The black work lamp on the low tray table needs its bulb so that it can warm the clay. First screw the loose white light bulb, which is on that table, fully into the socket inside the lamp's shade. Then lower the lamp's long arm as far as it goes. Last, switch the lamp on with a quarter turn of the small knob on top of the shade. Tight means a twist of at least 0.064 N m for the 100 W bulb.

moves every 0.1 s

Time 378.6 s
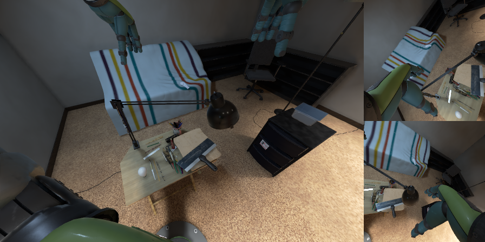C544 R544515325500600500509500600096t515488623i521606624m504606625r487607622l472604602e605509262 L461529355500600501490501400096t515512623i521394624m504394625r487393622l472396602e386507293

Lr500501500
L504512507500500498500t500494501i500506501m500506500r500506500l500504502
L511530519500500495500t500489501i500511501m500512500r500512500l500509504
L515541527500500494500t500488501i500512501m500512500r500512500
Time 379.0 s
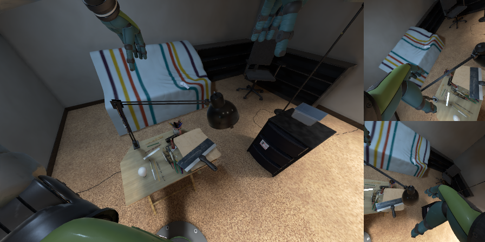C544 R544515325500600500509500600096t515488623i521606624m504606625r487607622l472604602e605509262 L464534359504600501490501401090t515506624i521401626m504400625r487400622l472400605e386509295

L515544528501500493500t500487500i500512500m500512500r500512500
L515543527501500493500t500488500i500511500m500512500r500512500l501506503
L515544527501500493500t500488500i500511500m500512500r500512500l501510503
L515544528501500493500t500489500i500511500m500512500r500511500l500512502
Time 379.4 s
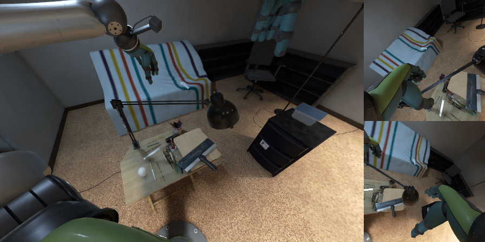C544 R544515325500600500509500600096t515488623i521606624m504606625r487607622l472604602e605509262 L472556373515599501490503401056t515489624i521418626m504417625r488417622l473412609e388513302

L515544528501500492500t500488499i500505499m500502499r500505500l500509501
L515544527501500492500t500501500i500501500m500501500l500501500e509513519
L514545525501500493500t500501500i500501500m500501500r500502500l500504500e510513520
L512546522501500494500t501487498i500510499m500507499e511512519
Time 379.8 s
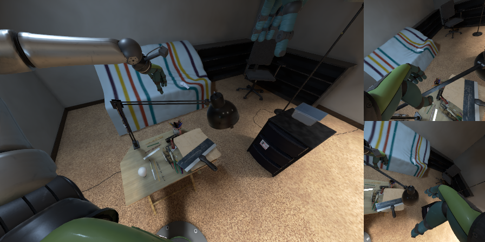C544 R544515325500600500509500600096t515488623i521606624m504606625r487607622l472604602e605509262 L478575384525597501490504401048t515485624i521422625m504421625r488422622l473419609e392518310

L509547518501500496500t500498500i500502500m500502500l500502500
L505536511501500497500t500493499i500504500m500503500l500501500
L502516504t499507501i500496501m500499501
hold
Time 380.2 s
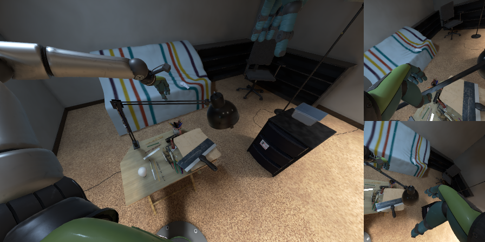C544 R544515325500600500509500600096t515488623i521606624m504606625r487607622l472604602e605509262 L481587388529596502490505401040t515480624i521425626m504424625r488423622l473421609e395521315

Li500497500
Lt500502500
L500500500
L501503500t500496500i500504500m500504500r500503500l500503500
L504512501t500490500i500510500m500509500r500509500l500509500
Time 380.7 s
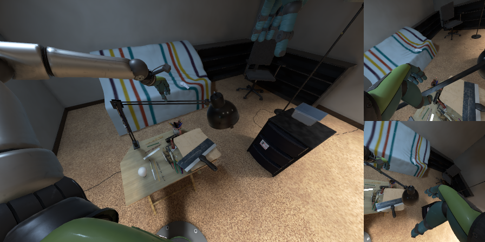C544 R544515325500600500509500600096t515488623i521606624m504606625r487607622l472604602e605509262 L481588388529596502490505401041t515481624i521425625m504426625r488424622l472423609e395521315

L506520501t500488500i500512500m500512500r500512500l500512500
L507524501t500499500i500501500m500501500r500507500l500507500
L507522500t501487497i500507498m500504499r500505500l500505500
L504513500t500499500i500504500m500504500
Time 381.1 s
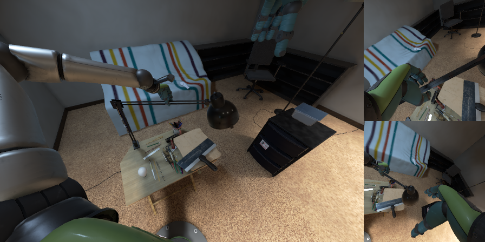C544 R544515325500600500509500600096t515488623i521606624m504606625r487607622l472604602e605509262 L484598388529596502490505401021t515470623i521435625m504433625r488435622l472433609e399523319

L501504500t500497500i500504500m500505500r500502500
Lt500495499i500502499m500502499
Lt502478493i499511497m500506498
Lt500498501i500503501m500503501r500504500l500504500
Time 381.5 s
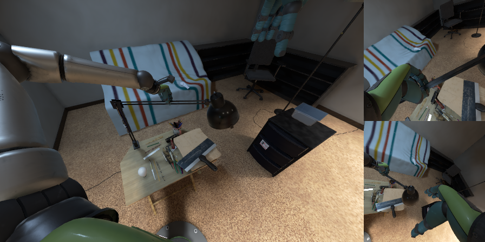C544 R544515325500600500509500600096t515488623i521606624m504606625r487607622l472604602e605509262 L484598388529596502490505401004t516460621i520443623m504439624r488436622l472434609e399523320

Lt500508502m500503501r500505500l500505500
Lt500507502i500497501m500499500r500506500l500506500
Lt500495499i500503499m500502499r500506500l500505500
Lt500490498i500504498l500504500
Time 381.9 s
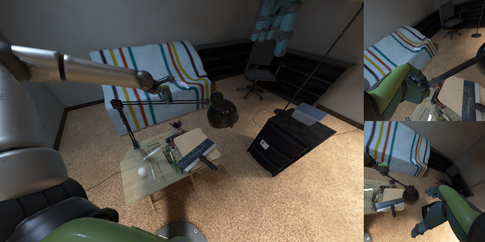C544 R544515325500600500509500600096t515488623i521606624m504606625r487607622l472604602e605509262 L484598388529596502490505401007t515463623i521442625m504440625r487442622l472441609e399523320

Lt500491498i500504499r500503499
Lt501494498i500503499m500502499r500503499
Lt501493498
L499499497500501500500t501492497i500503499m500502499l501502500
L496496484500506499500t501491497i500503499m500502500
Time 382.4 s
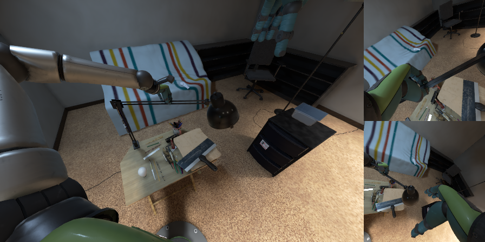C544 R544515325500600500509500600096t515488623i521606624m504606625r487607622l472604602e605509262 L483598387529596502488505401001t516459622i521444624m504442624r487443622l472442610e399523319

L493494471499510498500t501491497i500505499m500503500r501504498
L489492466499512497500t501490496m500503499l501503499
L488492466499512497500t501488496i499506498m500503499
L487492467498512497500t501486495i499507498m500504499r500502499l500503499e467528473
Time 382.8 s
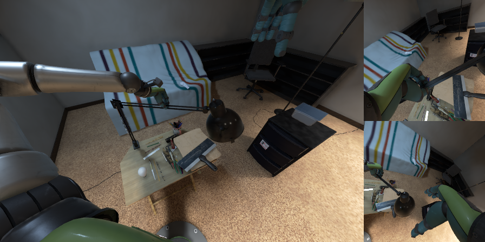C544 R544515325500600500509500600096t515488623i521606624m504606625r487607622l472604602e605509262 L479594373532595495470506405000t516460623i521446624m504443624r488444622l472442610e386529310

L485492468498513497500t501485494i499507497
L484492469498513497500t501484493i500508497
L483492469498512497500t501482493i500509497m501505498r500503499
L481492469498513497500
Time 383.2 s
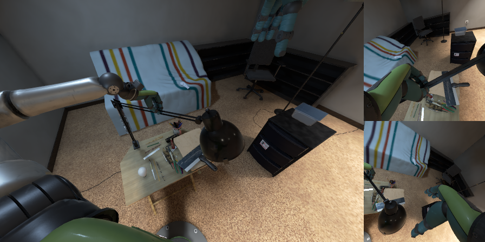C544 R544515325500600500509500600096t515488623i521606624m504606625r487607622l472604602e605509262 L472591359535593487453506412000t516459623i521446625m504444625r487444621l472442610e374548297

L483493473498512498500t502480492i499510496
L491496484498507499500t502479491m500505498
L498498495
Lt503477489i500511495m500506497r501503499l501503499
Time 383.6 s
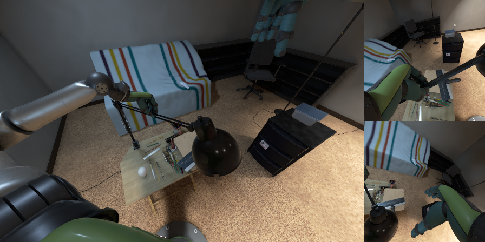C544 R544515325500600500509500600096t515488623i521606624m504606625r487607622l472604602e605509262 L469589353535592483445505417000t515459623i520446625m504444624r487444621l471443610e371564291

hold
Lt502483492i500509496m500504498l501502499
L501499500t500495498i499502499m500501499r500501500l500501500
Lt500501500i499499500m500499500r499499500l500499500
Lt500501500i499498500m500498500r499498500l500498500
L500499500t500502500i500498500m500498500r500497500l500498500
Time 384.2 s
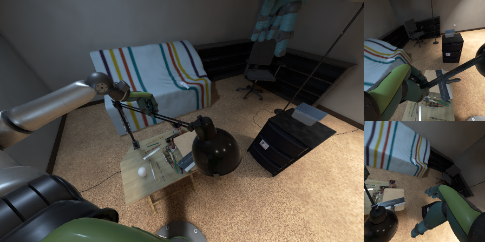C544 R544515325500600500509500600096t515488623i521606624m504606625r487607622l472604602e605509262 L469589353535592482445505417003t514461623i520444625m504443624r487442622l471441609e371564291

Lt500502500i500498500m500497500r500497500l500497500
Lt500507500i500493500m500494500r500493500l500492500
Lt500513501i500487501m500488501r500490500l501488500
L499497500t501517501i500483501m500484501r501489500l500488500
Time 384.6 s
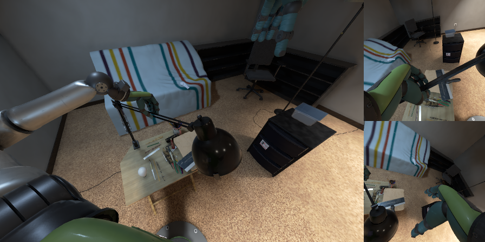C544 R544515325500600500509500600096t515488623i521606624m504606625r487607622l472604602e605509262 L469589353535592483445505416017t514468623i521437625m504436624r487435622l472433610e371564291

L494488500t501519501i500482501m500482501r501487500l501486500
L489479498500499500500t500519500i500483500m500482500r500483500l500482499
L485481489501498501500t500519500i500483500m500483500r500481500l500482498
L483488477501497503500t500519500i500483500m500483500r500481500l500484496
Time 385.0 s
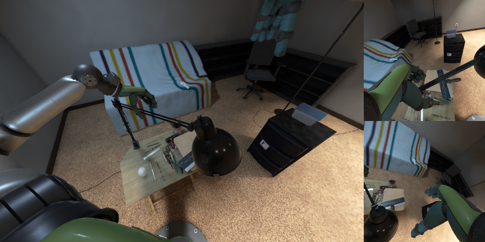C544 R544515325500600500509500600096t515488623i521606624m504606625r487607622l472604602e605509262 L463581349534593484447505415069t515494624i521411626m504410625r487412622l472409608e371569289

L481496466500495504500t500518499i500484499m500483500r500481500l500486495e501537478
L479503460500494504500t500513499i500490500m500488500r500488500l500490495e502540473
L480512463500493505500i500493499r500492499l500494497
L482522471500493506500
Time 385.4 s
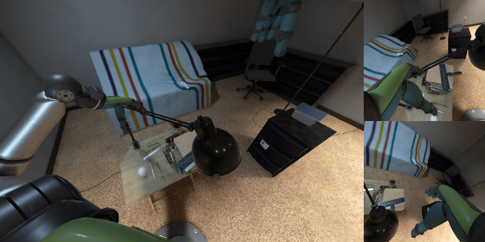C544 R544515325500600500509500600096t515488623i521606624m504606625r487607622l472604602e605509262 L454584334530595488456503410096t515511623i521396625m504396625r487396622l472397603e372587278

L485534484500493506500r500498500
L488544495501493506500
L490551500501492506500
L490553502501492506500
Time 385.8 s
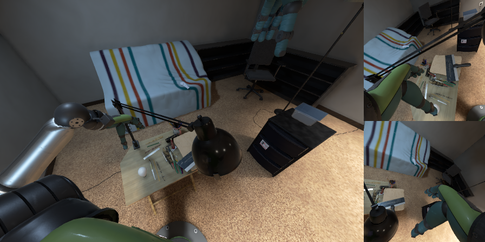C544 R544515325500600500509500600096t515488623i521606624m504606625r487607622l472604602e605509262 L449604332523597492467500406096t515511623i521396625m504396625r487395622l472397603e375599263

L490553503501492506500
L490553504501492506500
L491553504501492506500e507509475
L491553504501492506500
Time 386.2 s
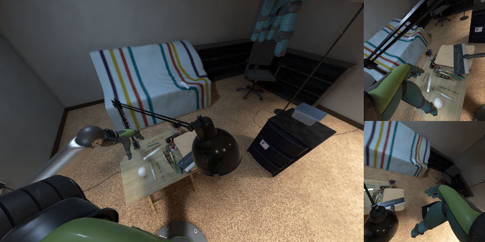C544 R544515325500600500509500600096t515488623i521606624m504606625r487607622l472604602e605509262 L444628334515599496479499402096t515511623i521396625m504396625r487395622l472397603e379604250

L491553503501493505500
L492552502501494504500
L493552502501494504500
L493551502501495504500
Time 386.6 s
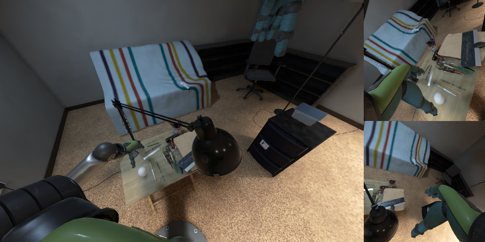C544 R544515325500600500509500600096t515488623i521606624m504606625r487607622l472604602e605509262 L440651335509600498488499401096t515511623i521396625m504396625r487395622l472397603e385610242

L493552501501495504500
L493552501501495504500
L494551501501495503500
L493552501501495503500
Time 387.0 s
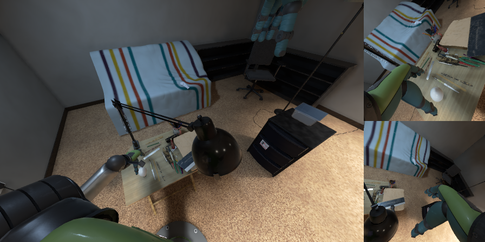C544 R544515325500600500509500600096t515488623i521606624m504606625r487607622l472604602e605509262 L437674336504600499496499400096t515511623i521396625m504396625r487395622l472397603e393618237

L493551501501495504500
L495545502501496503500
L497527501501498502500
L499508500
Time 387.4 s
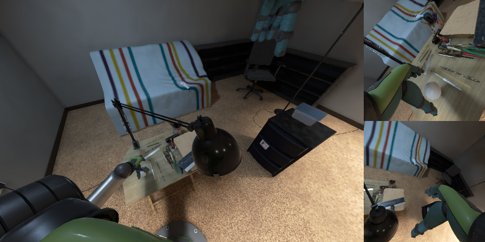C544 R544515325500600500509500600096t515488623i521606624m504606625r487607622l472604602e605509262 L435689337500600500500500400096t515511623i521396625m504396625r487395622l472397603e402624235

hold
hold
L496513502t500494501i500503501m500503500r500503500l500501501
L494527504t500489501i500509501m500509500r500508500l500505503
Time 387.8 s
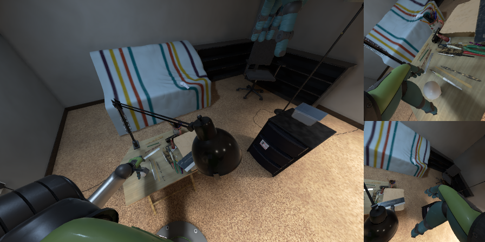C544 R544515325500600500509500600096t515488623i521606624m504606625r487607622l472604602e605509262 L434693337500600500500500400095t515507624i521397625m504398625r487397622l472397603e402624235

L495529505t500487501i500511501m500512500r500511500l500508504
L497525504t500496500i500510500m500510500r500510500l501509504
L498521502t500497500i500502499m500505500r500504500l500503502
L499517500i500502500m500502500r500503500l500502501
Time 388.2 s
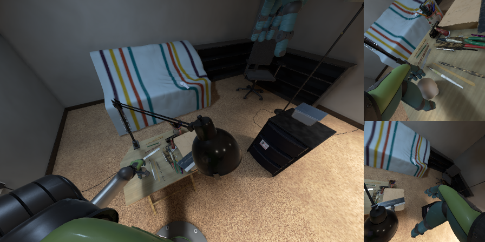C544 R544515325500600500509500600096t515488623i521606624m504606625r487607622l472604602e605509262 L433704339500600500500500400075t515498625i521408626m504409625r487408622l472406607e405627238

L500509500t500492500m500502500l500502501
L500503500t500500499i500501500m500501500
Lt500495500i500503500m500502500
Lt500503500i500500499m500499500
Lt500497500i500501500m500503500r500502500l500503501
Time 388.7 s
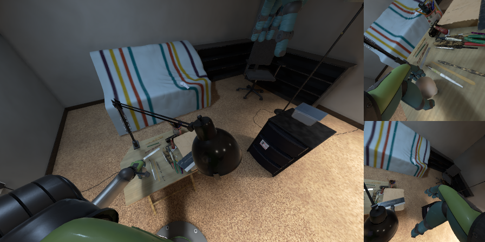C544 R544515325500600500509500600096t515488623i521606624m504606625r487607622l472604602e605509262 L433706338500600500500500400069t515495625i521411625m504410625r488409622l472408608e406627238

Lt500493500i500505500m500508500r500508500l500508501
Lt500489500i500511500m500512500r500512500l500512501
Lt500489500i500511500m500512500r500512500l500511500
Lt500497500i501510500m500505500r500505500l500503500
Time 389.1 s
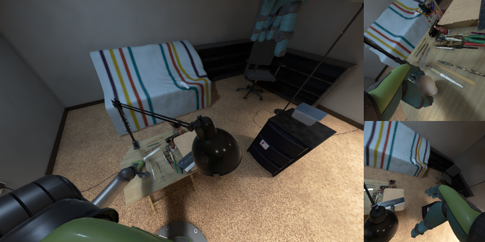C544 R544515325500600500509500600096t515488623i521606624m504606625r487607622l472604602e605509262 L432706338500600500500500400050t515486625i521420626m504422626r488422622l473421609e406627238

Lt500501500i501500500m500500499r500505500l500503500
Lt500494499i500502499m500500499
Lt501485498i499504499m500503499
L500498500t501482497i499508499m500504499e496498501
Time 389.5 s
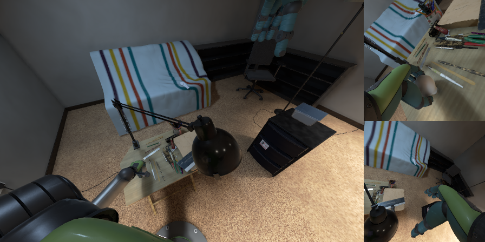C544 R544515325500600500509500600096t515488623i521606624m504606625r487607622l472604602e605509262 L433705338500600500500500400049t515485624i521420625m504422625r488425622l473423609e406627238

L500486500t501485498m500505499
L500473500t501484498i500512499m500508499r500503500l500503500
L499462500
L499458500
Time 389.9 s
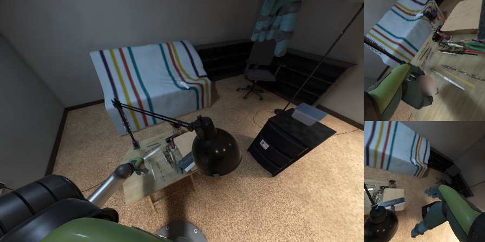C544 R544515325500600500509500600096t515488623i521606624m504606625r487607622l472604602e605509262 L432692338500600501500501400048t515485624i521421625m504423625r488428622l473426609e402624237

L500473500t501483497i500510499m500506499
hold
L500500500
hold
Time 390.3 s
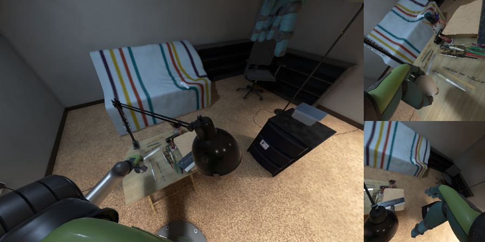C544 R544515325500600500509500600096t515488623i521606624m504606625r487607622l472604602e605509262 L433688338500600500500500400048t515485624i521421625m504423625r488428622l473426609e400623237

L504497501499500502500
L525486504498501511500
L548473506499502521500
L559470505503503526500
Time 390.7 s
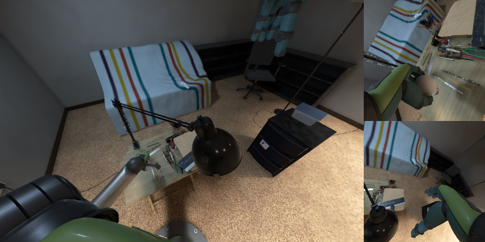C544 R544515325500600500509500600096t515488623i521606624m504606625r487607622l472604602e605509262 L445680340479598500499499400048t515485624i521421625m504423625r488428622l473426609e408629241

L563475503507504526500e551526523
L565482501510505525500e550520519
L567485499513507524500e543515524
L567487497514508523500e534509533
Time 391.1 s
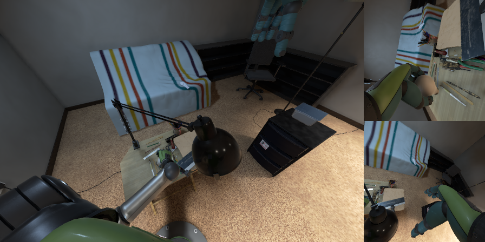C544 R544515325500600500509500600096t515488623i521606624m504606625r487607622l472604602e605509262 L472672341446582517488513401048t515485624i521421625m504423625r488428622l473426609e429638251

L564488496515508523500e528505545
L559487493517509522500e528502541
L550486490518509520500e529501523
L541485484520510517500e524501509
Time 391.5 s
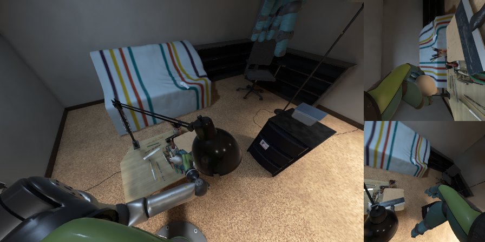C544 R544515325500600500509500600096t515488623i521606624m504606625r487607622l472604602e605509262 L494666339428557540472528408048t515485624i521421625m504423625r488428622l473426609e442640266

L534484480522510514500e517501500
L529484478522511513500e512501495
L527483477522511513500
L525483477523511513500
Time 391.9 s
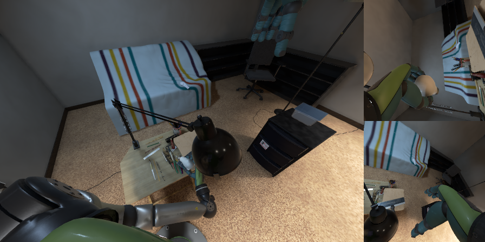C544 R544515325500600500509500600096t515488623i521606624m504606625r487607622l472604602e605509262 L509656329429519567448550431048t515485624i521421625m504423625r488428622l473426609e448640266

L524483479523511512500
L524483479523511512500
L523484479523511513500
L523484479523511513500
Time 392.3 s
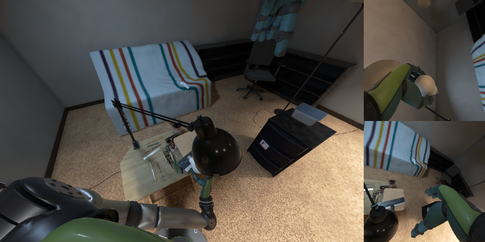C544 R544515325500600500509500600096t515488623i521606624m504606625r487607622l472604602e605509262 L520648320442480579428557461048t515485624i521421625m504423625r488428622l473426609e451640269

L523483480523511513500
L523482481523511512500
L522482482523511511500
L519480485524510509500i499510499m501507499
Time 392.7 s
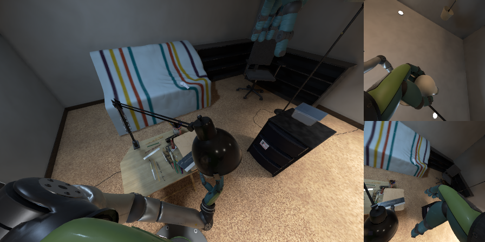C544 R544515325500600500509500600096t515488623i521606624m504606625r487607622l472604602e605509262 L531638312461444573414551493048t515485624i521421625m504423625r488428622l473426609e454638276

L516477489524509505500
L511472494524509499500
L506467499523509494500
L503464503523509490500
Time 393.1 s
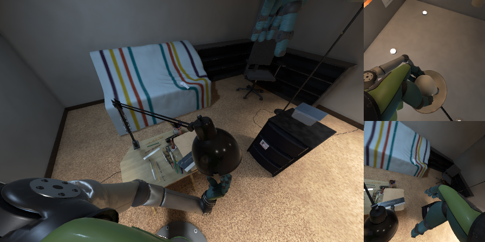C544 R544515325500600500509500600096t515488623i521606624m504606625r487607622l472604602e605509262 L536624308468422553417550524048t515485624i521421625m504423626r488428622l473426609e456634287

L502462504524509487500
L501462504524509487500
L501464504522508488500
L500478503514505492500
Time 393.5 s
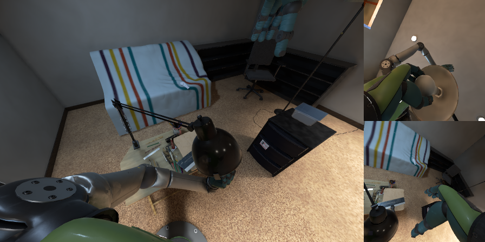C544 R544515325500600500509500600096t515488623i521606624m504606625r487607622l472604602e605509262 L536608309458414530431552551048t515485624i521421625m504423626r488428622l473426609e462627300

L500492501
hold
hold
hold
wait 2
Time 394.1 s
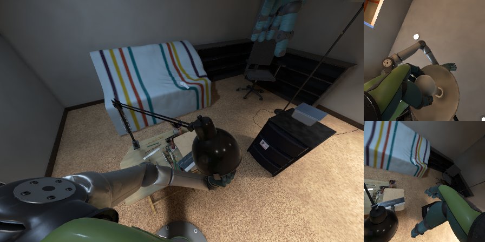C544 R544515325500600500509500600096t515488623i521606624m504606625r487607622l472604602e605509262 L536608309457414529432551552048t515485624i521421625m504423626r488428622l473426609e463626302

L497495501500500501500
L494491501
L493489500501500501500
L494489500501500502500
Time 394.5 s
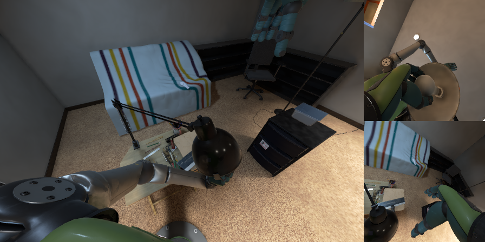C544 R544515325500600500509500600096t515488623i521606624m504606625r487607622l472604602e605509262 L534604309459413528431550552048t515485624i521421625m504423626r488428622l473426609e459625304

L494490501
L494491502500501501500
L496492502
L497494502
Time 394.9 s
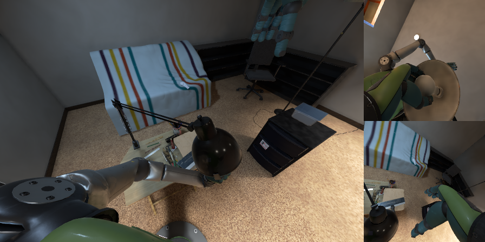C544 R544515325500600500509500600096t515488623i521606624m504606625r487607622l472604602e605509262 L532600310460413528431549553048t515485624i521421625m504423626r488428622l473426609e455624306

L498496501
hold
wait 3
L500499500
L499497501501499500500
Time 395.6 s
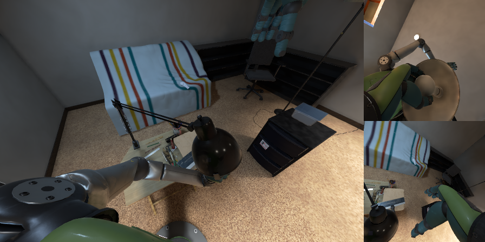C544 R544515325500600500509500600096t515488623i521606624m504606625r487607622l472604602e605509262 L531599310460413528431549553048t515485624i521421625m504423626r488428622l473426609e454624306

L498496501m501507498
L498496501
L498496501
L498496502
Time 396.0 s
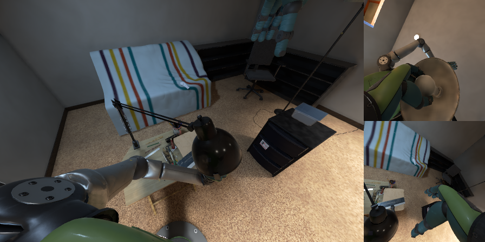C544 R544515325500600500509500600096t515488623i521606624m504606625r487607622l472604602e605509262 L530598311460413527430549553048t515485624i521421625m505423625r488428622l473426609e452623307

L498496502
L498496501
L499498500499500498500
L500499500498500496500
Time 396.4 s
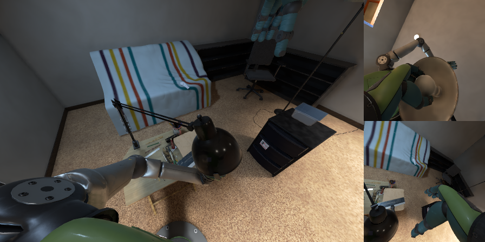C544 R544515325500600500509500600096t515488623i521606624m504606625r487607622l472604602e605509262 L530596311459413528431549553048t515485624i521421625m505423625r488428622l473426609e452623308

hold
hold
hold
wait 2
Le502495506
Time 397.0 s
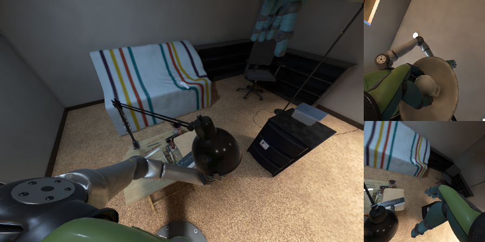C544 R544515325500600500509500600096t515488623i521606624m504606625r487607622l472604602e605509262 L530596311457414528432551552048t515485624i521421625m505423625r488428622l473426609e453623307

Le505488514
Le508484519
L499500501499500499500e510482519
Le511482518
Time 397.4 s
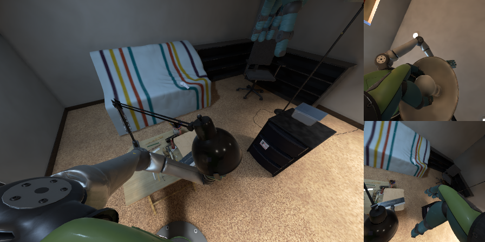C544 R544515325500600500509500600096t515488623i521606624m504606625r487607622l472604602e605509262 L530596311457414529432551552048t515485624i521421625m505423625r488428622l473426609e456617315

Le512482517
L500499500495490502500t502483498i499510499
L500499500486473508500e482516486
L499499499480461513500e476526475
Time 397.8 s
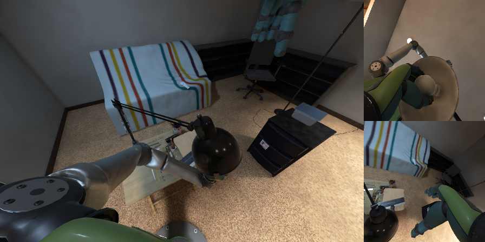C544 R544515325500600500509500600096t515488623i521606624m504606625r487607622l472604602e605509262 L530596311457415529421551533047t517484625i520421625m505423625r488428622l473426609e455616316

L500499499478457514500e482525472
L500499500478456515500
L500499500478457515500
L500499500478457515500t499484497m500507498
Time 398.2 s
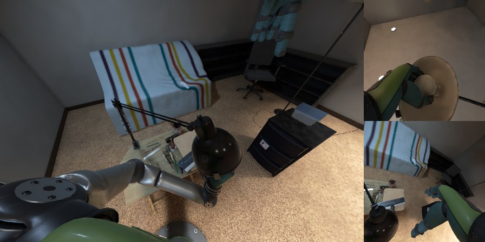C544 R544515325500600500509500600096t515488623i521606624m504606625r487607622l472604602e605509262 L530596311457414528413531462047t517484625i520421625m505423625r488428622l473426609e451627302

L500499500478457514500e516522460
L500499500478456514500e524518460
L501499500478457515500e530514459
L501499500478457515500e535509461
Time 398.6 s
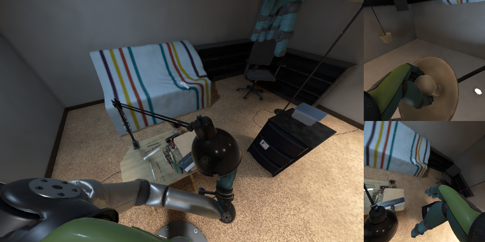C544 R544515325500600500509500600096t515488623i521606624m504606625r487607622l472604602e605509262 L530596311457414529453494412047t516485625i520421625m504423624r488428622l473426609e460635285

L501499500478456514500e540498482
L501499500483467511500e533491503
L501499500492484505500e516494507
hold
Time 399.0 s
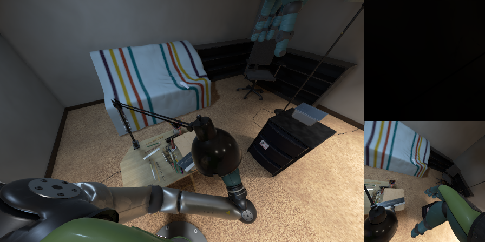C544 R544515325500600500509500600096t515488623i521606624m504606625r487607622l472604602e605509262 L530596311457415529500467405047t517484625i520421625m504423624r488428622l473426609e473633282

hold
Lt498483498i500510499
L501501499
L502503498e502498504
L503504498e502497506
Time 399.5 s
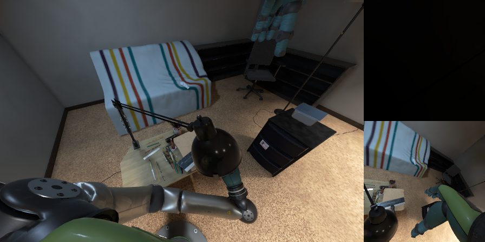C544 R544515325500600500509500600096t515488623i521606624m504606625r487607622l472604602e605509262 L530596311456415529501467405047t516484625i521420626m504423625r488428622l473426609e474633283

hold
hold
Lt497484497
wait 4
Lt498492499i500506500m500504500
Lt501500500i500501500m500501500
Lt500501500i500499500m500499500r500499500l500499500
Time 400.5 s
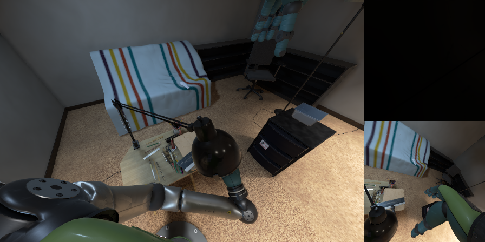C544 R544515325500600500509500600096t515488623i521606624m504606625r487607622l472604602e605509262 L531597311456415529501468405049t517484625i521419626m505422625r488428622l473426609e474632283

Lt500502500i500499500m500499500r500498500l500498500
Lt499502500i500498500m500498500r500497500l500497500
Lt499503500i500498500m500498500r500496500l500496500
Lt499509500i500492500m500492500r500487500l500487500
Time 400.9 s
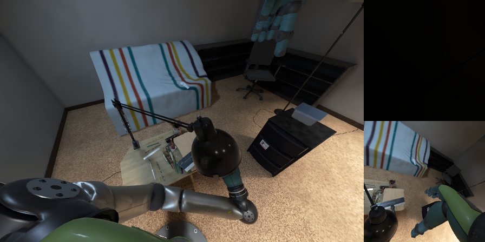C544 R544515325500600500509500600096t515488623i521606624m504606625r487607622l472604602e605509262 L531597311457415529501468405054t517487625i521416626m505419625r488425622l473423610e474632283

L500500500500500501500t499509500i500492500m500491500r500485500l500487499
Lt499507499i500495499m500494500
L500500500500500500500i500501499l500497499
L500501500505510496500
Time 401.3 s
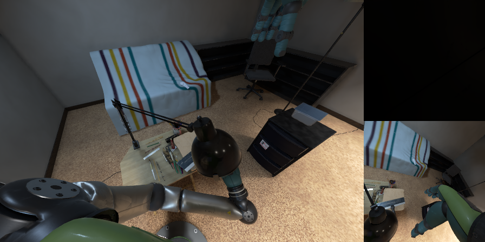C544 R544515325500600500509500600096t515488623i521606624m504606625r487607622l472604602e605509262 L531597311457414529501468405070t516496624i521410625m504411625r487411622l473412610e474632283

L499501500514527490500e474507499
L499501501520539487500t500499500e462508501
L499501500521543486500
L500502500521543486500
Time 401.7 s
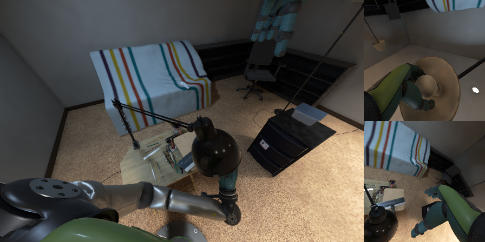C544 R544515325500600500509500600096t515488623i521606624m504606625r487607622l472604602e605509262 L531597311457415529449497414069t515495624i521411625m504411625r487410622l472409609e460634287

L500502501522543486500
L500502501522543485500
L499502501521543485500e491476540
L500501501522543485500
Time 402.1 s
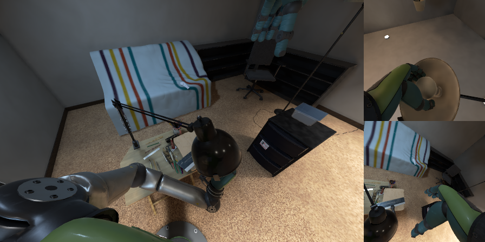C544 R544515325500600500509500600096t515488623i521606624m504606625r487607622l472604602e605509262 L531598311457415529412533467069t515495624i521411625m504411625r487410622l472409609e452626304

L500501501522542485500
L500501501522543485500
L501501501522543485500e517485516
L501500501517533488500
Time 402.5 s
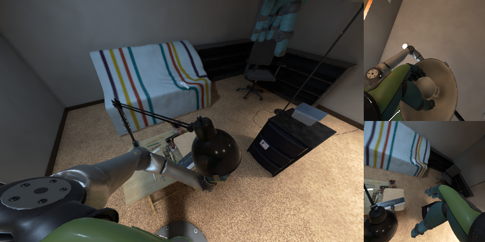C544 R544515325500600500509500600096t515488623i521606624m504606625r487607622l472604602e605509262 L531598311457414529419550530069t515495624i521411625m504411625r487410622l472409609e457617314

L501500500508515495500
L500499500502504499500
L500500500
hold
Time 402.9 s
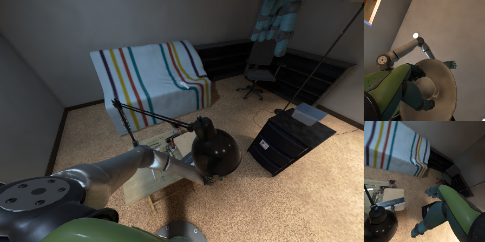C544 R544515325500600500509500600096t515488623i521606624m504606625r487607622l472604602e605509262 L531598311458414528432551552069t515495624i521411625m505411625r487410622l472409609e459615316

L500500499t500494500i500507500m499506500r500505500l500506501
L500500498t500488500i500512500m499511500r500511500l500511501
L500500498t500488500i500513500m500512500r500511500l500510500
Lt500498500i500501500m500499500r500506500l500504499
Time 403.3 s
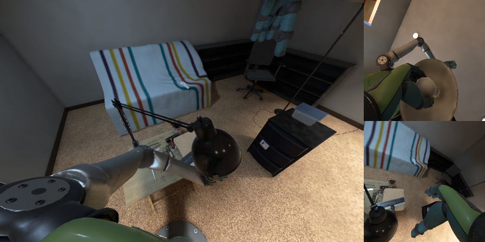C544 R544515325500600500509500600096t515488623i521606624m504606625r487607622l472604602e605509262 L531598310457414529432551552053t516489624i521421625m504422626r488421622l473421610e459616315

Lt500493500i499500500m500496500
Lt500486499i500503500m500499499
Lt500483498i500506499
hold
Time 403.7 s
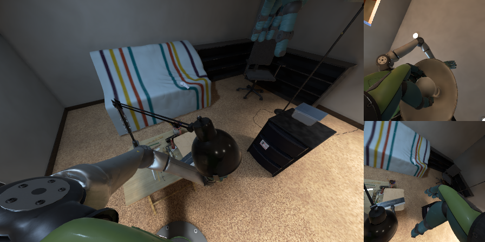C544 R544515325500600500509500600096t515488623i521606624m504606625r487607622l472604602e605509262 L531598310457414529432551552053t515488625i521421625m504419625r488421622l473420610e459616315

L501499499495490503500t501481498i500510499m500505500r500504500l500504500
L501499499486473509500
L501500499480461513500t501481497
L500500499479457515500
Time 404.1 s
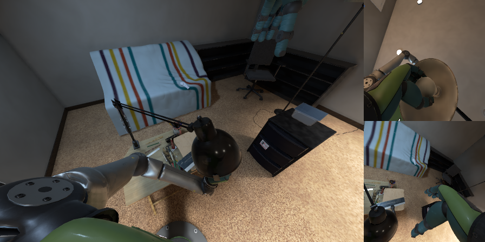C544 R544515325500600500509500600096t515488623i521606624m504606625r487607622l472604602e605509262 L531598311456415529414549516051t516488625i521421625m504421625r488425622l473423610e453621310

L500500499478456516500i499509499e490523468
L501500499478457515500
L501500499478457515500
L500500499478456515500
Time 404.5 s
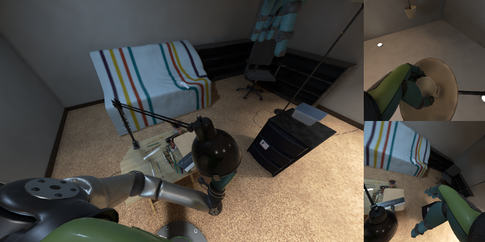C544 R544515325500600500509500600096t515488623i521606624m504606625r487607622l472604602e605509262 L530598311457414528423519439051t518487624i521421625m504421625r488425622l473423610e452631294

L501500499478456515500t498482497e523517456
L501500499478456515500e531512458
L501500499478457515500e535507461
L500500499478457515500e540498481
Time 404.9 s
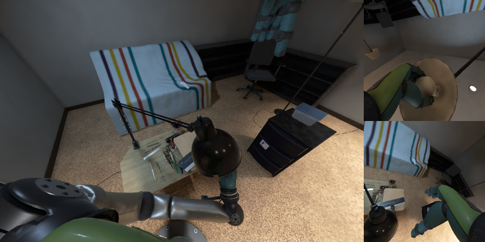C544 R544515325500600500509500600096t515488623i521606624m504606625r487607622l472604602e605509262 L530598311457414528476480405051t517486624i521420625m504420625r488425622l473423610e464637277

L501500498482466512500e534492501
L501500499491483506500e519494505
Lt498484498i499512499m501505499
hold
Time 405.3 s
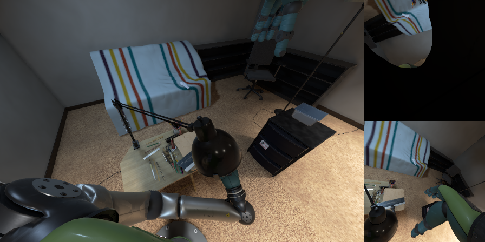C544 R544515325500600500509500600096t515488623i521606624m504606625r487607622l472604602e605509262 L530598310457414529500468405051t516485624i521419626m504419625r488425622l473423610e472635277

hold
Lt499492499i500507499m500503499
Lt500500499i500501500m499500500
Lt500501500i500499500m500499500r500499500l500499500
Lt500501500i500498500m500498500r500498500l500498500
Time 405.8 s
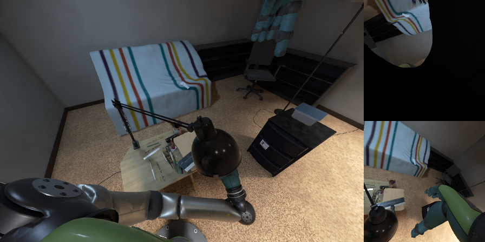C544 R544515325500600500509500600096t515488623i521606624m504606625r487607622l472604602e605509262 L530598310457414529500468405055t516487624i521417626m504418625r488424622l473423610e472635277

Lt500502500i500498500m500498500r500497500l500497500
Lt500502500i500498500m500497500r500496500l500496500
Lt500508500i500493500m500493500r500488500l500491500
L500500500t499507500m500495500r500488500l500491500
Li500497500
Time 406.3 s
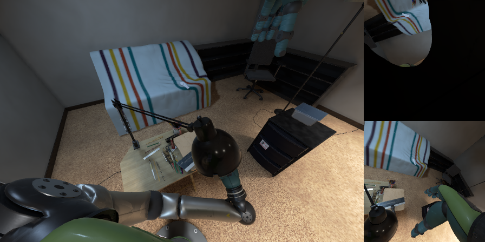C544 R544515325500600500509500600096t515488623i521606624m504606625r487607622l472604602e605509262 L530598310457414529500468405067t516493624i522411626m504412625r487413622l472413610e472635277

Ll500497499
L500500500505509496500l500498499e493499511
L500500501513527490500l500498499e476503510
L500500502519539487500e464503514
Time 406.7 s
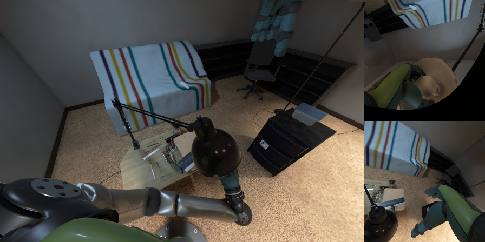C544 R544515325500600500509500600096t515488623i521606624m504606625r487607622l472604602e605509262 L530598311457415529481478404069t515495624i521411626m504411625r487410622l472410609e468635280

L500500500522543486500l500501500
L501500501522543486500l500501501
L500500501521543485500
L500500500521543485500
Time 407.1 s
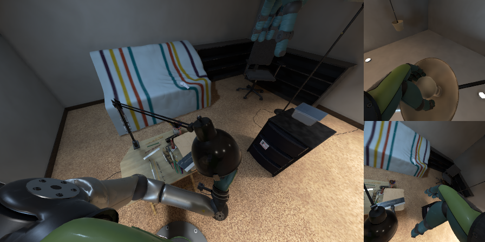C544 R544515325500600500509500600096t515488623i521606624m504606625r487607622l472604602e605509262 L530598311457415529425516435069t515495624i521411626m504411625r487410622l472410609e454632293

L501500500522543486500l500499500e491476541
L501500501522542486500e500474539
L500500501522543485500e507475533
L500500500521543485500e515477527
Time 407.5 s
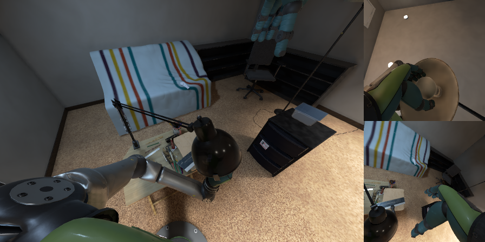C544 R544515325500600500509500600096t515488623i521606624m504606625r487607622l472604602e605509262 L531598310457414529411545502069t515495624i521411626m504411625r487410622l472410609e452621310

L501499500521543485500
L501499500517533488500e519487512
L501499500508516494500e509496503
hold
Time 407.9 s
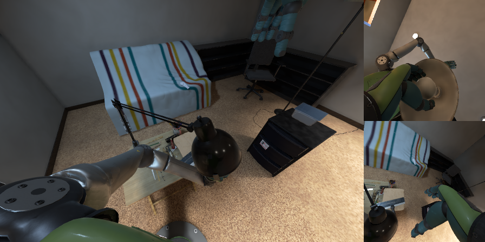C544 R544515325500600500509500600096t515488623i521606624m504606625r487607622l472604602e605509262 L531598310458414529432551552069t515495624i521411626m504411625r488410622l473410609e459615316

L500500500
hold
Lt500493500i500505500m500506500r500505500l500505500
Lt500488500i500510500m500511500r500510500l500511500
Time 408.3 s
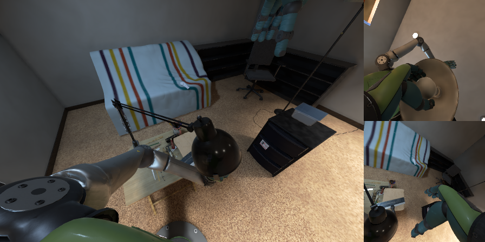C544 R544515325500600500509500600096t515488623i521606624m504606625r487607622l472604602e605509262 L531598310457414529432552552063t515492624i521414626m504415626r488413622l473414610e459615316

Lt500487500i500511500m500512500r500511500l500510500
Lt500501500i500510500m500505500r500510500l500506499
Li500505500r500505500l499500499
Lt500496500i499501500m500502500r500505500l500504500
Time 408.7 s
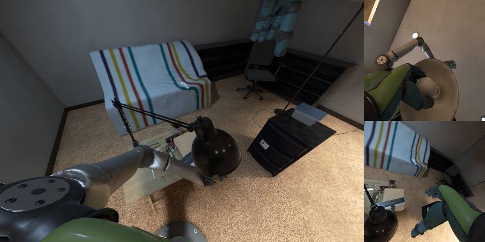C544 R544515325500600500509500600096t515488623i521606624m504606625r487607622l472604602e605509262 L531598310457414529432552552054t515491624i522422626m504422626r488424622l473421609e459615316

Lt500486499i499503499m500503499
Lt501480498i499506499m500505499l500503500
L500500500496490503500t501481498i500508499
L500500500487473509500t501481498i500510499m500507499r500502500l500502500
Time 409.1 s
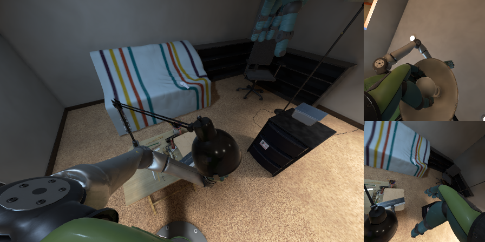C544 R544515325500600500509500600096t515488623i521606624m504606625r487607622l472604602e605509262 L531598311457415528425552540051t516488624i521422625m504422625r488427622l473425609e458616315

L500500499480461513500
L500500499478457515500
L500500500478457515500t500481498e490523469
L500500500479457515500e498522467
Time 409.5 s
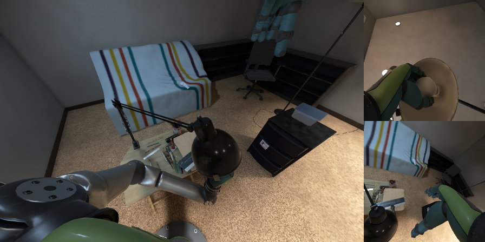C544 R544515325500600500509500600096t515488623i521606624m504606625r487607622l472604602e605509262 L531598311456415528411536471051t516488625i521422626m503423626r488429622l473427609e451626303

L500500499478457515500e506522461
L500500499478457515500e514521457
L500500499478457515500e522518456
L500500499477456515500t498481497e529514456
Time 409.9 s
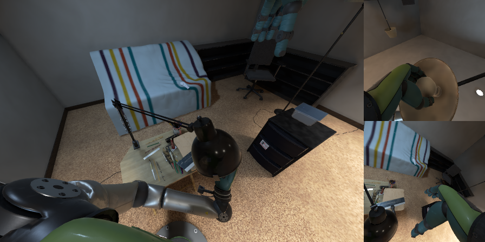C544 R544515325500600500509500600096t515488623i521606624m504606625r487607622l472604602e605509262 L530598311457414528446500416051t517488625i521422626m503423626r488429622l473427609e457635286

L500499499477456515500e535508460
L500499499478456515500e540498482
L500500498483467512500e533492502
L501499499491484506500e517494505
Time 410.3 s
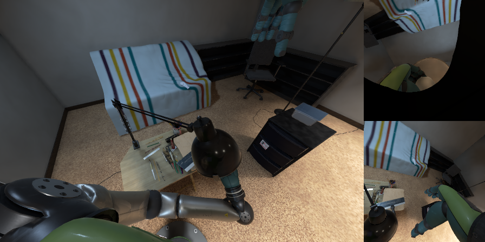C544 R544515325500600500509500600096t515488623i521606624m504606625r487607622l472604602e605509262 L530598311458414529499468405051t516487624i521421626m503422626r488429622l473427609e471635278

hold
L501500499500499499500
Lt498483498m501508498
hold
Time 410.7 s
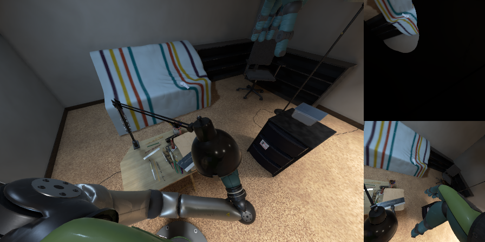C544 R544515325500600500509500600096t515488623i521606624m504606625r487607622l472604602e605509262 L530598311457415529501468405051t516487624i521421626m504421626r488429622l473427609e472635278

Lt499492499i500506499m500504499
Lt501500500i499500500m499500500
Lt500501500i500499500m499499500r500499500l500499500
Lt500501500i500499500m500499500r500498500l500498500
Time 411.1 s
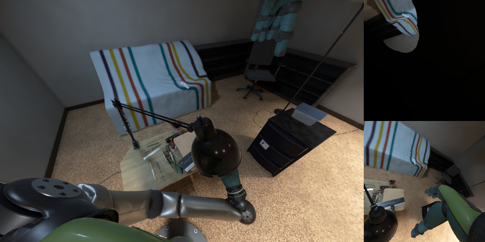C544 R544515325500600500509500600096t515488623i521606624m504606625r487607622l472604602e605509262 L530598311457415529501468405055t516489624i522419626m503420626r488428622l473426609e472635278

Lt500502500i500498500m500498500r500497500l500497500
Lt500503500i500498500m500497500r500496500l500496500
Lt499507500i500492500m500491500r500488500l500487500
Lr500485500l500488500
Lt499504500i500496500m501495500l500492499
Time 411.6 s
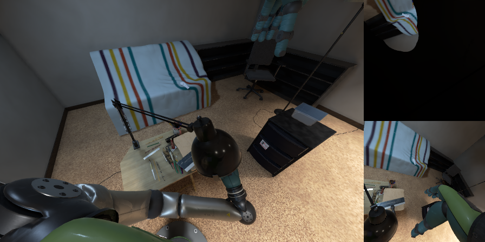C544 R544515325500600500509500600096t515488623i521606624m504606625r487607622l472604602e605509262 L530598310457415529501468405065t516493625i522413626m503413626r488419622l473416610e473635278

Lm501499499l500497499
L500500501505510497500l500497499
L500500501514527491500l500499500e474504508
L500499501520539487500t500499500e464502517
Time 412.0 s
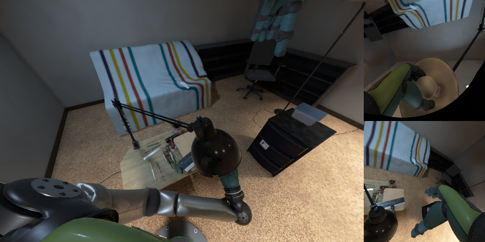C544 R544515325500600500509500600096t515488623i521606624m504606625r487607622l472604602e605509262 L530598311457414529488474404070t515496624i522411626m504411625r488411622l473410609e467635280

L500500500521543486500l500499500e464495531
L500500501521543486500e469488540
L500500500521543485500e476483541
L501500500522543485500
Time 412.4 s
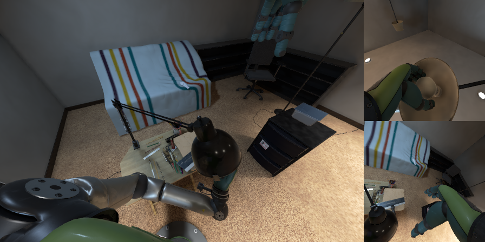C544 R544515325500600500509500600096t515488623i521606624m504606625r487607622l472604602e605509262 L530598311457415529425516436069t515495624i522411626m504411625r488411622l472409608e454631295

L501500501522543485500
L500500501522542485500
L500499500522542485500
L501499500522543485500e515475530
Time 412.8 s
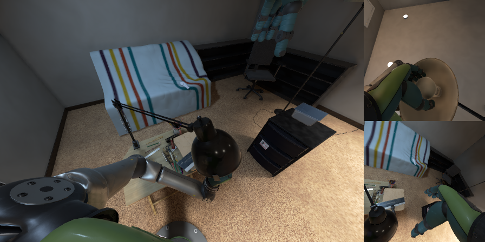C544 R544515325500600500509500600096t515488623i521606624m504606625r487607622l472604602e605509262 L531597311457414529411546502069t515495624i522411626m504411625r488411622l472409608e452621310

L500499500521543485500e519481520
L500499500517533489500e515490509
L501500500508516495500e508497502
hold
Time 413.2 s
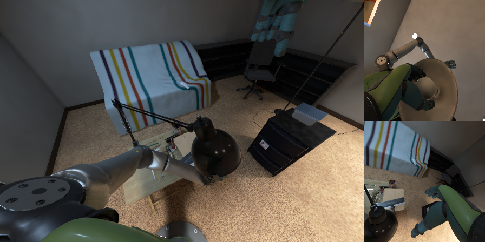C544 R544515325500600500509500600096t515488623i521606624m504606625r487607622l472604602e605509262 L531597311458414529431551552069t515495624i522411626m504411625r488411622l472409608e458616316

L500500500500500499500
hold
hold
Lt500495500i499503500m500506500r500505500l500505501
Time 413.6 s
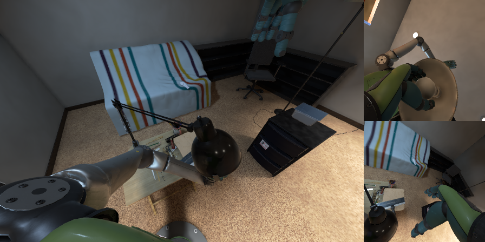C544 R544515325500600500509500600096t515488623i521606624m504606625r487607622l472604602e605509262 L531597311457414529432552552069t515495624i522411626m504411625r488411622l473409609e458616315

Lt500489500i499509500m500511500r500510500l500511501
Lt500489500i500510500m500512500r500511500l500512500
Lt500495500i500510499m500505500r500506500l500508500
Lt500502500i500505500m500505500r500505500
Lt500499500i500501500m500501500r500505500l500503500
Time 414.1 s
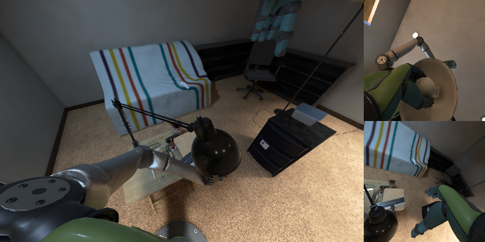C544 R544515325500600500509500600096t515488623i521606624m504606625r487607622l472604602e605509262 L531597311457414529432552552053t515489625i521422625m504421625r488422622l473422609e458616315

Lt500490499i500503499m500502499
Lt501482498i500506499m500503499
L500500500495490503500t501481498i500507499m500504499
L500500500486473509500t501481498i500510499m500507499r500502499l500501500
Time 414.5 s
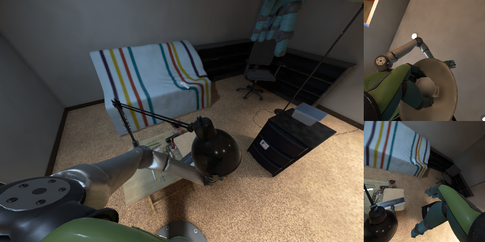C544 R544515325500600500509500600096t515488623i521606624m504606625r487607622l472604602e605509262 L531597311457414529431552550051t515488624i521423625m504422625r488426622l473425609e457617314

L500500500480461514500r500503499l500502500
L500501500479457515500r500502500
L499501499478457515500i499509499e490523468
L499500499478457515500
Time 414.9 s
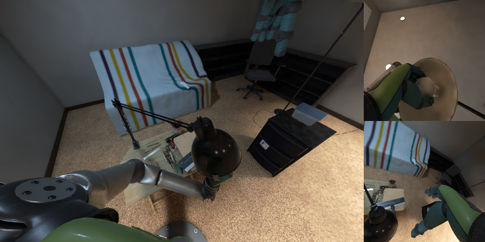C544 R544515325500600500509500600096t515488623i521606624m504606625r487607622l472604602e605509262 L530597311456415528410539479050t516488625i522423625m504423625r488429622l473426609e450626303

L500500499478457516500
L500500499478456516500
L499500499478457515500
L500500499478456514500t498482498e531513457
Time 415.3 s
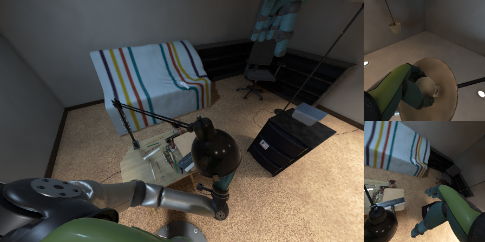C544 R544515325500600500509500600096t515488623i521606624m504606625r487607622l472604602e605509262 L530598311457414528439504421050t517488625i521423626m504423625r488429622l473426609e455635284

L500500498478456515500e537507462
L500500498477457515500e540498482
L500499498482466511500e533493501
L501499499491484505500e517495505
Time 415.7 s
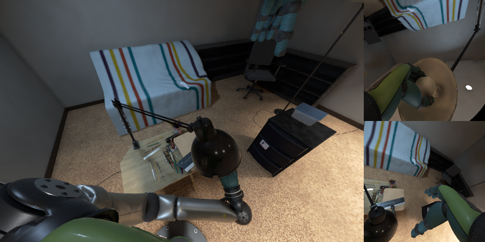C544 R544515325500600500509500600096t515488623i521606624m504606625r487607622l472604602e605509262 L529598311457414529497470405050t516487625i521422626m504422626r488429622l473426609e470636276

Lt497483497i500511498
L501500499500499500500
hold
hold
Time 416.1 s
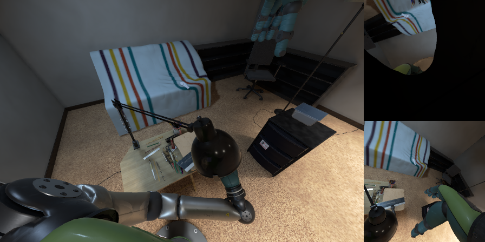C544 R544515325500600500509500600096t515488623i521606624m504606625r487607622l472604602e605509262 L529598311457414529501468405050t515487624i522422625m504422626r488429622l473426609e472635277

Lt499491499i499506499m500504499
Lt501500500i499500500m500501500
Lt500501500i500499500m500499500r500499500l500499500
Lt500502500i500499500m500498500r500498500l500498500
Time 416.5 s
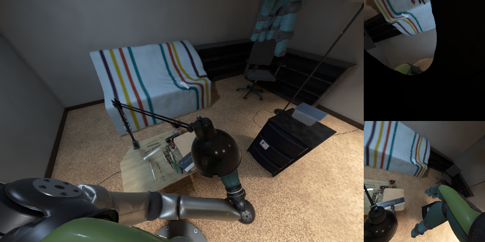C544 R544515325500600500509500600096t515488623i521606624m504606625r487607622l472604602e605509262 L529598311457414529501468405054t516489624i522420626m504420626r488428622l473426609e472635277

Lt499502500i500498500m500498500r500497500l500497500
Lt500503500i500498500m500498500r500496500l500496500
Lt500507500i500492500m500493500r500487500l500487500
Li500492500m500492500r500485500
Lt500504500i499495500
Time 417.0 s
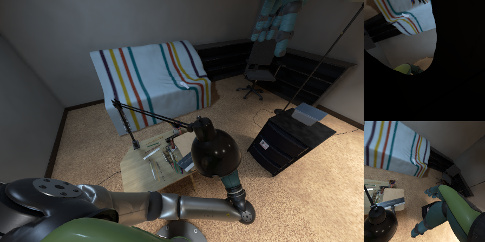C544 R544515325500600500509500600096t515488623i521606624m504606625r487607622l472604602e605509262 L529598311457414529501468405067t515495625i522412626m504413626r488416622l473413610e472635277

Lt500501500l500498500
L500500500505510497500l500497499
L500500501514527491500e474504508
L500500501519539487500e464502517
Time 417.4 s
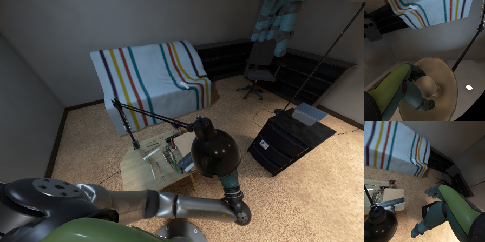C544 R544515325500600500509500600096t515488623i521606624m504606625r487607622l472604602e605509262 L530598311457414528488474404070t515496625i521411626m504411626r488411622l473411609e467636278

L500500500521543486500e464495531
L500500501522543485500e468488541
L501500501522543485500e475483543
L501500501522543486500e483480541
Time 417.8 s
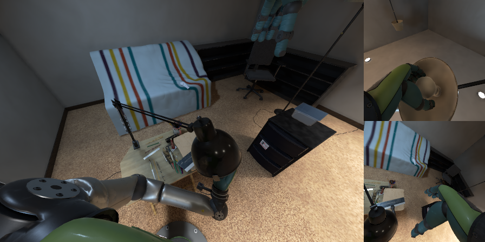C544 R544515325500600500509500600096t515488623i521606624m504606625r487607622l472604602e605509262 L530597311457415529425516435070t515496625i521411626m504411626r488411622l473411609e453631294

L501500501522543486500e490477539
L500500501521543485500e499476537
L501499500521543485500m500501500
L501499500522542485500
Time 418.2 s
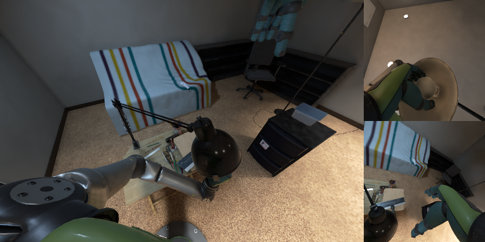C544 R544515325500600500509500600096t515488623i521606624m504606625r487607622l472604602e605509262 L530597311457414529411545503070t515496625i521411626m504411626r488411622l473411609e452621310

L500499500522542485500
L500499500517534488500
L501500500508516494500
hold
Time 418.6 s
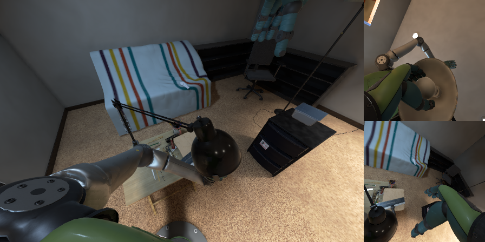C544 R544515325500600500509500600096t515488623i521606624m504606625r487607622l472604602e605509262 L530597311457414528432551552069t515496625i521411626m504411626r488411622l473411609e458615316

hold
hold
Lt500495500i500505500m500506500r500505500l499504500
Lt500489500i500510500m500511500r500511500l499509500
Lt500489500i500511500m500512500r500512500l499508499
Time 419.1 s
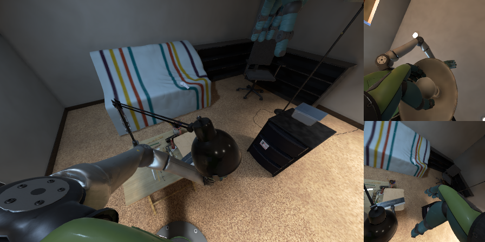C544 R544515325500600500509500600096t515488623i521606624m504606625r487607622l472604602e605509262 L530597311457414528432552552059t515491625i521416626m504417626r488416622l473416611e459615316

Lt500490500i500509500m500506500r500506500l500505498
Lt500502500r500505500l500500499
Lt500497500i500502500m500502499r500505500l500504500
Lt500489499i500504499m500504499
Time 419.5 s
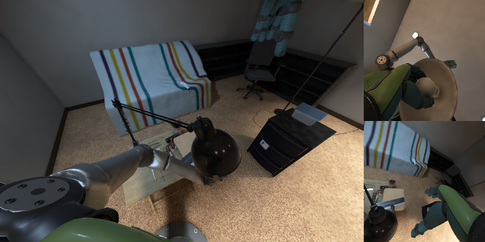C544 R544515325500600500509500600096t515488623i521606624m504606625r487607622l472604602e605509262 L530597311457414528432552552053t515490625i521422626m504422626r488425622l473422609e459615316

Lt501481498i500507499m500505499
L500500500495491503500i500508499
L500500500486473509500t501481497i500510498m501507498r500503500l500503500e483512490
L499500500480461514500e479519481
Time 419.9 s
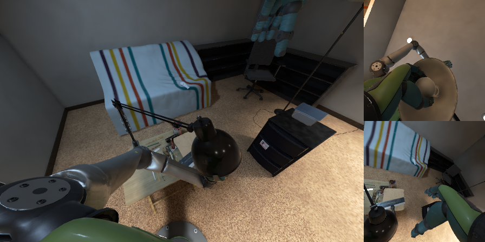C544 R544515325500600500509500600096t515488623i521606624m504606625r487607622l472604602e605509262 L530597311456415529421552533050t516488625i521422625m504423626r488428622l473426609e455617314

L499500500478457515500e482523474
L499501499478457515500i499510499m500507499e489524469
L499501499479457515500
L499501499478457516500
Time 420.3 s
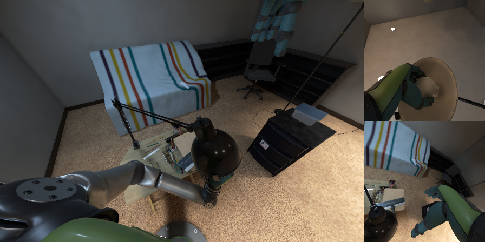C544 R544515325500600500509500600096t515488623i521606624m504606625r487607622l472604602e605509262 L530597311456415528413532462050t516487624i521422625m504423625r488430622l473428609e451627301

L500500499478457515500
L500500499478456515500e523518458
L500500499478456515500e530514459
L500500498478457514500e534509460
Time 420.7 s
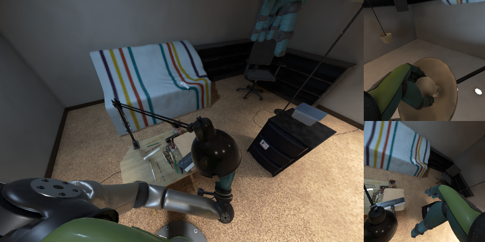C544 R544515325500600500509500600096t515488623i521606624m504606625r487607622l472604602e605509262 L529597311457414528453494412050t517487624i521422625m504423626r488430622l473428609e459635283

L500500498478456514500e540501474
L500500498483467511500t498483498e532495495
L501500499492484505500e516495503
hold
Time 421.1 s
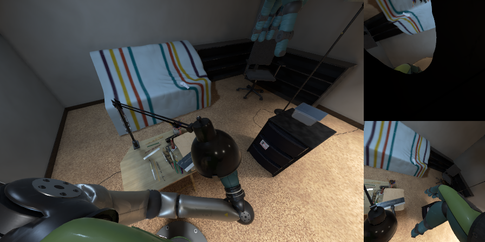C544 R544515325500600500509500600096t515488623i521606624m504606625r487607622l472604602e605509262 L529597311457414529500468405050t516487624i521422626m504422626r488430622l473428609e471635278

hold
L501500499500500500500
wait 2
Lt499491499i500506499m500504499
Lt501500500i500501500m500501500
Lt500501500i500499500m500499500r500499500l500499500
Lt500502500i500498500m500498500r500498500l500498500
Lt499502500i500498500m500498500r500497500l500497500
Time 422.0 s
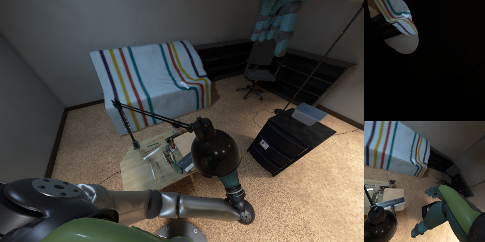C544 R544515325500600500509500600096t515488623i521606624m504606625r487607622l472604602e605509262 L529597311457414529501468405053t517489624i522420626m504421626r488429622l473427609e471635278

Lt499503500i500498500m500497500r500496500l500496500
Lt499507500i499492500m500492500r500488500l500487500
Lt499506500m500492500r500485500l500487500
Lt499503500r500487500
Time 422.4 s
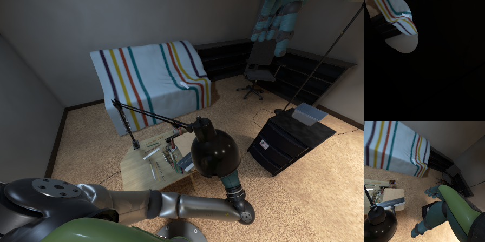C544 R544515325500600500509500600096t515488623i521606624m504606625r487607622l472604602e605509262 L529597310457414529501468405067t516495625i521412626m503413626r488417622l472414609e472635278

Li500499500
L500500500505510496500
L500500501514527490500e475503508
L500500501520539487500e464501518
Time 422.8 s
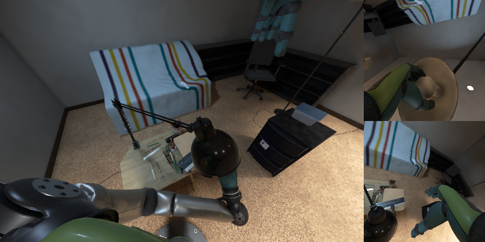C544 R544515325500600500509500600096t515488623i521606624m504606625r487607622l472604602e605509262 L529597311456415528473482405069t515495624i521411626m503411626r488411622l473412609e467635280

L500500500521543486500e464495531
L501500501521543486500e469488539
L501501501522543486500e476483541
L501501500522543485500e483479541
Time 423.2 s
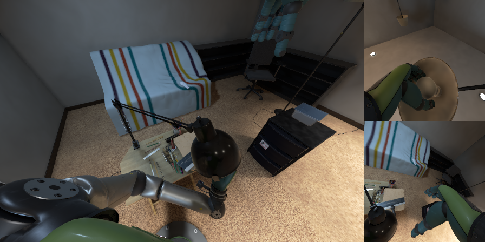C544 R544515325500600500509500600096t515488623i521606624m504606625r487607622l472604602e605509262 L530597311457414529421521443069t515495624i521411626m503411626r488411622l473412609e453631295

L500500501522543485500
L500500501521542485500
L501500500521542485500
L501499500522543485500e515475529
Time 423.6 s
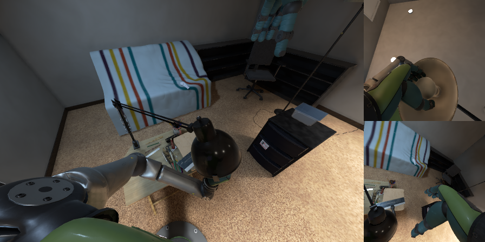C544 R544515325500600500509500600096t515488623i521606624m504606625r487607622l472604602e605509262 L530597310457415529413548511069t515495625i521411626m503411626r488411622l473412609e452621310

L501499500522543485500e520479523
L501500500517533489500e515491509
L501500499508516494500e507499500
L500500500502504498500
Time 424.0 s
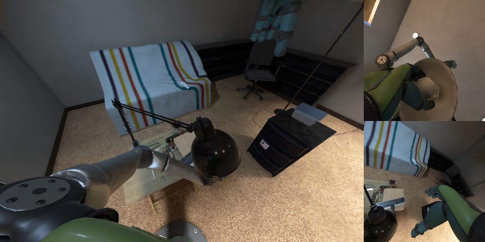C544 R544515325500600500509500600096t515488623i521606624m504606625r487607622l472604602e605509262 L530597310457414529432551552069t515495625i521411626m503411626r488411622l473412609e458616315

hold
hold
Lt500495500i500504500m501505500r500505499l500506500
Lt500489500i500510500m501511500r500510499l500512500
Lt500488500i500511500m500512500r500512500l500510500
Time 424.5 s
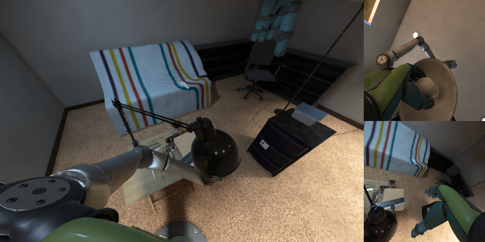C544 R544515325500600500509500600096t515488623i521606624m504606625r487607622l472604602e605509262 L530597310457414528432551552060t515491625i521416626m504416626r488416621l473418609e458616315

Lt500495500i500510500m500506499r500505500l500504500
Lt500502500r500505500l500501500
Lt500495499i500502499m500503499r500505500l500502500
Lt501487499i500504499m500504499
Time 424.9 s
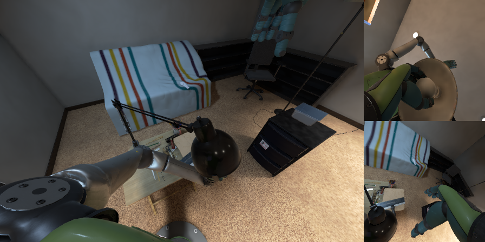C544 R544515325500600500509500600096t515488623i521606624m504606625r487607622l472604602e605509262 L530597310457414529432552552053t515490624i521422625m504422625r488425621l473424609e458616315

Lt501480498i500507499m500505499
L500500500495490503500t501482498i500508499
L500500500486473509500t501481498i500510499m500507499r500502500l500502500
L499500500480461514500
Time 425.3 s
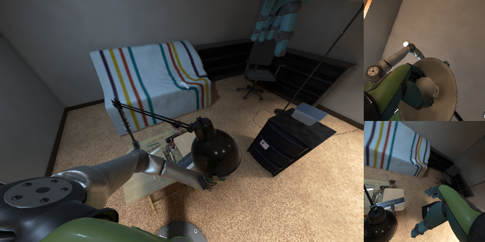C544 R544515325500600500509500600096t515488623i521606624m504606625r487607622l472604602e605509262 L530597311457415529417551525051t516488624i521422625m504422625r488428622l473426609e454619312

L499501500479457515500
L499501500478456515500e490523468
L499500499478457515500
L499500499478457515500
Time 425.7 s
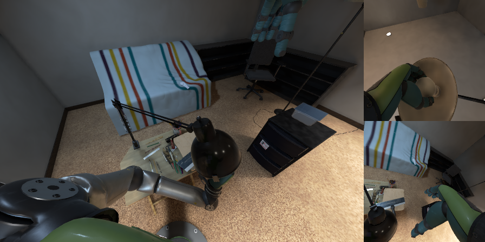C544 R544515325500600500509500600096t515488623i521606624m504606625r487607622l472604602e605509262 L529597311457414528416527454051t516488625i522422625m504422626r488429622l473426609e450629299

L500500499478457515500
L500500499478457515500
L499500499478457515500t498482498e530513457
L500499498478456515500e537507462
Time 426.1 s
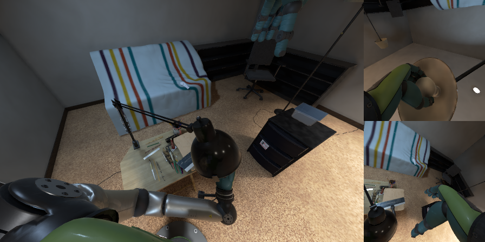C544 R544515325500600500509500600096t515488623i521606624m504606625r487607622l472604602e605509262 L529597311457414528461489409051t516488625i522422626m504422626r488429622l473426609e458637279

L500499498478456515500e541498482
L500499498483466511500e533493501
L501499499491484505500e517495506
hold
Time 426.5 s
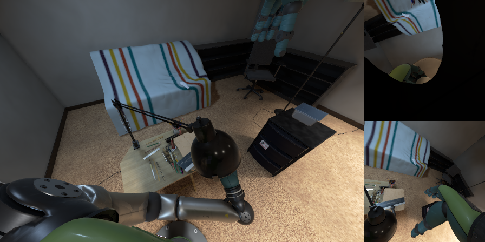C544 R544515325500600500509500600096t515488623i521606624m504606625r487607622l472604602e605509262 L529597310458414529501467405051t516487625i522421626m504422626r488429622l473426609e471636276

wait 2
Lt499491499i499506499m500504499
Lt500499500i500501500m500501500
Lt500501500i500499500m500499500r500499500l500499500
Lt500502500i500499500m500498500r500498500l500498500
Lt500502500i500498500m500498500r500497500l500497500
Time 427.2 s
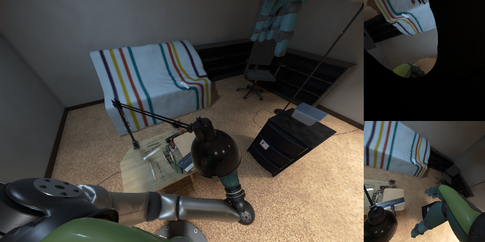C544 R544515325500600500509500600096t515488623i521606624m504606625r487607622l472604602e605509262 L529597310457414529501467405055t516489625i522419626m504420626r488428622l473426609e471635276

Lt500503500i500498500m500498500r500496500l500496500
Lt500507500i500492500m500492500r500487500l500487500
Lt499506500i499492500r500485500
Lt499503500i499495500
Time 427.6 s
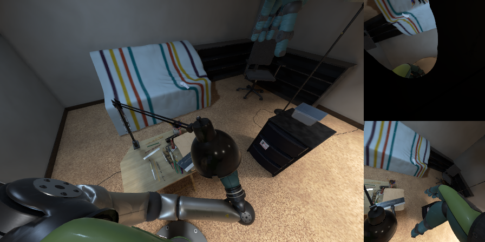C544 R544515325500600500509500600096t515488623i521606624m504606625r487607622l472604602e605509262 L529597310457414529500468405067t516495625i522412626m504413626r488416622l473413610e471635276

Ll500498500
L500500500505509497500l500497499
L500500501514527491500e475504507
L500500501520539486500
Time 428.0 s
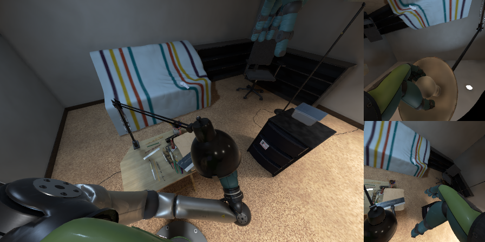C544 R544515325500600500509500600096t515488623i521606624m504606625r487607622l472604602e605509262 L529597310457414529489474404069t515495625i521411626m504411626r488411622l473410609e466636278

L500501500521543485500
L501500501522543486500
L500500501522542486500
L500500501522543485500
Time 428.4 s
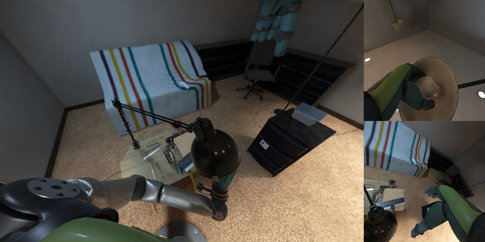C544 R544515325500600500509500600096t515488623i521606624m504606625r487607622l472604602e605509262 L529597310457414528425516435069t515495625i521411626m504411626r488411622l473409608e453632293

L501500501521543486500e490476541
L501499500522543485500e498474540
L500499500522543485500e507475535
L500499500522543485500e514476529
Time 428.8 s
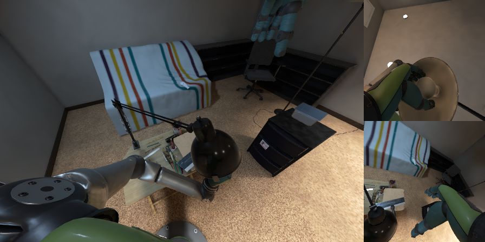C544 R544515325500600500509500600096t515488623i521606624m504606625r487607622l472604602e605509262 L530597310457414529410543493069t515495625i521411626m504411626r488411622l473409608e451621310

L500499500522544485500e521477525
L501499500517534488500
L501500500508516494500
hold
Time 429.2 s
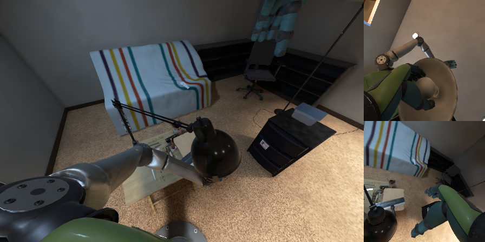C544 R544515325500600500509500600096t515488623i521606624m504606625r487607622l472604602e605509262 L530597310458414529432551552069t515495625i521411626m504411626r488411622l473409608e458614317

hold
hold
Lt500496500i500504500m500505500r500506500l500508501
Lt500491500i500509500m500511500r500511500l500514501
Lt500490500i500510500m500512500r500512500
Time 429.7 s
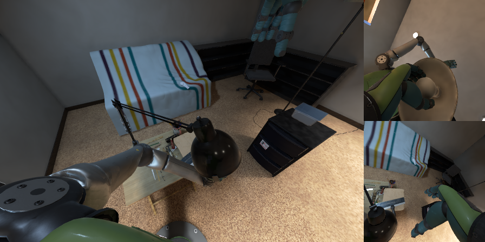C544 R544515325500600500509500600096t515488623i521606624m504606625r487607622l472604602e605509262 L530597310457414529432551552061t515492625i521415626m504416626r488416622l473417609e458614317

Lt500490500i500510500m500506500r500505500l500504500
Lt500503500i500505500m500505500r500505500l500502500
Lt500500499i500501499m500502499r500505500l500503500
Lt500492499i500503499m500504499l500504500
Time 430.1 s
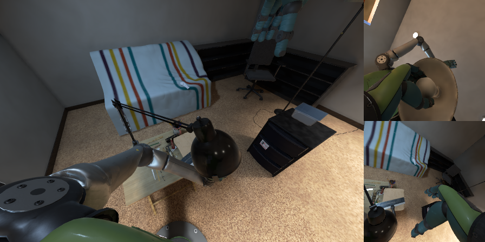C544 R544515325500600500509500600096t515488623i521606624m504606625r487607622l472604602e605509262 L530597310457414529432551552054t515492625i521422626m504423626r488425622l473423609e458614317

Lt501483498i500506499m500504498
L500500501495490503500t501481498i500508499m501505498
L500500500486473509500t501481498i500510499m501507499r500502500l500501500
L499501500480461513500m501508499r500503500l500502500
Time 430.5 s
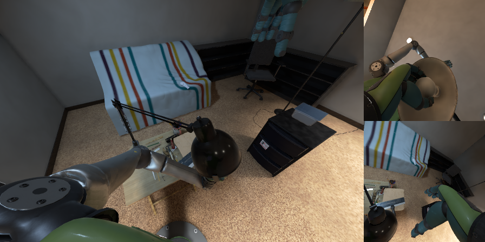C544 R544515325500600500509500600096t515488623i521606624m504606625r487607622l472604602e605509262 L530597310457415529421551533051t516489624i521422625m504423625r488427622l473426609e454617314

L499501500479457515500m500508499e483522474
L499501500478457516500t500482498e490522471
L499501499478457515500
L499500499478456515500
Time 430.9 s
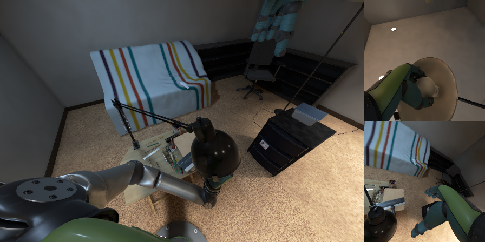C544 R544515325500600500509500600096t515488623i521606624m504606625r487607622l472604602e605509262 L529597311457414528413531462051t516488624i521422625m504423626r488430622l473427609e450627301

L499500499478456515500
L499500499478457514500e522518458
L499500499478457514500e529514460
L500500498478457515500e534509460
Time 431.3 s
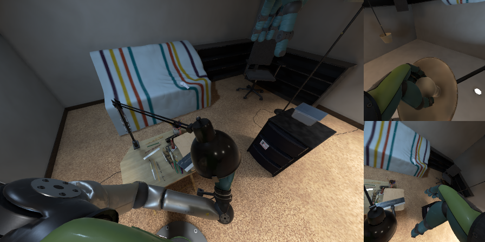C544 R544515325500600500509500600096t515488623i521606624m504606625r487607622l472604602e605509262 L529597311457414528453494412051t516488624i521422625m504423626r488430622l473427609e459636283

L499499498478456515500e539501474
L500499498483466511500e533495495
L501500499492484505500e517495503
L500500500498496501500t493482497i500511498
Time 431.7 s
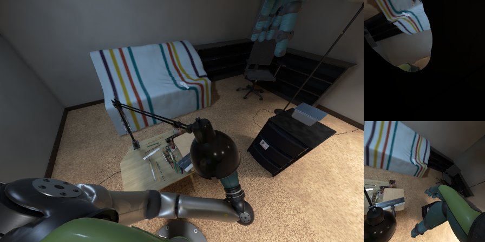C544 R544515325500600500509500600096t515488623i521606624m504606625r487607622l472604602e605509262 L529597310458414529500468405050t521488625i521422625m503425626r488430622l473427609e470635278

hold
Lt491483497
Lt495491499i500506499m501503499
Lt501500500i500500501m500501500
Lt501501500i500499500m500499500r500499500l500499500
Lt500501500i500499500m500498500r500498500l500498500
Lt499502500i500498500m500498500r500497500l500497500
Lt499503500i500497500m500497500r500496500l500496500
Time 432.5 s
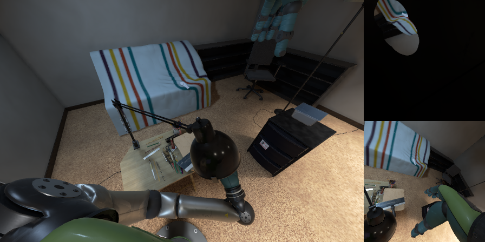C544 R544515325500600500509500600096t515488623i521606624m504606625r487607622l472604602e605509262 L529597310457414529500468405054t521490624i521419626m503422626r488428622l473426609e471635278

Lt497507500i500493500m500490500r500488500l500487500
Lt496504500m501491500r500485500l500486500
Lt496501500
Lt497499500
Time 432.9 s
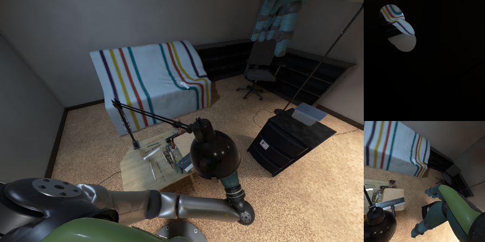C544 R544515325500600500509500600096t515488623i521606624m504606625r487607622l472604602e605509262 L529597310457414529501468405067t517495625i521413626m504413626r488413622l473411609e471635278

L503509498e503498502
L509525493499500500500e509497503
L510536495496502499500e509499495
L504539502491504498500e501502490
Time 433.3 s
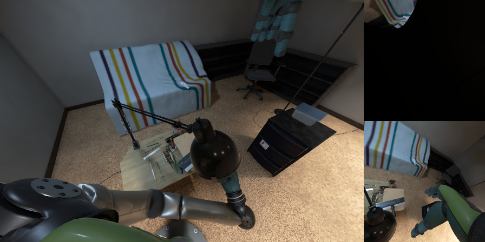C544 R544515325500600500509500600096t515488623i521606624m504606625r487607622l472604602e605509262 L531606308457415531499466406067t516494625i521413626m504413626r488412622l473410609e473634277

L493541511485506498500e487506490
L484544520480508498500e473510486
L477544527477510497500e462512481
L474544530475511496500
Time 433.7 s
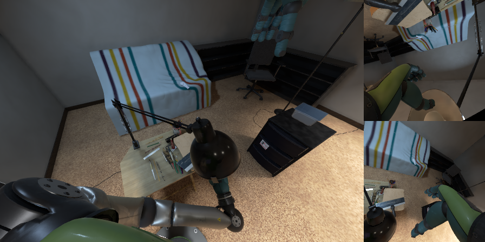C544 R544515325500600500509500600096t515488623i521606624m504606625r487607622l472604602e605509262 L527623316459426554490445417067t516494625i521413626m504413626r488412622l473410609e463638271

L470541531476510494500
L466536532478507490500
L460528532482503486500
L454519531487499481500
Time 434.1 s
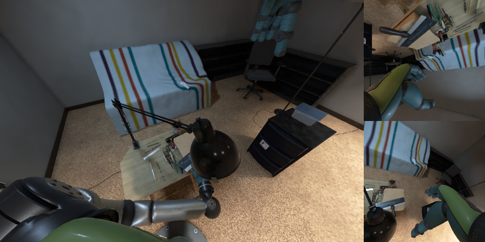C544 R544515325500600500509500600096t515488623i521606624m504606625r487607622l472604602e605509262 L510642332458458581469423444067t516494625i521413626m504413626r488412622l473410609e444639270

L449513531490495478500
L445510531491492476500
L445508530492491475500e458489503
L444508530493490474500e457486503
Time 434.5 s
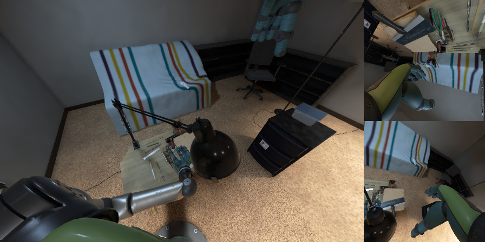C544 R544515325500600500509500600096t515488623i521606624m504606625r487607622l472604602e605509262 L486648345440488579448431450067t516494625i521413626m504413626r488412622l473410609e425636271

L444506529493490474500
L444504528492490475500
L447498522490490476500
L450490514489490476500
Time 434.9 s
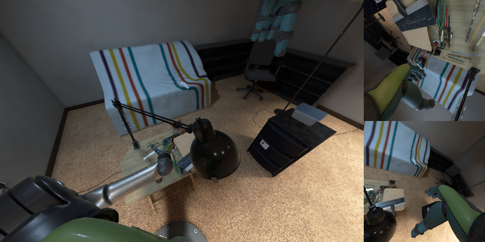C544 R544515325500600500509500600096t515488623i521606624m504606625r487607622l472604602e605509262 L464651356431517570434446448067t516494625i521413626m504413626r488412622l473410609e407628271

L455481506487489477500
L458473499485489478500
L460467494484489479500
L460465492484489479500
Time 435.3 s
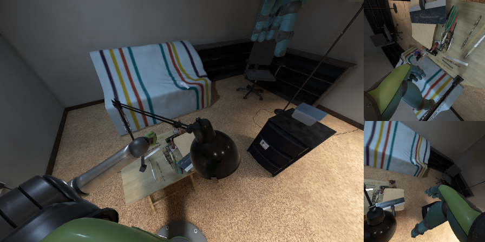C544 R544515325500600500509500600096t515488623i521606624m504606625r487607622l472604602e605509262 L443641356435558550425462446067t516494625i521413626m504413626r488412622l473410609e391617269

L461466492483489479500
L460465492483489479500
L462464492484489479500e487486494
L465463492484488478500e491490498
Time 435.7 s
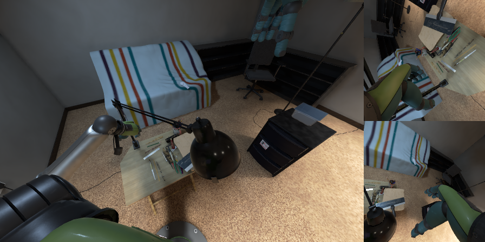C544 R544515325500600500509500600096t515488623i521606624m504606625r487607622l472604602e605509262 L427626351453585523423473442067t516494625i521413626m504413626r488412622l473410609e383608266

L475461493486488478500
L489457494489488477500
L505453495493487476500
L519450496496486476500e502496520
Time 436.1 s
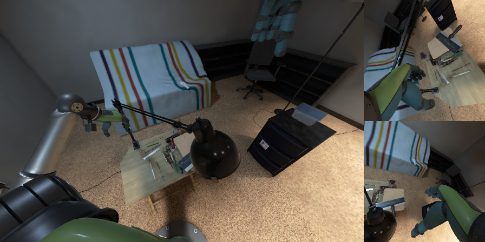C544 R544515325500600500509500600096t515488623i521606624m504606625r487607622l472604602e605509262 L423608347484599503427490432067t516494625i521413626m504413626r488412622l473410609e384608270

L529448496497486476500e496488519
L533449496497486476500e498489520
L538454497495487476500
L542463499493491477500
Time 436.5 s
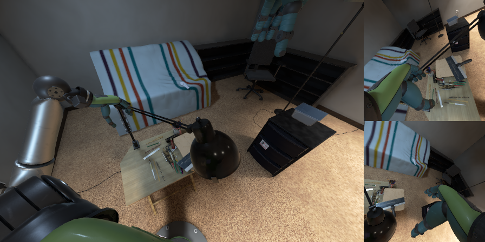C544 R544515325500600500509500600096t515488623i521606624m504606625r487607622l472604602e605509262 L439586345520598499443511418067t516494625i521413626m504413626r488412622l473410609e383604280

L547474503491495479500
L552486506488498480500
L550497510488500483500
L543505513490501487500
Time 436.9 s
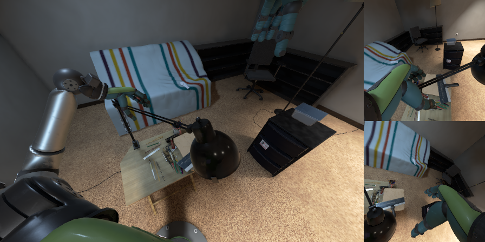C544 R544515325500600500509500600096t515488623i521606624m504606625r487607622l472604602e605509262 L461578347547587485450513414067t516494625i521413626m504413626r488412622l473410609e385601290

L530507511494501492500
L514505506498501496500
hold
hold
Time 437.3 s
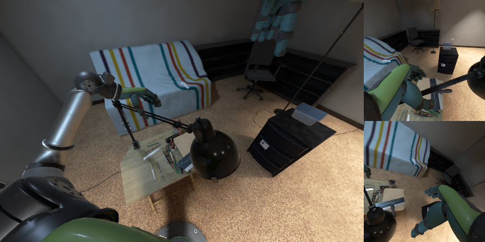C544 R544515325500600500509500600096t515488623i521606624m504606625r487607622l472604602e605509262 L469580350553582479449512415067t516494625i521413626m504413626r488412622l473410609e387601293

hold
L505508498t499494500i500505500m500506500r500505500l500505500
L510516496t499489500i500511500m500511500r500511500l500511500
L512519495t500488500i500511500m500512500r500512500l500511500
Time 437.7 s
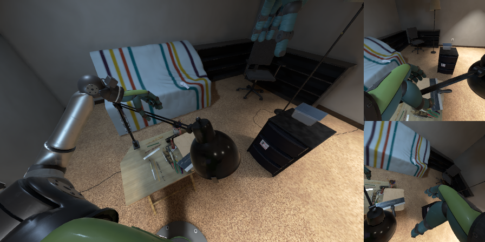C544 R544515325500600500509500600096t515488623i521606624m504606625r487607622l472604602e605509262 L471583349553582480449512415056t515489625i521418626m504418626r488417622l473417609e388603291

L511517495t500489500i500512500m500513500r500512500l500511500
L507510497t500490500i500512500m500513500r500512500l500512500
Lt500490500i500512500m500506500r500511500l500511500
Lt500491500i500506500m500506500r500505500l500504500
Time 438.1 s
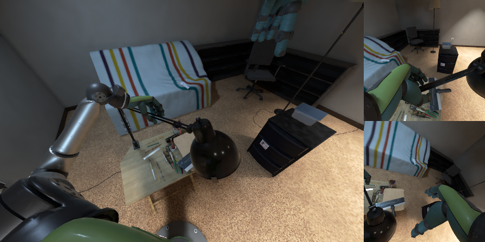C544 R544515325500600500509500600096t515488623i521606624m504606625r487607622l472604602e605509262 L474588348553582480449512415028t515476625i521433626m504433626r488433622l473432609e389605290

L500500500t500496500i500504500r500504500l500503500
Lt500498499i500503499m500502499r500503500l500503500
Lt501485495i500510497m500505498r500508500l500508500
Lt500496500i500504500m500505500r500504500l500503500
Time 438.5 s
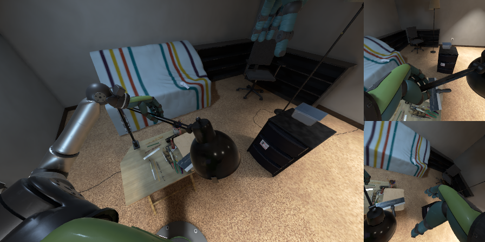C544 R544515325500600500509500600096t515488623i521606624m504606625r487607622l472604602e605509262 L474588348554582480449512415015t515468623i521440625m504437625r488438622l473436609e389605290

Li500502501r500506500l500506500
Lt499507502i500501502m500504501r500506500l500506500
Li500504500m500505500
Lt500504500i500506500m500506500r500501499l500506500
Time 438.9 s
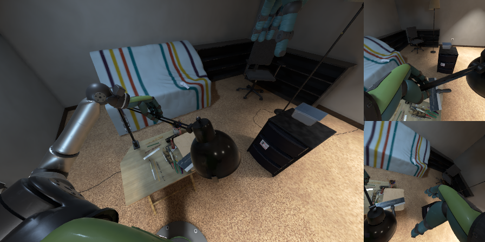C544 R544515325500600500509500600096t515488623i521606624m504606625r487607622l472604602e605509262 L474588348554582480449512415012t515470625i521443626m504443626r487444622l472443610e389605290

Li500507500m500506500l500500499
Lt501487497i500506498m500503498r500502499l500502499
Lt503470490i499512494m500506496r500503499l500502499
Lt505459480i498518489m501510494r501505498l500501500
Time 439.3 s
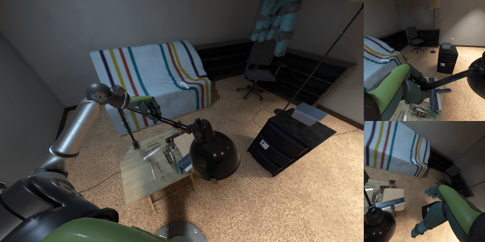C544 R544515325500600500509500600096t515488623i521606624m504606625r487607622l472604602e605509262 L474588348553582480449512415005t515468624i521449625m504447625r487445621l472445609e389605290

Lt506459477i498520488m501512493r501505498l501502500
L500501501t505460477i498521488m501514492r501506498l501503499
L507510507501496502500t504462479m501515492r501506497l501504499
L516522516503492506500t503465481r501507497
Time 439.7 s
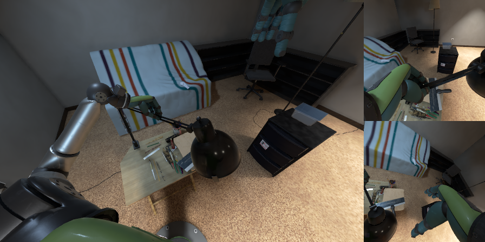C544 R544515325500600500509500600096t515488623i521606624m504606625r487607622l472604602e605509262 L475589349553583481450512414000t517460622i521449624m502446625r488445622l472445609e389605291

L520530522504490508500
L520532524505489508500
L518532524504488509500
L517532525504488509500t502466481l502504499
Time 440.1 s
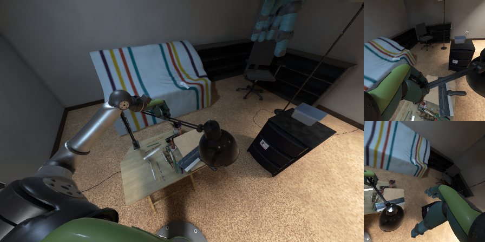C544 R544515325500600500509500600096t515488623i521606624m504606625r487607622l472604602e605509262 L483601359545589494461513409000t517460622i521449624m505446626r488445622l472445609e393605297

L515532526504489509500
L513533526503489509500
L511533527503489509500
L510533528503489509500
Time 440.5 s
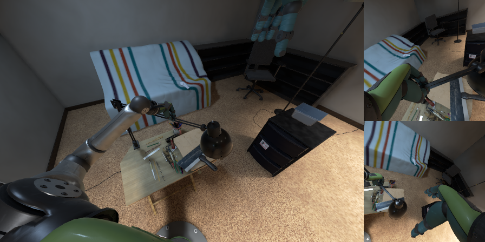C544 R544515325500600500509500600096t515488623i521606624m504606625r487607622l472604602e605509262 L488613372533594504473514405000t517460622i521449624m505446626r488445622l473445610e402609302

L508533529502489509500
L505533528502489509500t501466481i498521489m500516491r501508496l502505498
L503534525502490510500
L500535520502492510500
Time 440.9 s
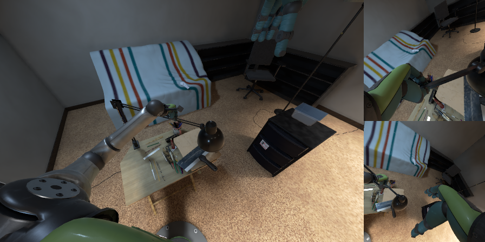C544 R544515325500600500509500600096t515488623i521606624m504606625r487607622l472604602e605509262 L489625384519598511485514402000t517460622i521449624m503446626r488445621l473446609e413613307

L498532512502494509500
L497527505501496508500t501467482
L497522501501498506500
L498518500501499504500
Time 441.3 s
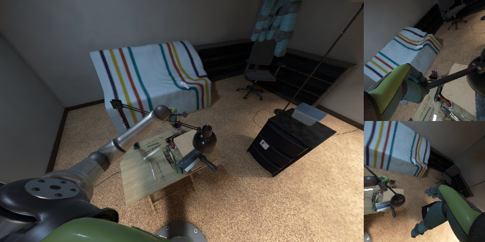C544 R544515325500600500509500600096t515488623i521606624m504606625r487607622l472604602e605509262 L487635388507599513488514402000t516461622i521449624m503446626r488445621l473446609e416615307

L499513499500499503500
L500509499
hold
L500508499
Lt500472486i498518491m502514492l501504499
L500504499t499488495i499508497m501506497r500503499l501501499
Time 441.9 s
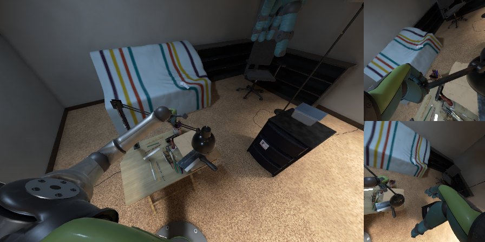C544 R544515325500600500509500600096t515488623i521606624m504606625r487607622l472604602e605509262 L487636388505599513487514402000t516461622i521449625m502446626r488445621l473446609e416615307

L501500500t500501500i500499500m501500500r500499500l500499500
L501499500m501499500
Lt500501500i500498500m500498500r500498500l500498500
Lt500501500i500498500m500498500r500498500l500497500
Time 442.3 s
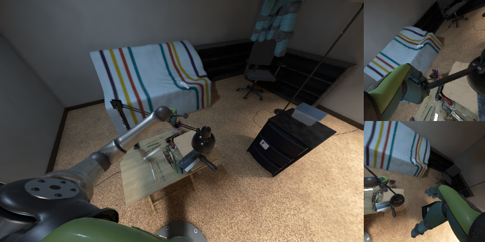C544 R544515325500600500509500600096t515488623i521606624m504606625r487607622l472604602e605509262 L487636388505599513488514402003t516464622i521446625m503444626r487443622l473445609e416615307

Lt500504500i500495500m500495500r500495500l500495500
Lt500512501i500487500m500489499r500490500l500491500
Lt499520501i500483500m501486499r501490500l499487500
Lt499514501i500486500m501488499r500489500l500489500
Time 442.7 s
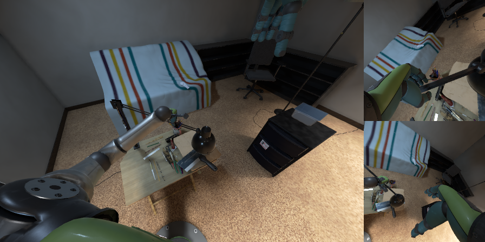C544 R544515325500600500509500600096t515488623i521606624m504606625r487607622l472604602e605509262 L487636388505599513488514402025t516474623i521435625m503434625r488434622l473435609e416615307

L500499500t499505501m501493500r500492500l500489500
L501489500500499500500l500493500
L504477500
L513476499499496500500
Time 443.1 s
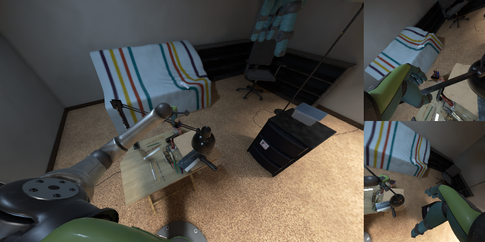C544 R544515325500600500509500600096t515488623i521606624m504606625r487607622l472604602e605509262 L489629388505599513490514401038t515480624i521427625m504427625r488426622l473424609e418614309

L524483497498493500500
L535494495497490501500
L542501494496488501500
L546503494496487501500
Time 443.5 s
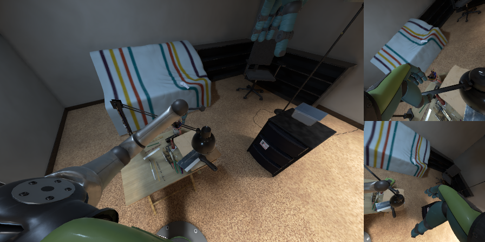C544 R544515325500600500509500600096t515488623i521606624m504606625r487607622l472604602e605509262 L504627386503600509506508401038t515480624i521427625m504427625r488426622l473424609e435615314

L547504494496486501500
L546505493496487500500e553495506
L544506493497488500500e548493504
L541506494498490501500
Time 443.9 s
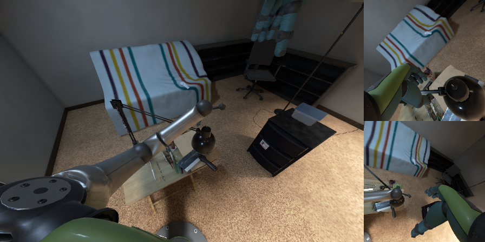C544 R544515325500600500509500600096t515488623i521606624m504606625r487607622l472604602e605509262 L524630383501600503525503403038t515480624i521427625m504427625r488426622l473424609e458614317

L539507495498492501500
L535508495498494500500
L532508495498494500500
L521505497
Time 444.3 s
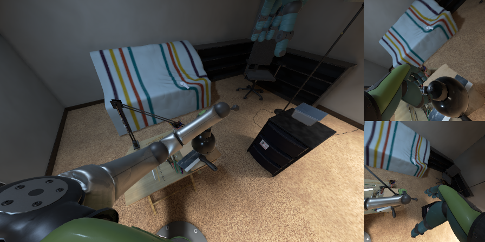C544 R544515325500600500509500600096t515488623i521606624m504606625r487607622l472604602e605509262 L539633381500600500534500406038t515480624i521427625m504427625r488426622l473424609e475610316

L509502499500499500500
hold
hold
hold
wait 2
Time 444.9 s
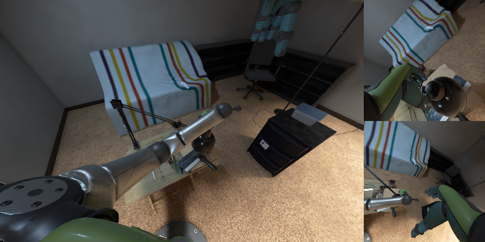C544 R544515325500600500509500600096t515488623i521606624m504606625r487607622l472604602e605509262 L540633381500600500535500406038t515480624i521427625m504427625r488426622l473424609e477610316

L498507501t500495500i500503500m500504500r500505500l500504500
L497514502t500494500i500504500m500505500l500505500
L498515502r500505500
L499511501t500497500i500504500m500504500r500503500l500504500
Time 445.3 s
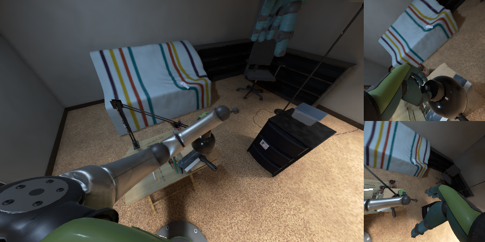C544 R544515325500600500509500600096t515488623i521606624m504606625r487607622l472604602e605509262 L539639381500600500535500406028t515474624i521431625m504432625r488432622l473429609e476611315

L500506500t500497499i500501500m500501500
Lt501487497i500506499m500503499
Lt500499500i500499500m501500500
Lt501493498i500504499m500503499
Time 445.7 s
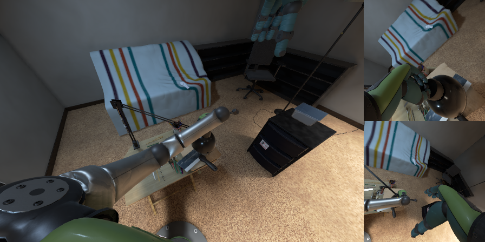C544 R544515325500600500509500600096t515488623i521606624m504606625r487607622l472604602e605509262 L539640381500600500535500406019t515468623i521434625m504434625r488433622l473431609e476612314

Lt499506502i500499501m500500501
hold
hold
Lt500502500
Lt500496500i500503500m500503500r500503500l500503500
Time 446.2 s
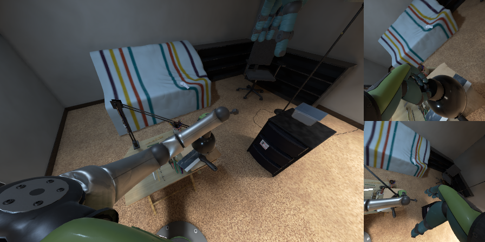C544 R544515325500600500509500600096t515488623i521606624m504606625r487607622l472604602e605509262 L539640381500600500535500406024t515473625i521434625m504434626r488433622l473431609e476612314

Lt500493500i500505500m500506500r500505500l500505500
Lt500494500i500506500r500505500
Lt500494500i500506500m500506500r500506500l500505500
Lt500494500i500506500m500506500r500506500l499505500
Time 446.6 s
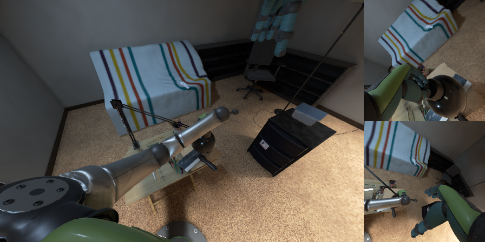C544 R544515325500600500509500600096t515488623i521606624m504606625r487607622l472604602e605509262 L539640381500600500535500406012t515467625i521439626m504440626r488439622l473436609e476612315

Lt500499500i500501500m500506500r500506500l499505500
Lt500500499m500506499r500506500l500505500
Lt500495499i500504499m500501500r500506500l500506500
Lt501484495i499510497m500502498r500505500l500506500
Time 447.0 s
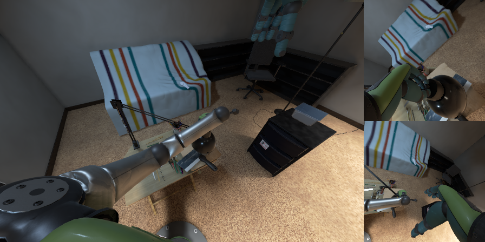C544 R544515325500600500509500600096t515488623i521606624m504606625r487607622l472604602e605509262 L539640381500600500535500406009t515467625i521440626m504445626r488447622l472443609e476612314

Lt502476492i499514496m500504498
L500500500500503500500t503476491i499514495m500505497
L500500500500519500500i499515495
L499500500500535500500i498517494e464506507
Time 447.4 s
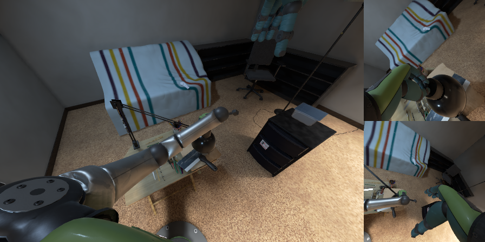C544 R544515325500600500509500600096t515488623i521606624m504606625r487607622l472604602e605509262 L539640381500600500523500403004t515462624i522440627m503446625r488450622l472447609e473613315

L499500500500543500500t502478491i498518493m501505498
L499500501500546499500t501476490i498520492
L500500500499546499500t499474488i499522491
L500500500499545499500
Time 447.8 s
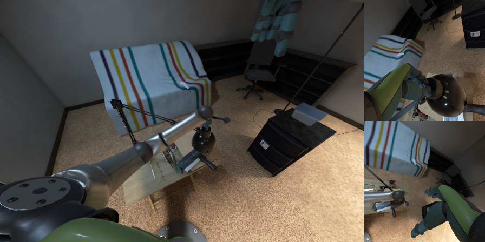C544 R544515325500600500509500600096t515488623i521606624m504606625r487607622l472604602e605509262 L539640381499600500459500409001t520460624i519439626m504450623r488450622l472447609e457613318

L501500500500546499500t496475488m500501499
L501500500500546499500i501520492
L501500499499545499500
L501499500499542499500t497475489i500521491
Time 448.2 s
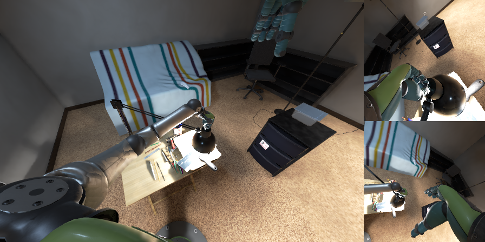C544 R544515325500600500509500600096t515488623i521606624m504606625r487607622l472604602e605509262 L539640382500600500411500455002t516461624i521440626m504447624r488450622l472447609e449607324

L501499500500526499500
Li499520492m501505498
L501500499t505476489i500519492
hold
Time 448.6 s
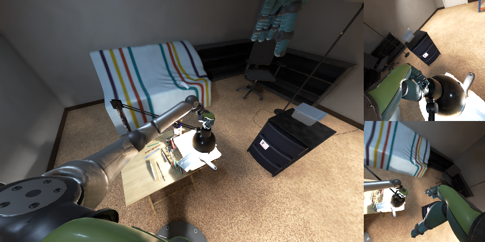C544 R544515325500600500509500600096t515488623i521606624m504606625r487607622l472604602e605509262 L539640382501600500403501476000t511460623i522443625m504447625r488450622l472447609e450604326

Lt504481493i499513495m500504498
Lt501494498i499504499m500501499
Lt499501500i499499500m500499500r500499500l500499500
Lt499501500i499498500r500498500l500498500
Lt499501500i499497500m500499500r500497500l500497500
Lt500502499i499497500m500498499r500497500l500497500
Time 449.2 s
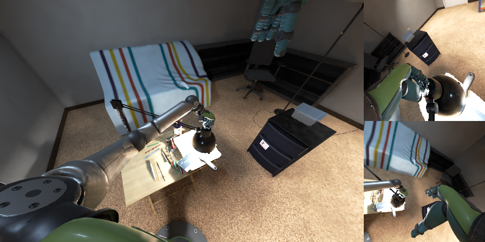C544 R544515325500600500509500600096t515488623i521606624m504606625r487607622l472604602e605509262 L539640382501600500403501476004t511462624i522441625m504445625r488448622l472445609e451604326

Lt500506500i499493500m500493499r500493500l500494500
Lt502513500i499487500m500488499r500489500l499487500
Lt503515501i499483500m501485500r500486500l499488500
Lt503510501i500489500l499488500
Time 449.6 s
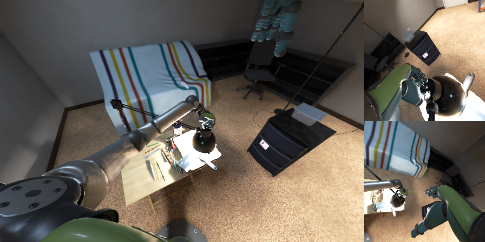C544 R544515325500600500509500600096t515488623i521606624m504606625r487607622l472604602e605509262 L539640381501600500403501477028t513474624i520428625m504433624r488436622l472434609e451604326

Lt502504500i500498500m500495501r500492500l501493500
Li501504500m500500501
L499499500t501501500l501498500
L498490499m500501500
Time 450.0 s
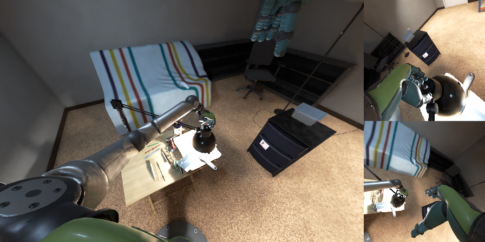C544 R544515325500600500509500600096t515488623i521606624m504606625r487607622l472604602e605509262 L539639381501600500403501476035t515478624i521428625m504428626r488429622l473427609e451604326

L496481498500499500500i500501500
L492477496500496500500t500499500
L486477493500493500500t500499500
L478479490500489500500
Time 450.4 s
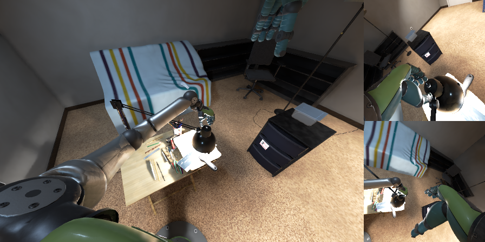C544 R544515325500600500509500600096t515488623i521606624m504606625r487607622l472604602e605509262 L535630379501600500404501471034t515478624i521429625m504429625r488429622l473426609e446603326

L473481487500486501500
L469482485499485501500
L467482483499484500500
L466482483500484500500
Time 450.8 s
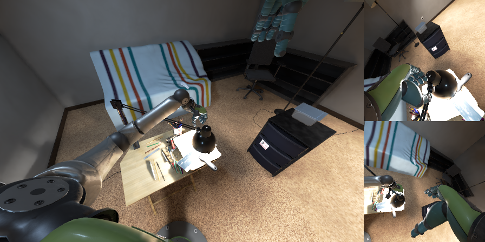C544 R544515325500600500509500600096t515488623i521606624m504606625r487607622l472604602e605509262 L522622373500600500413501450034t515478624i521429625m504429625r488429622l473426609e432604323

L469483484500485500500
L481489491500490500500
L494497497
hold
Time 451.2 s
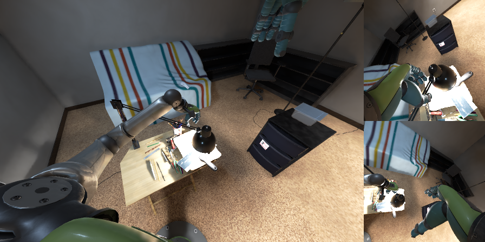C544 R544515325500600500509500600096t515488623i521606624m504606625r487607622l472604602e605509262 L513617368501600501422501438034t515478624i521429625m504429625r488429622l473426609e424604321

hold
hold
hold
hold
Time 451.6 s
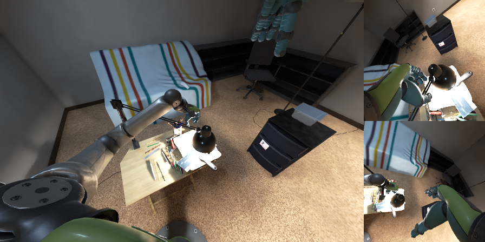C544 R544515325500600500509500600096t515488623i521606624m504606625r487607622l472604602e605509262 L513617368500600501422501438034t515478624i521429625m504429625r488429622l473426609e424604321

hold
hold
hold
hold
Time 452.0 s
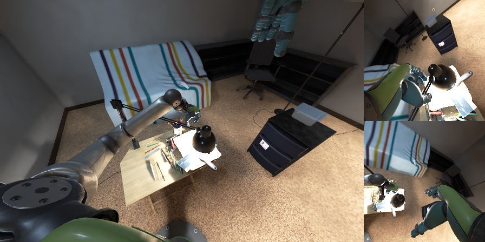C544 R544515325500600500509500600096t515488623i521606624m504606625r487607622l472604602e605509262 L513617368500600501422501438034t515478624i521429625m504429625r488429622l473426609e424604321

done
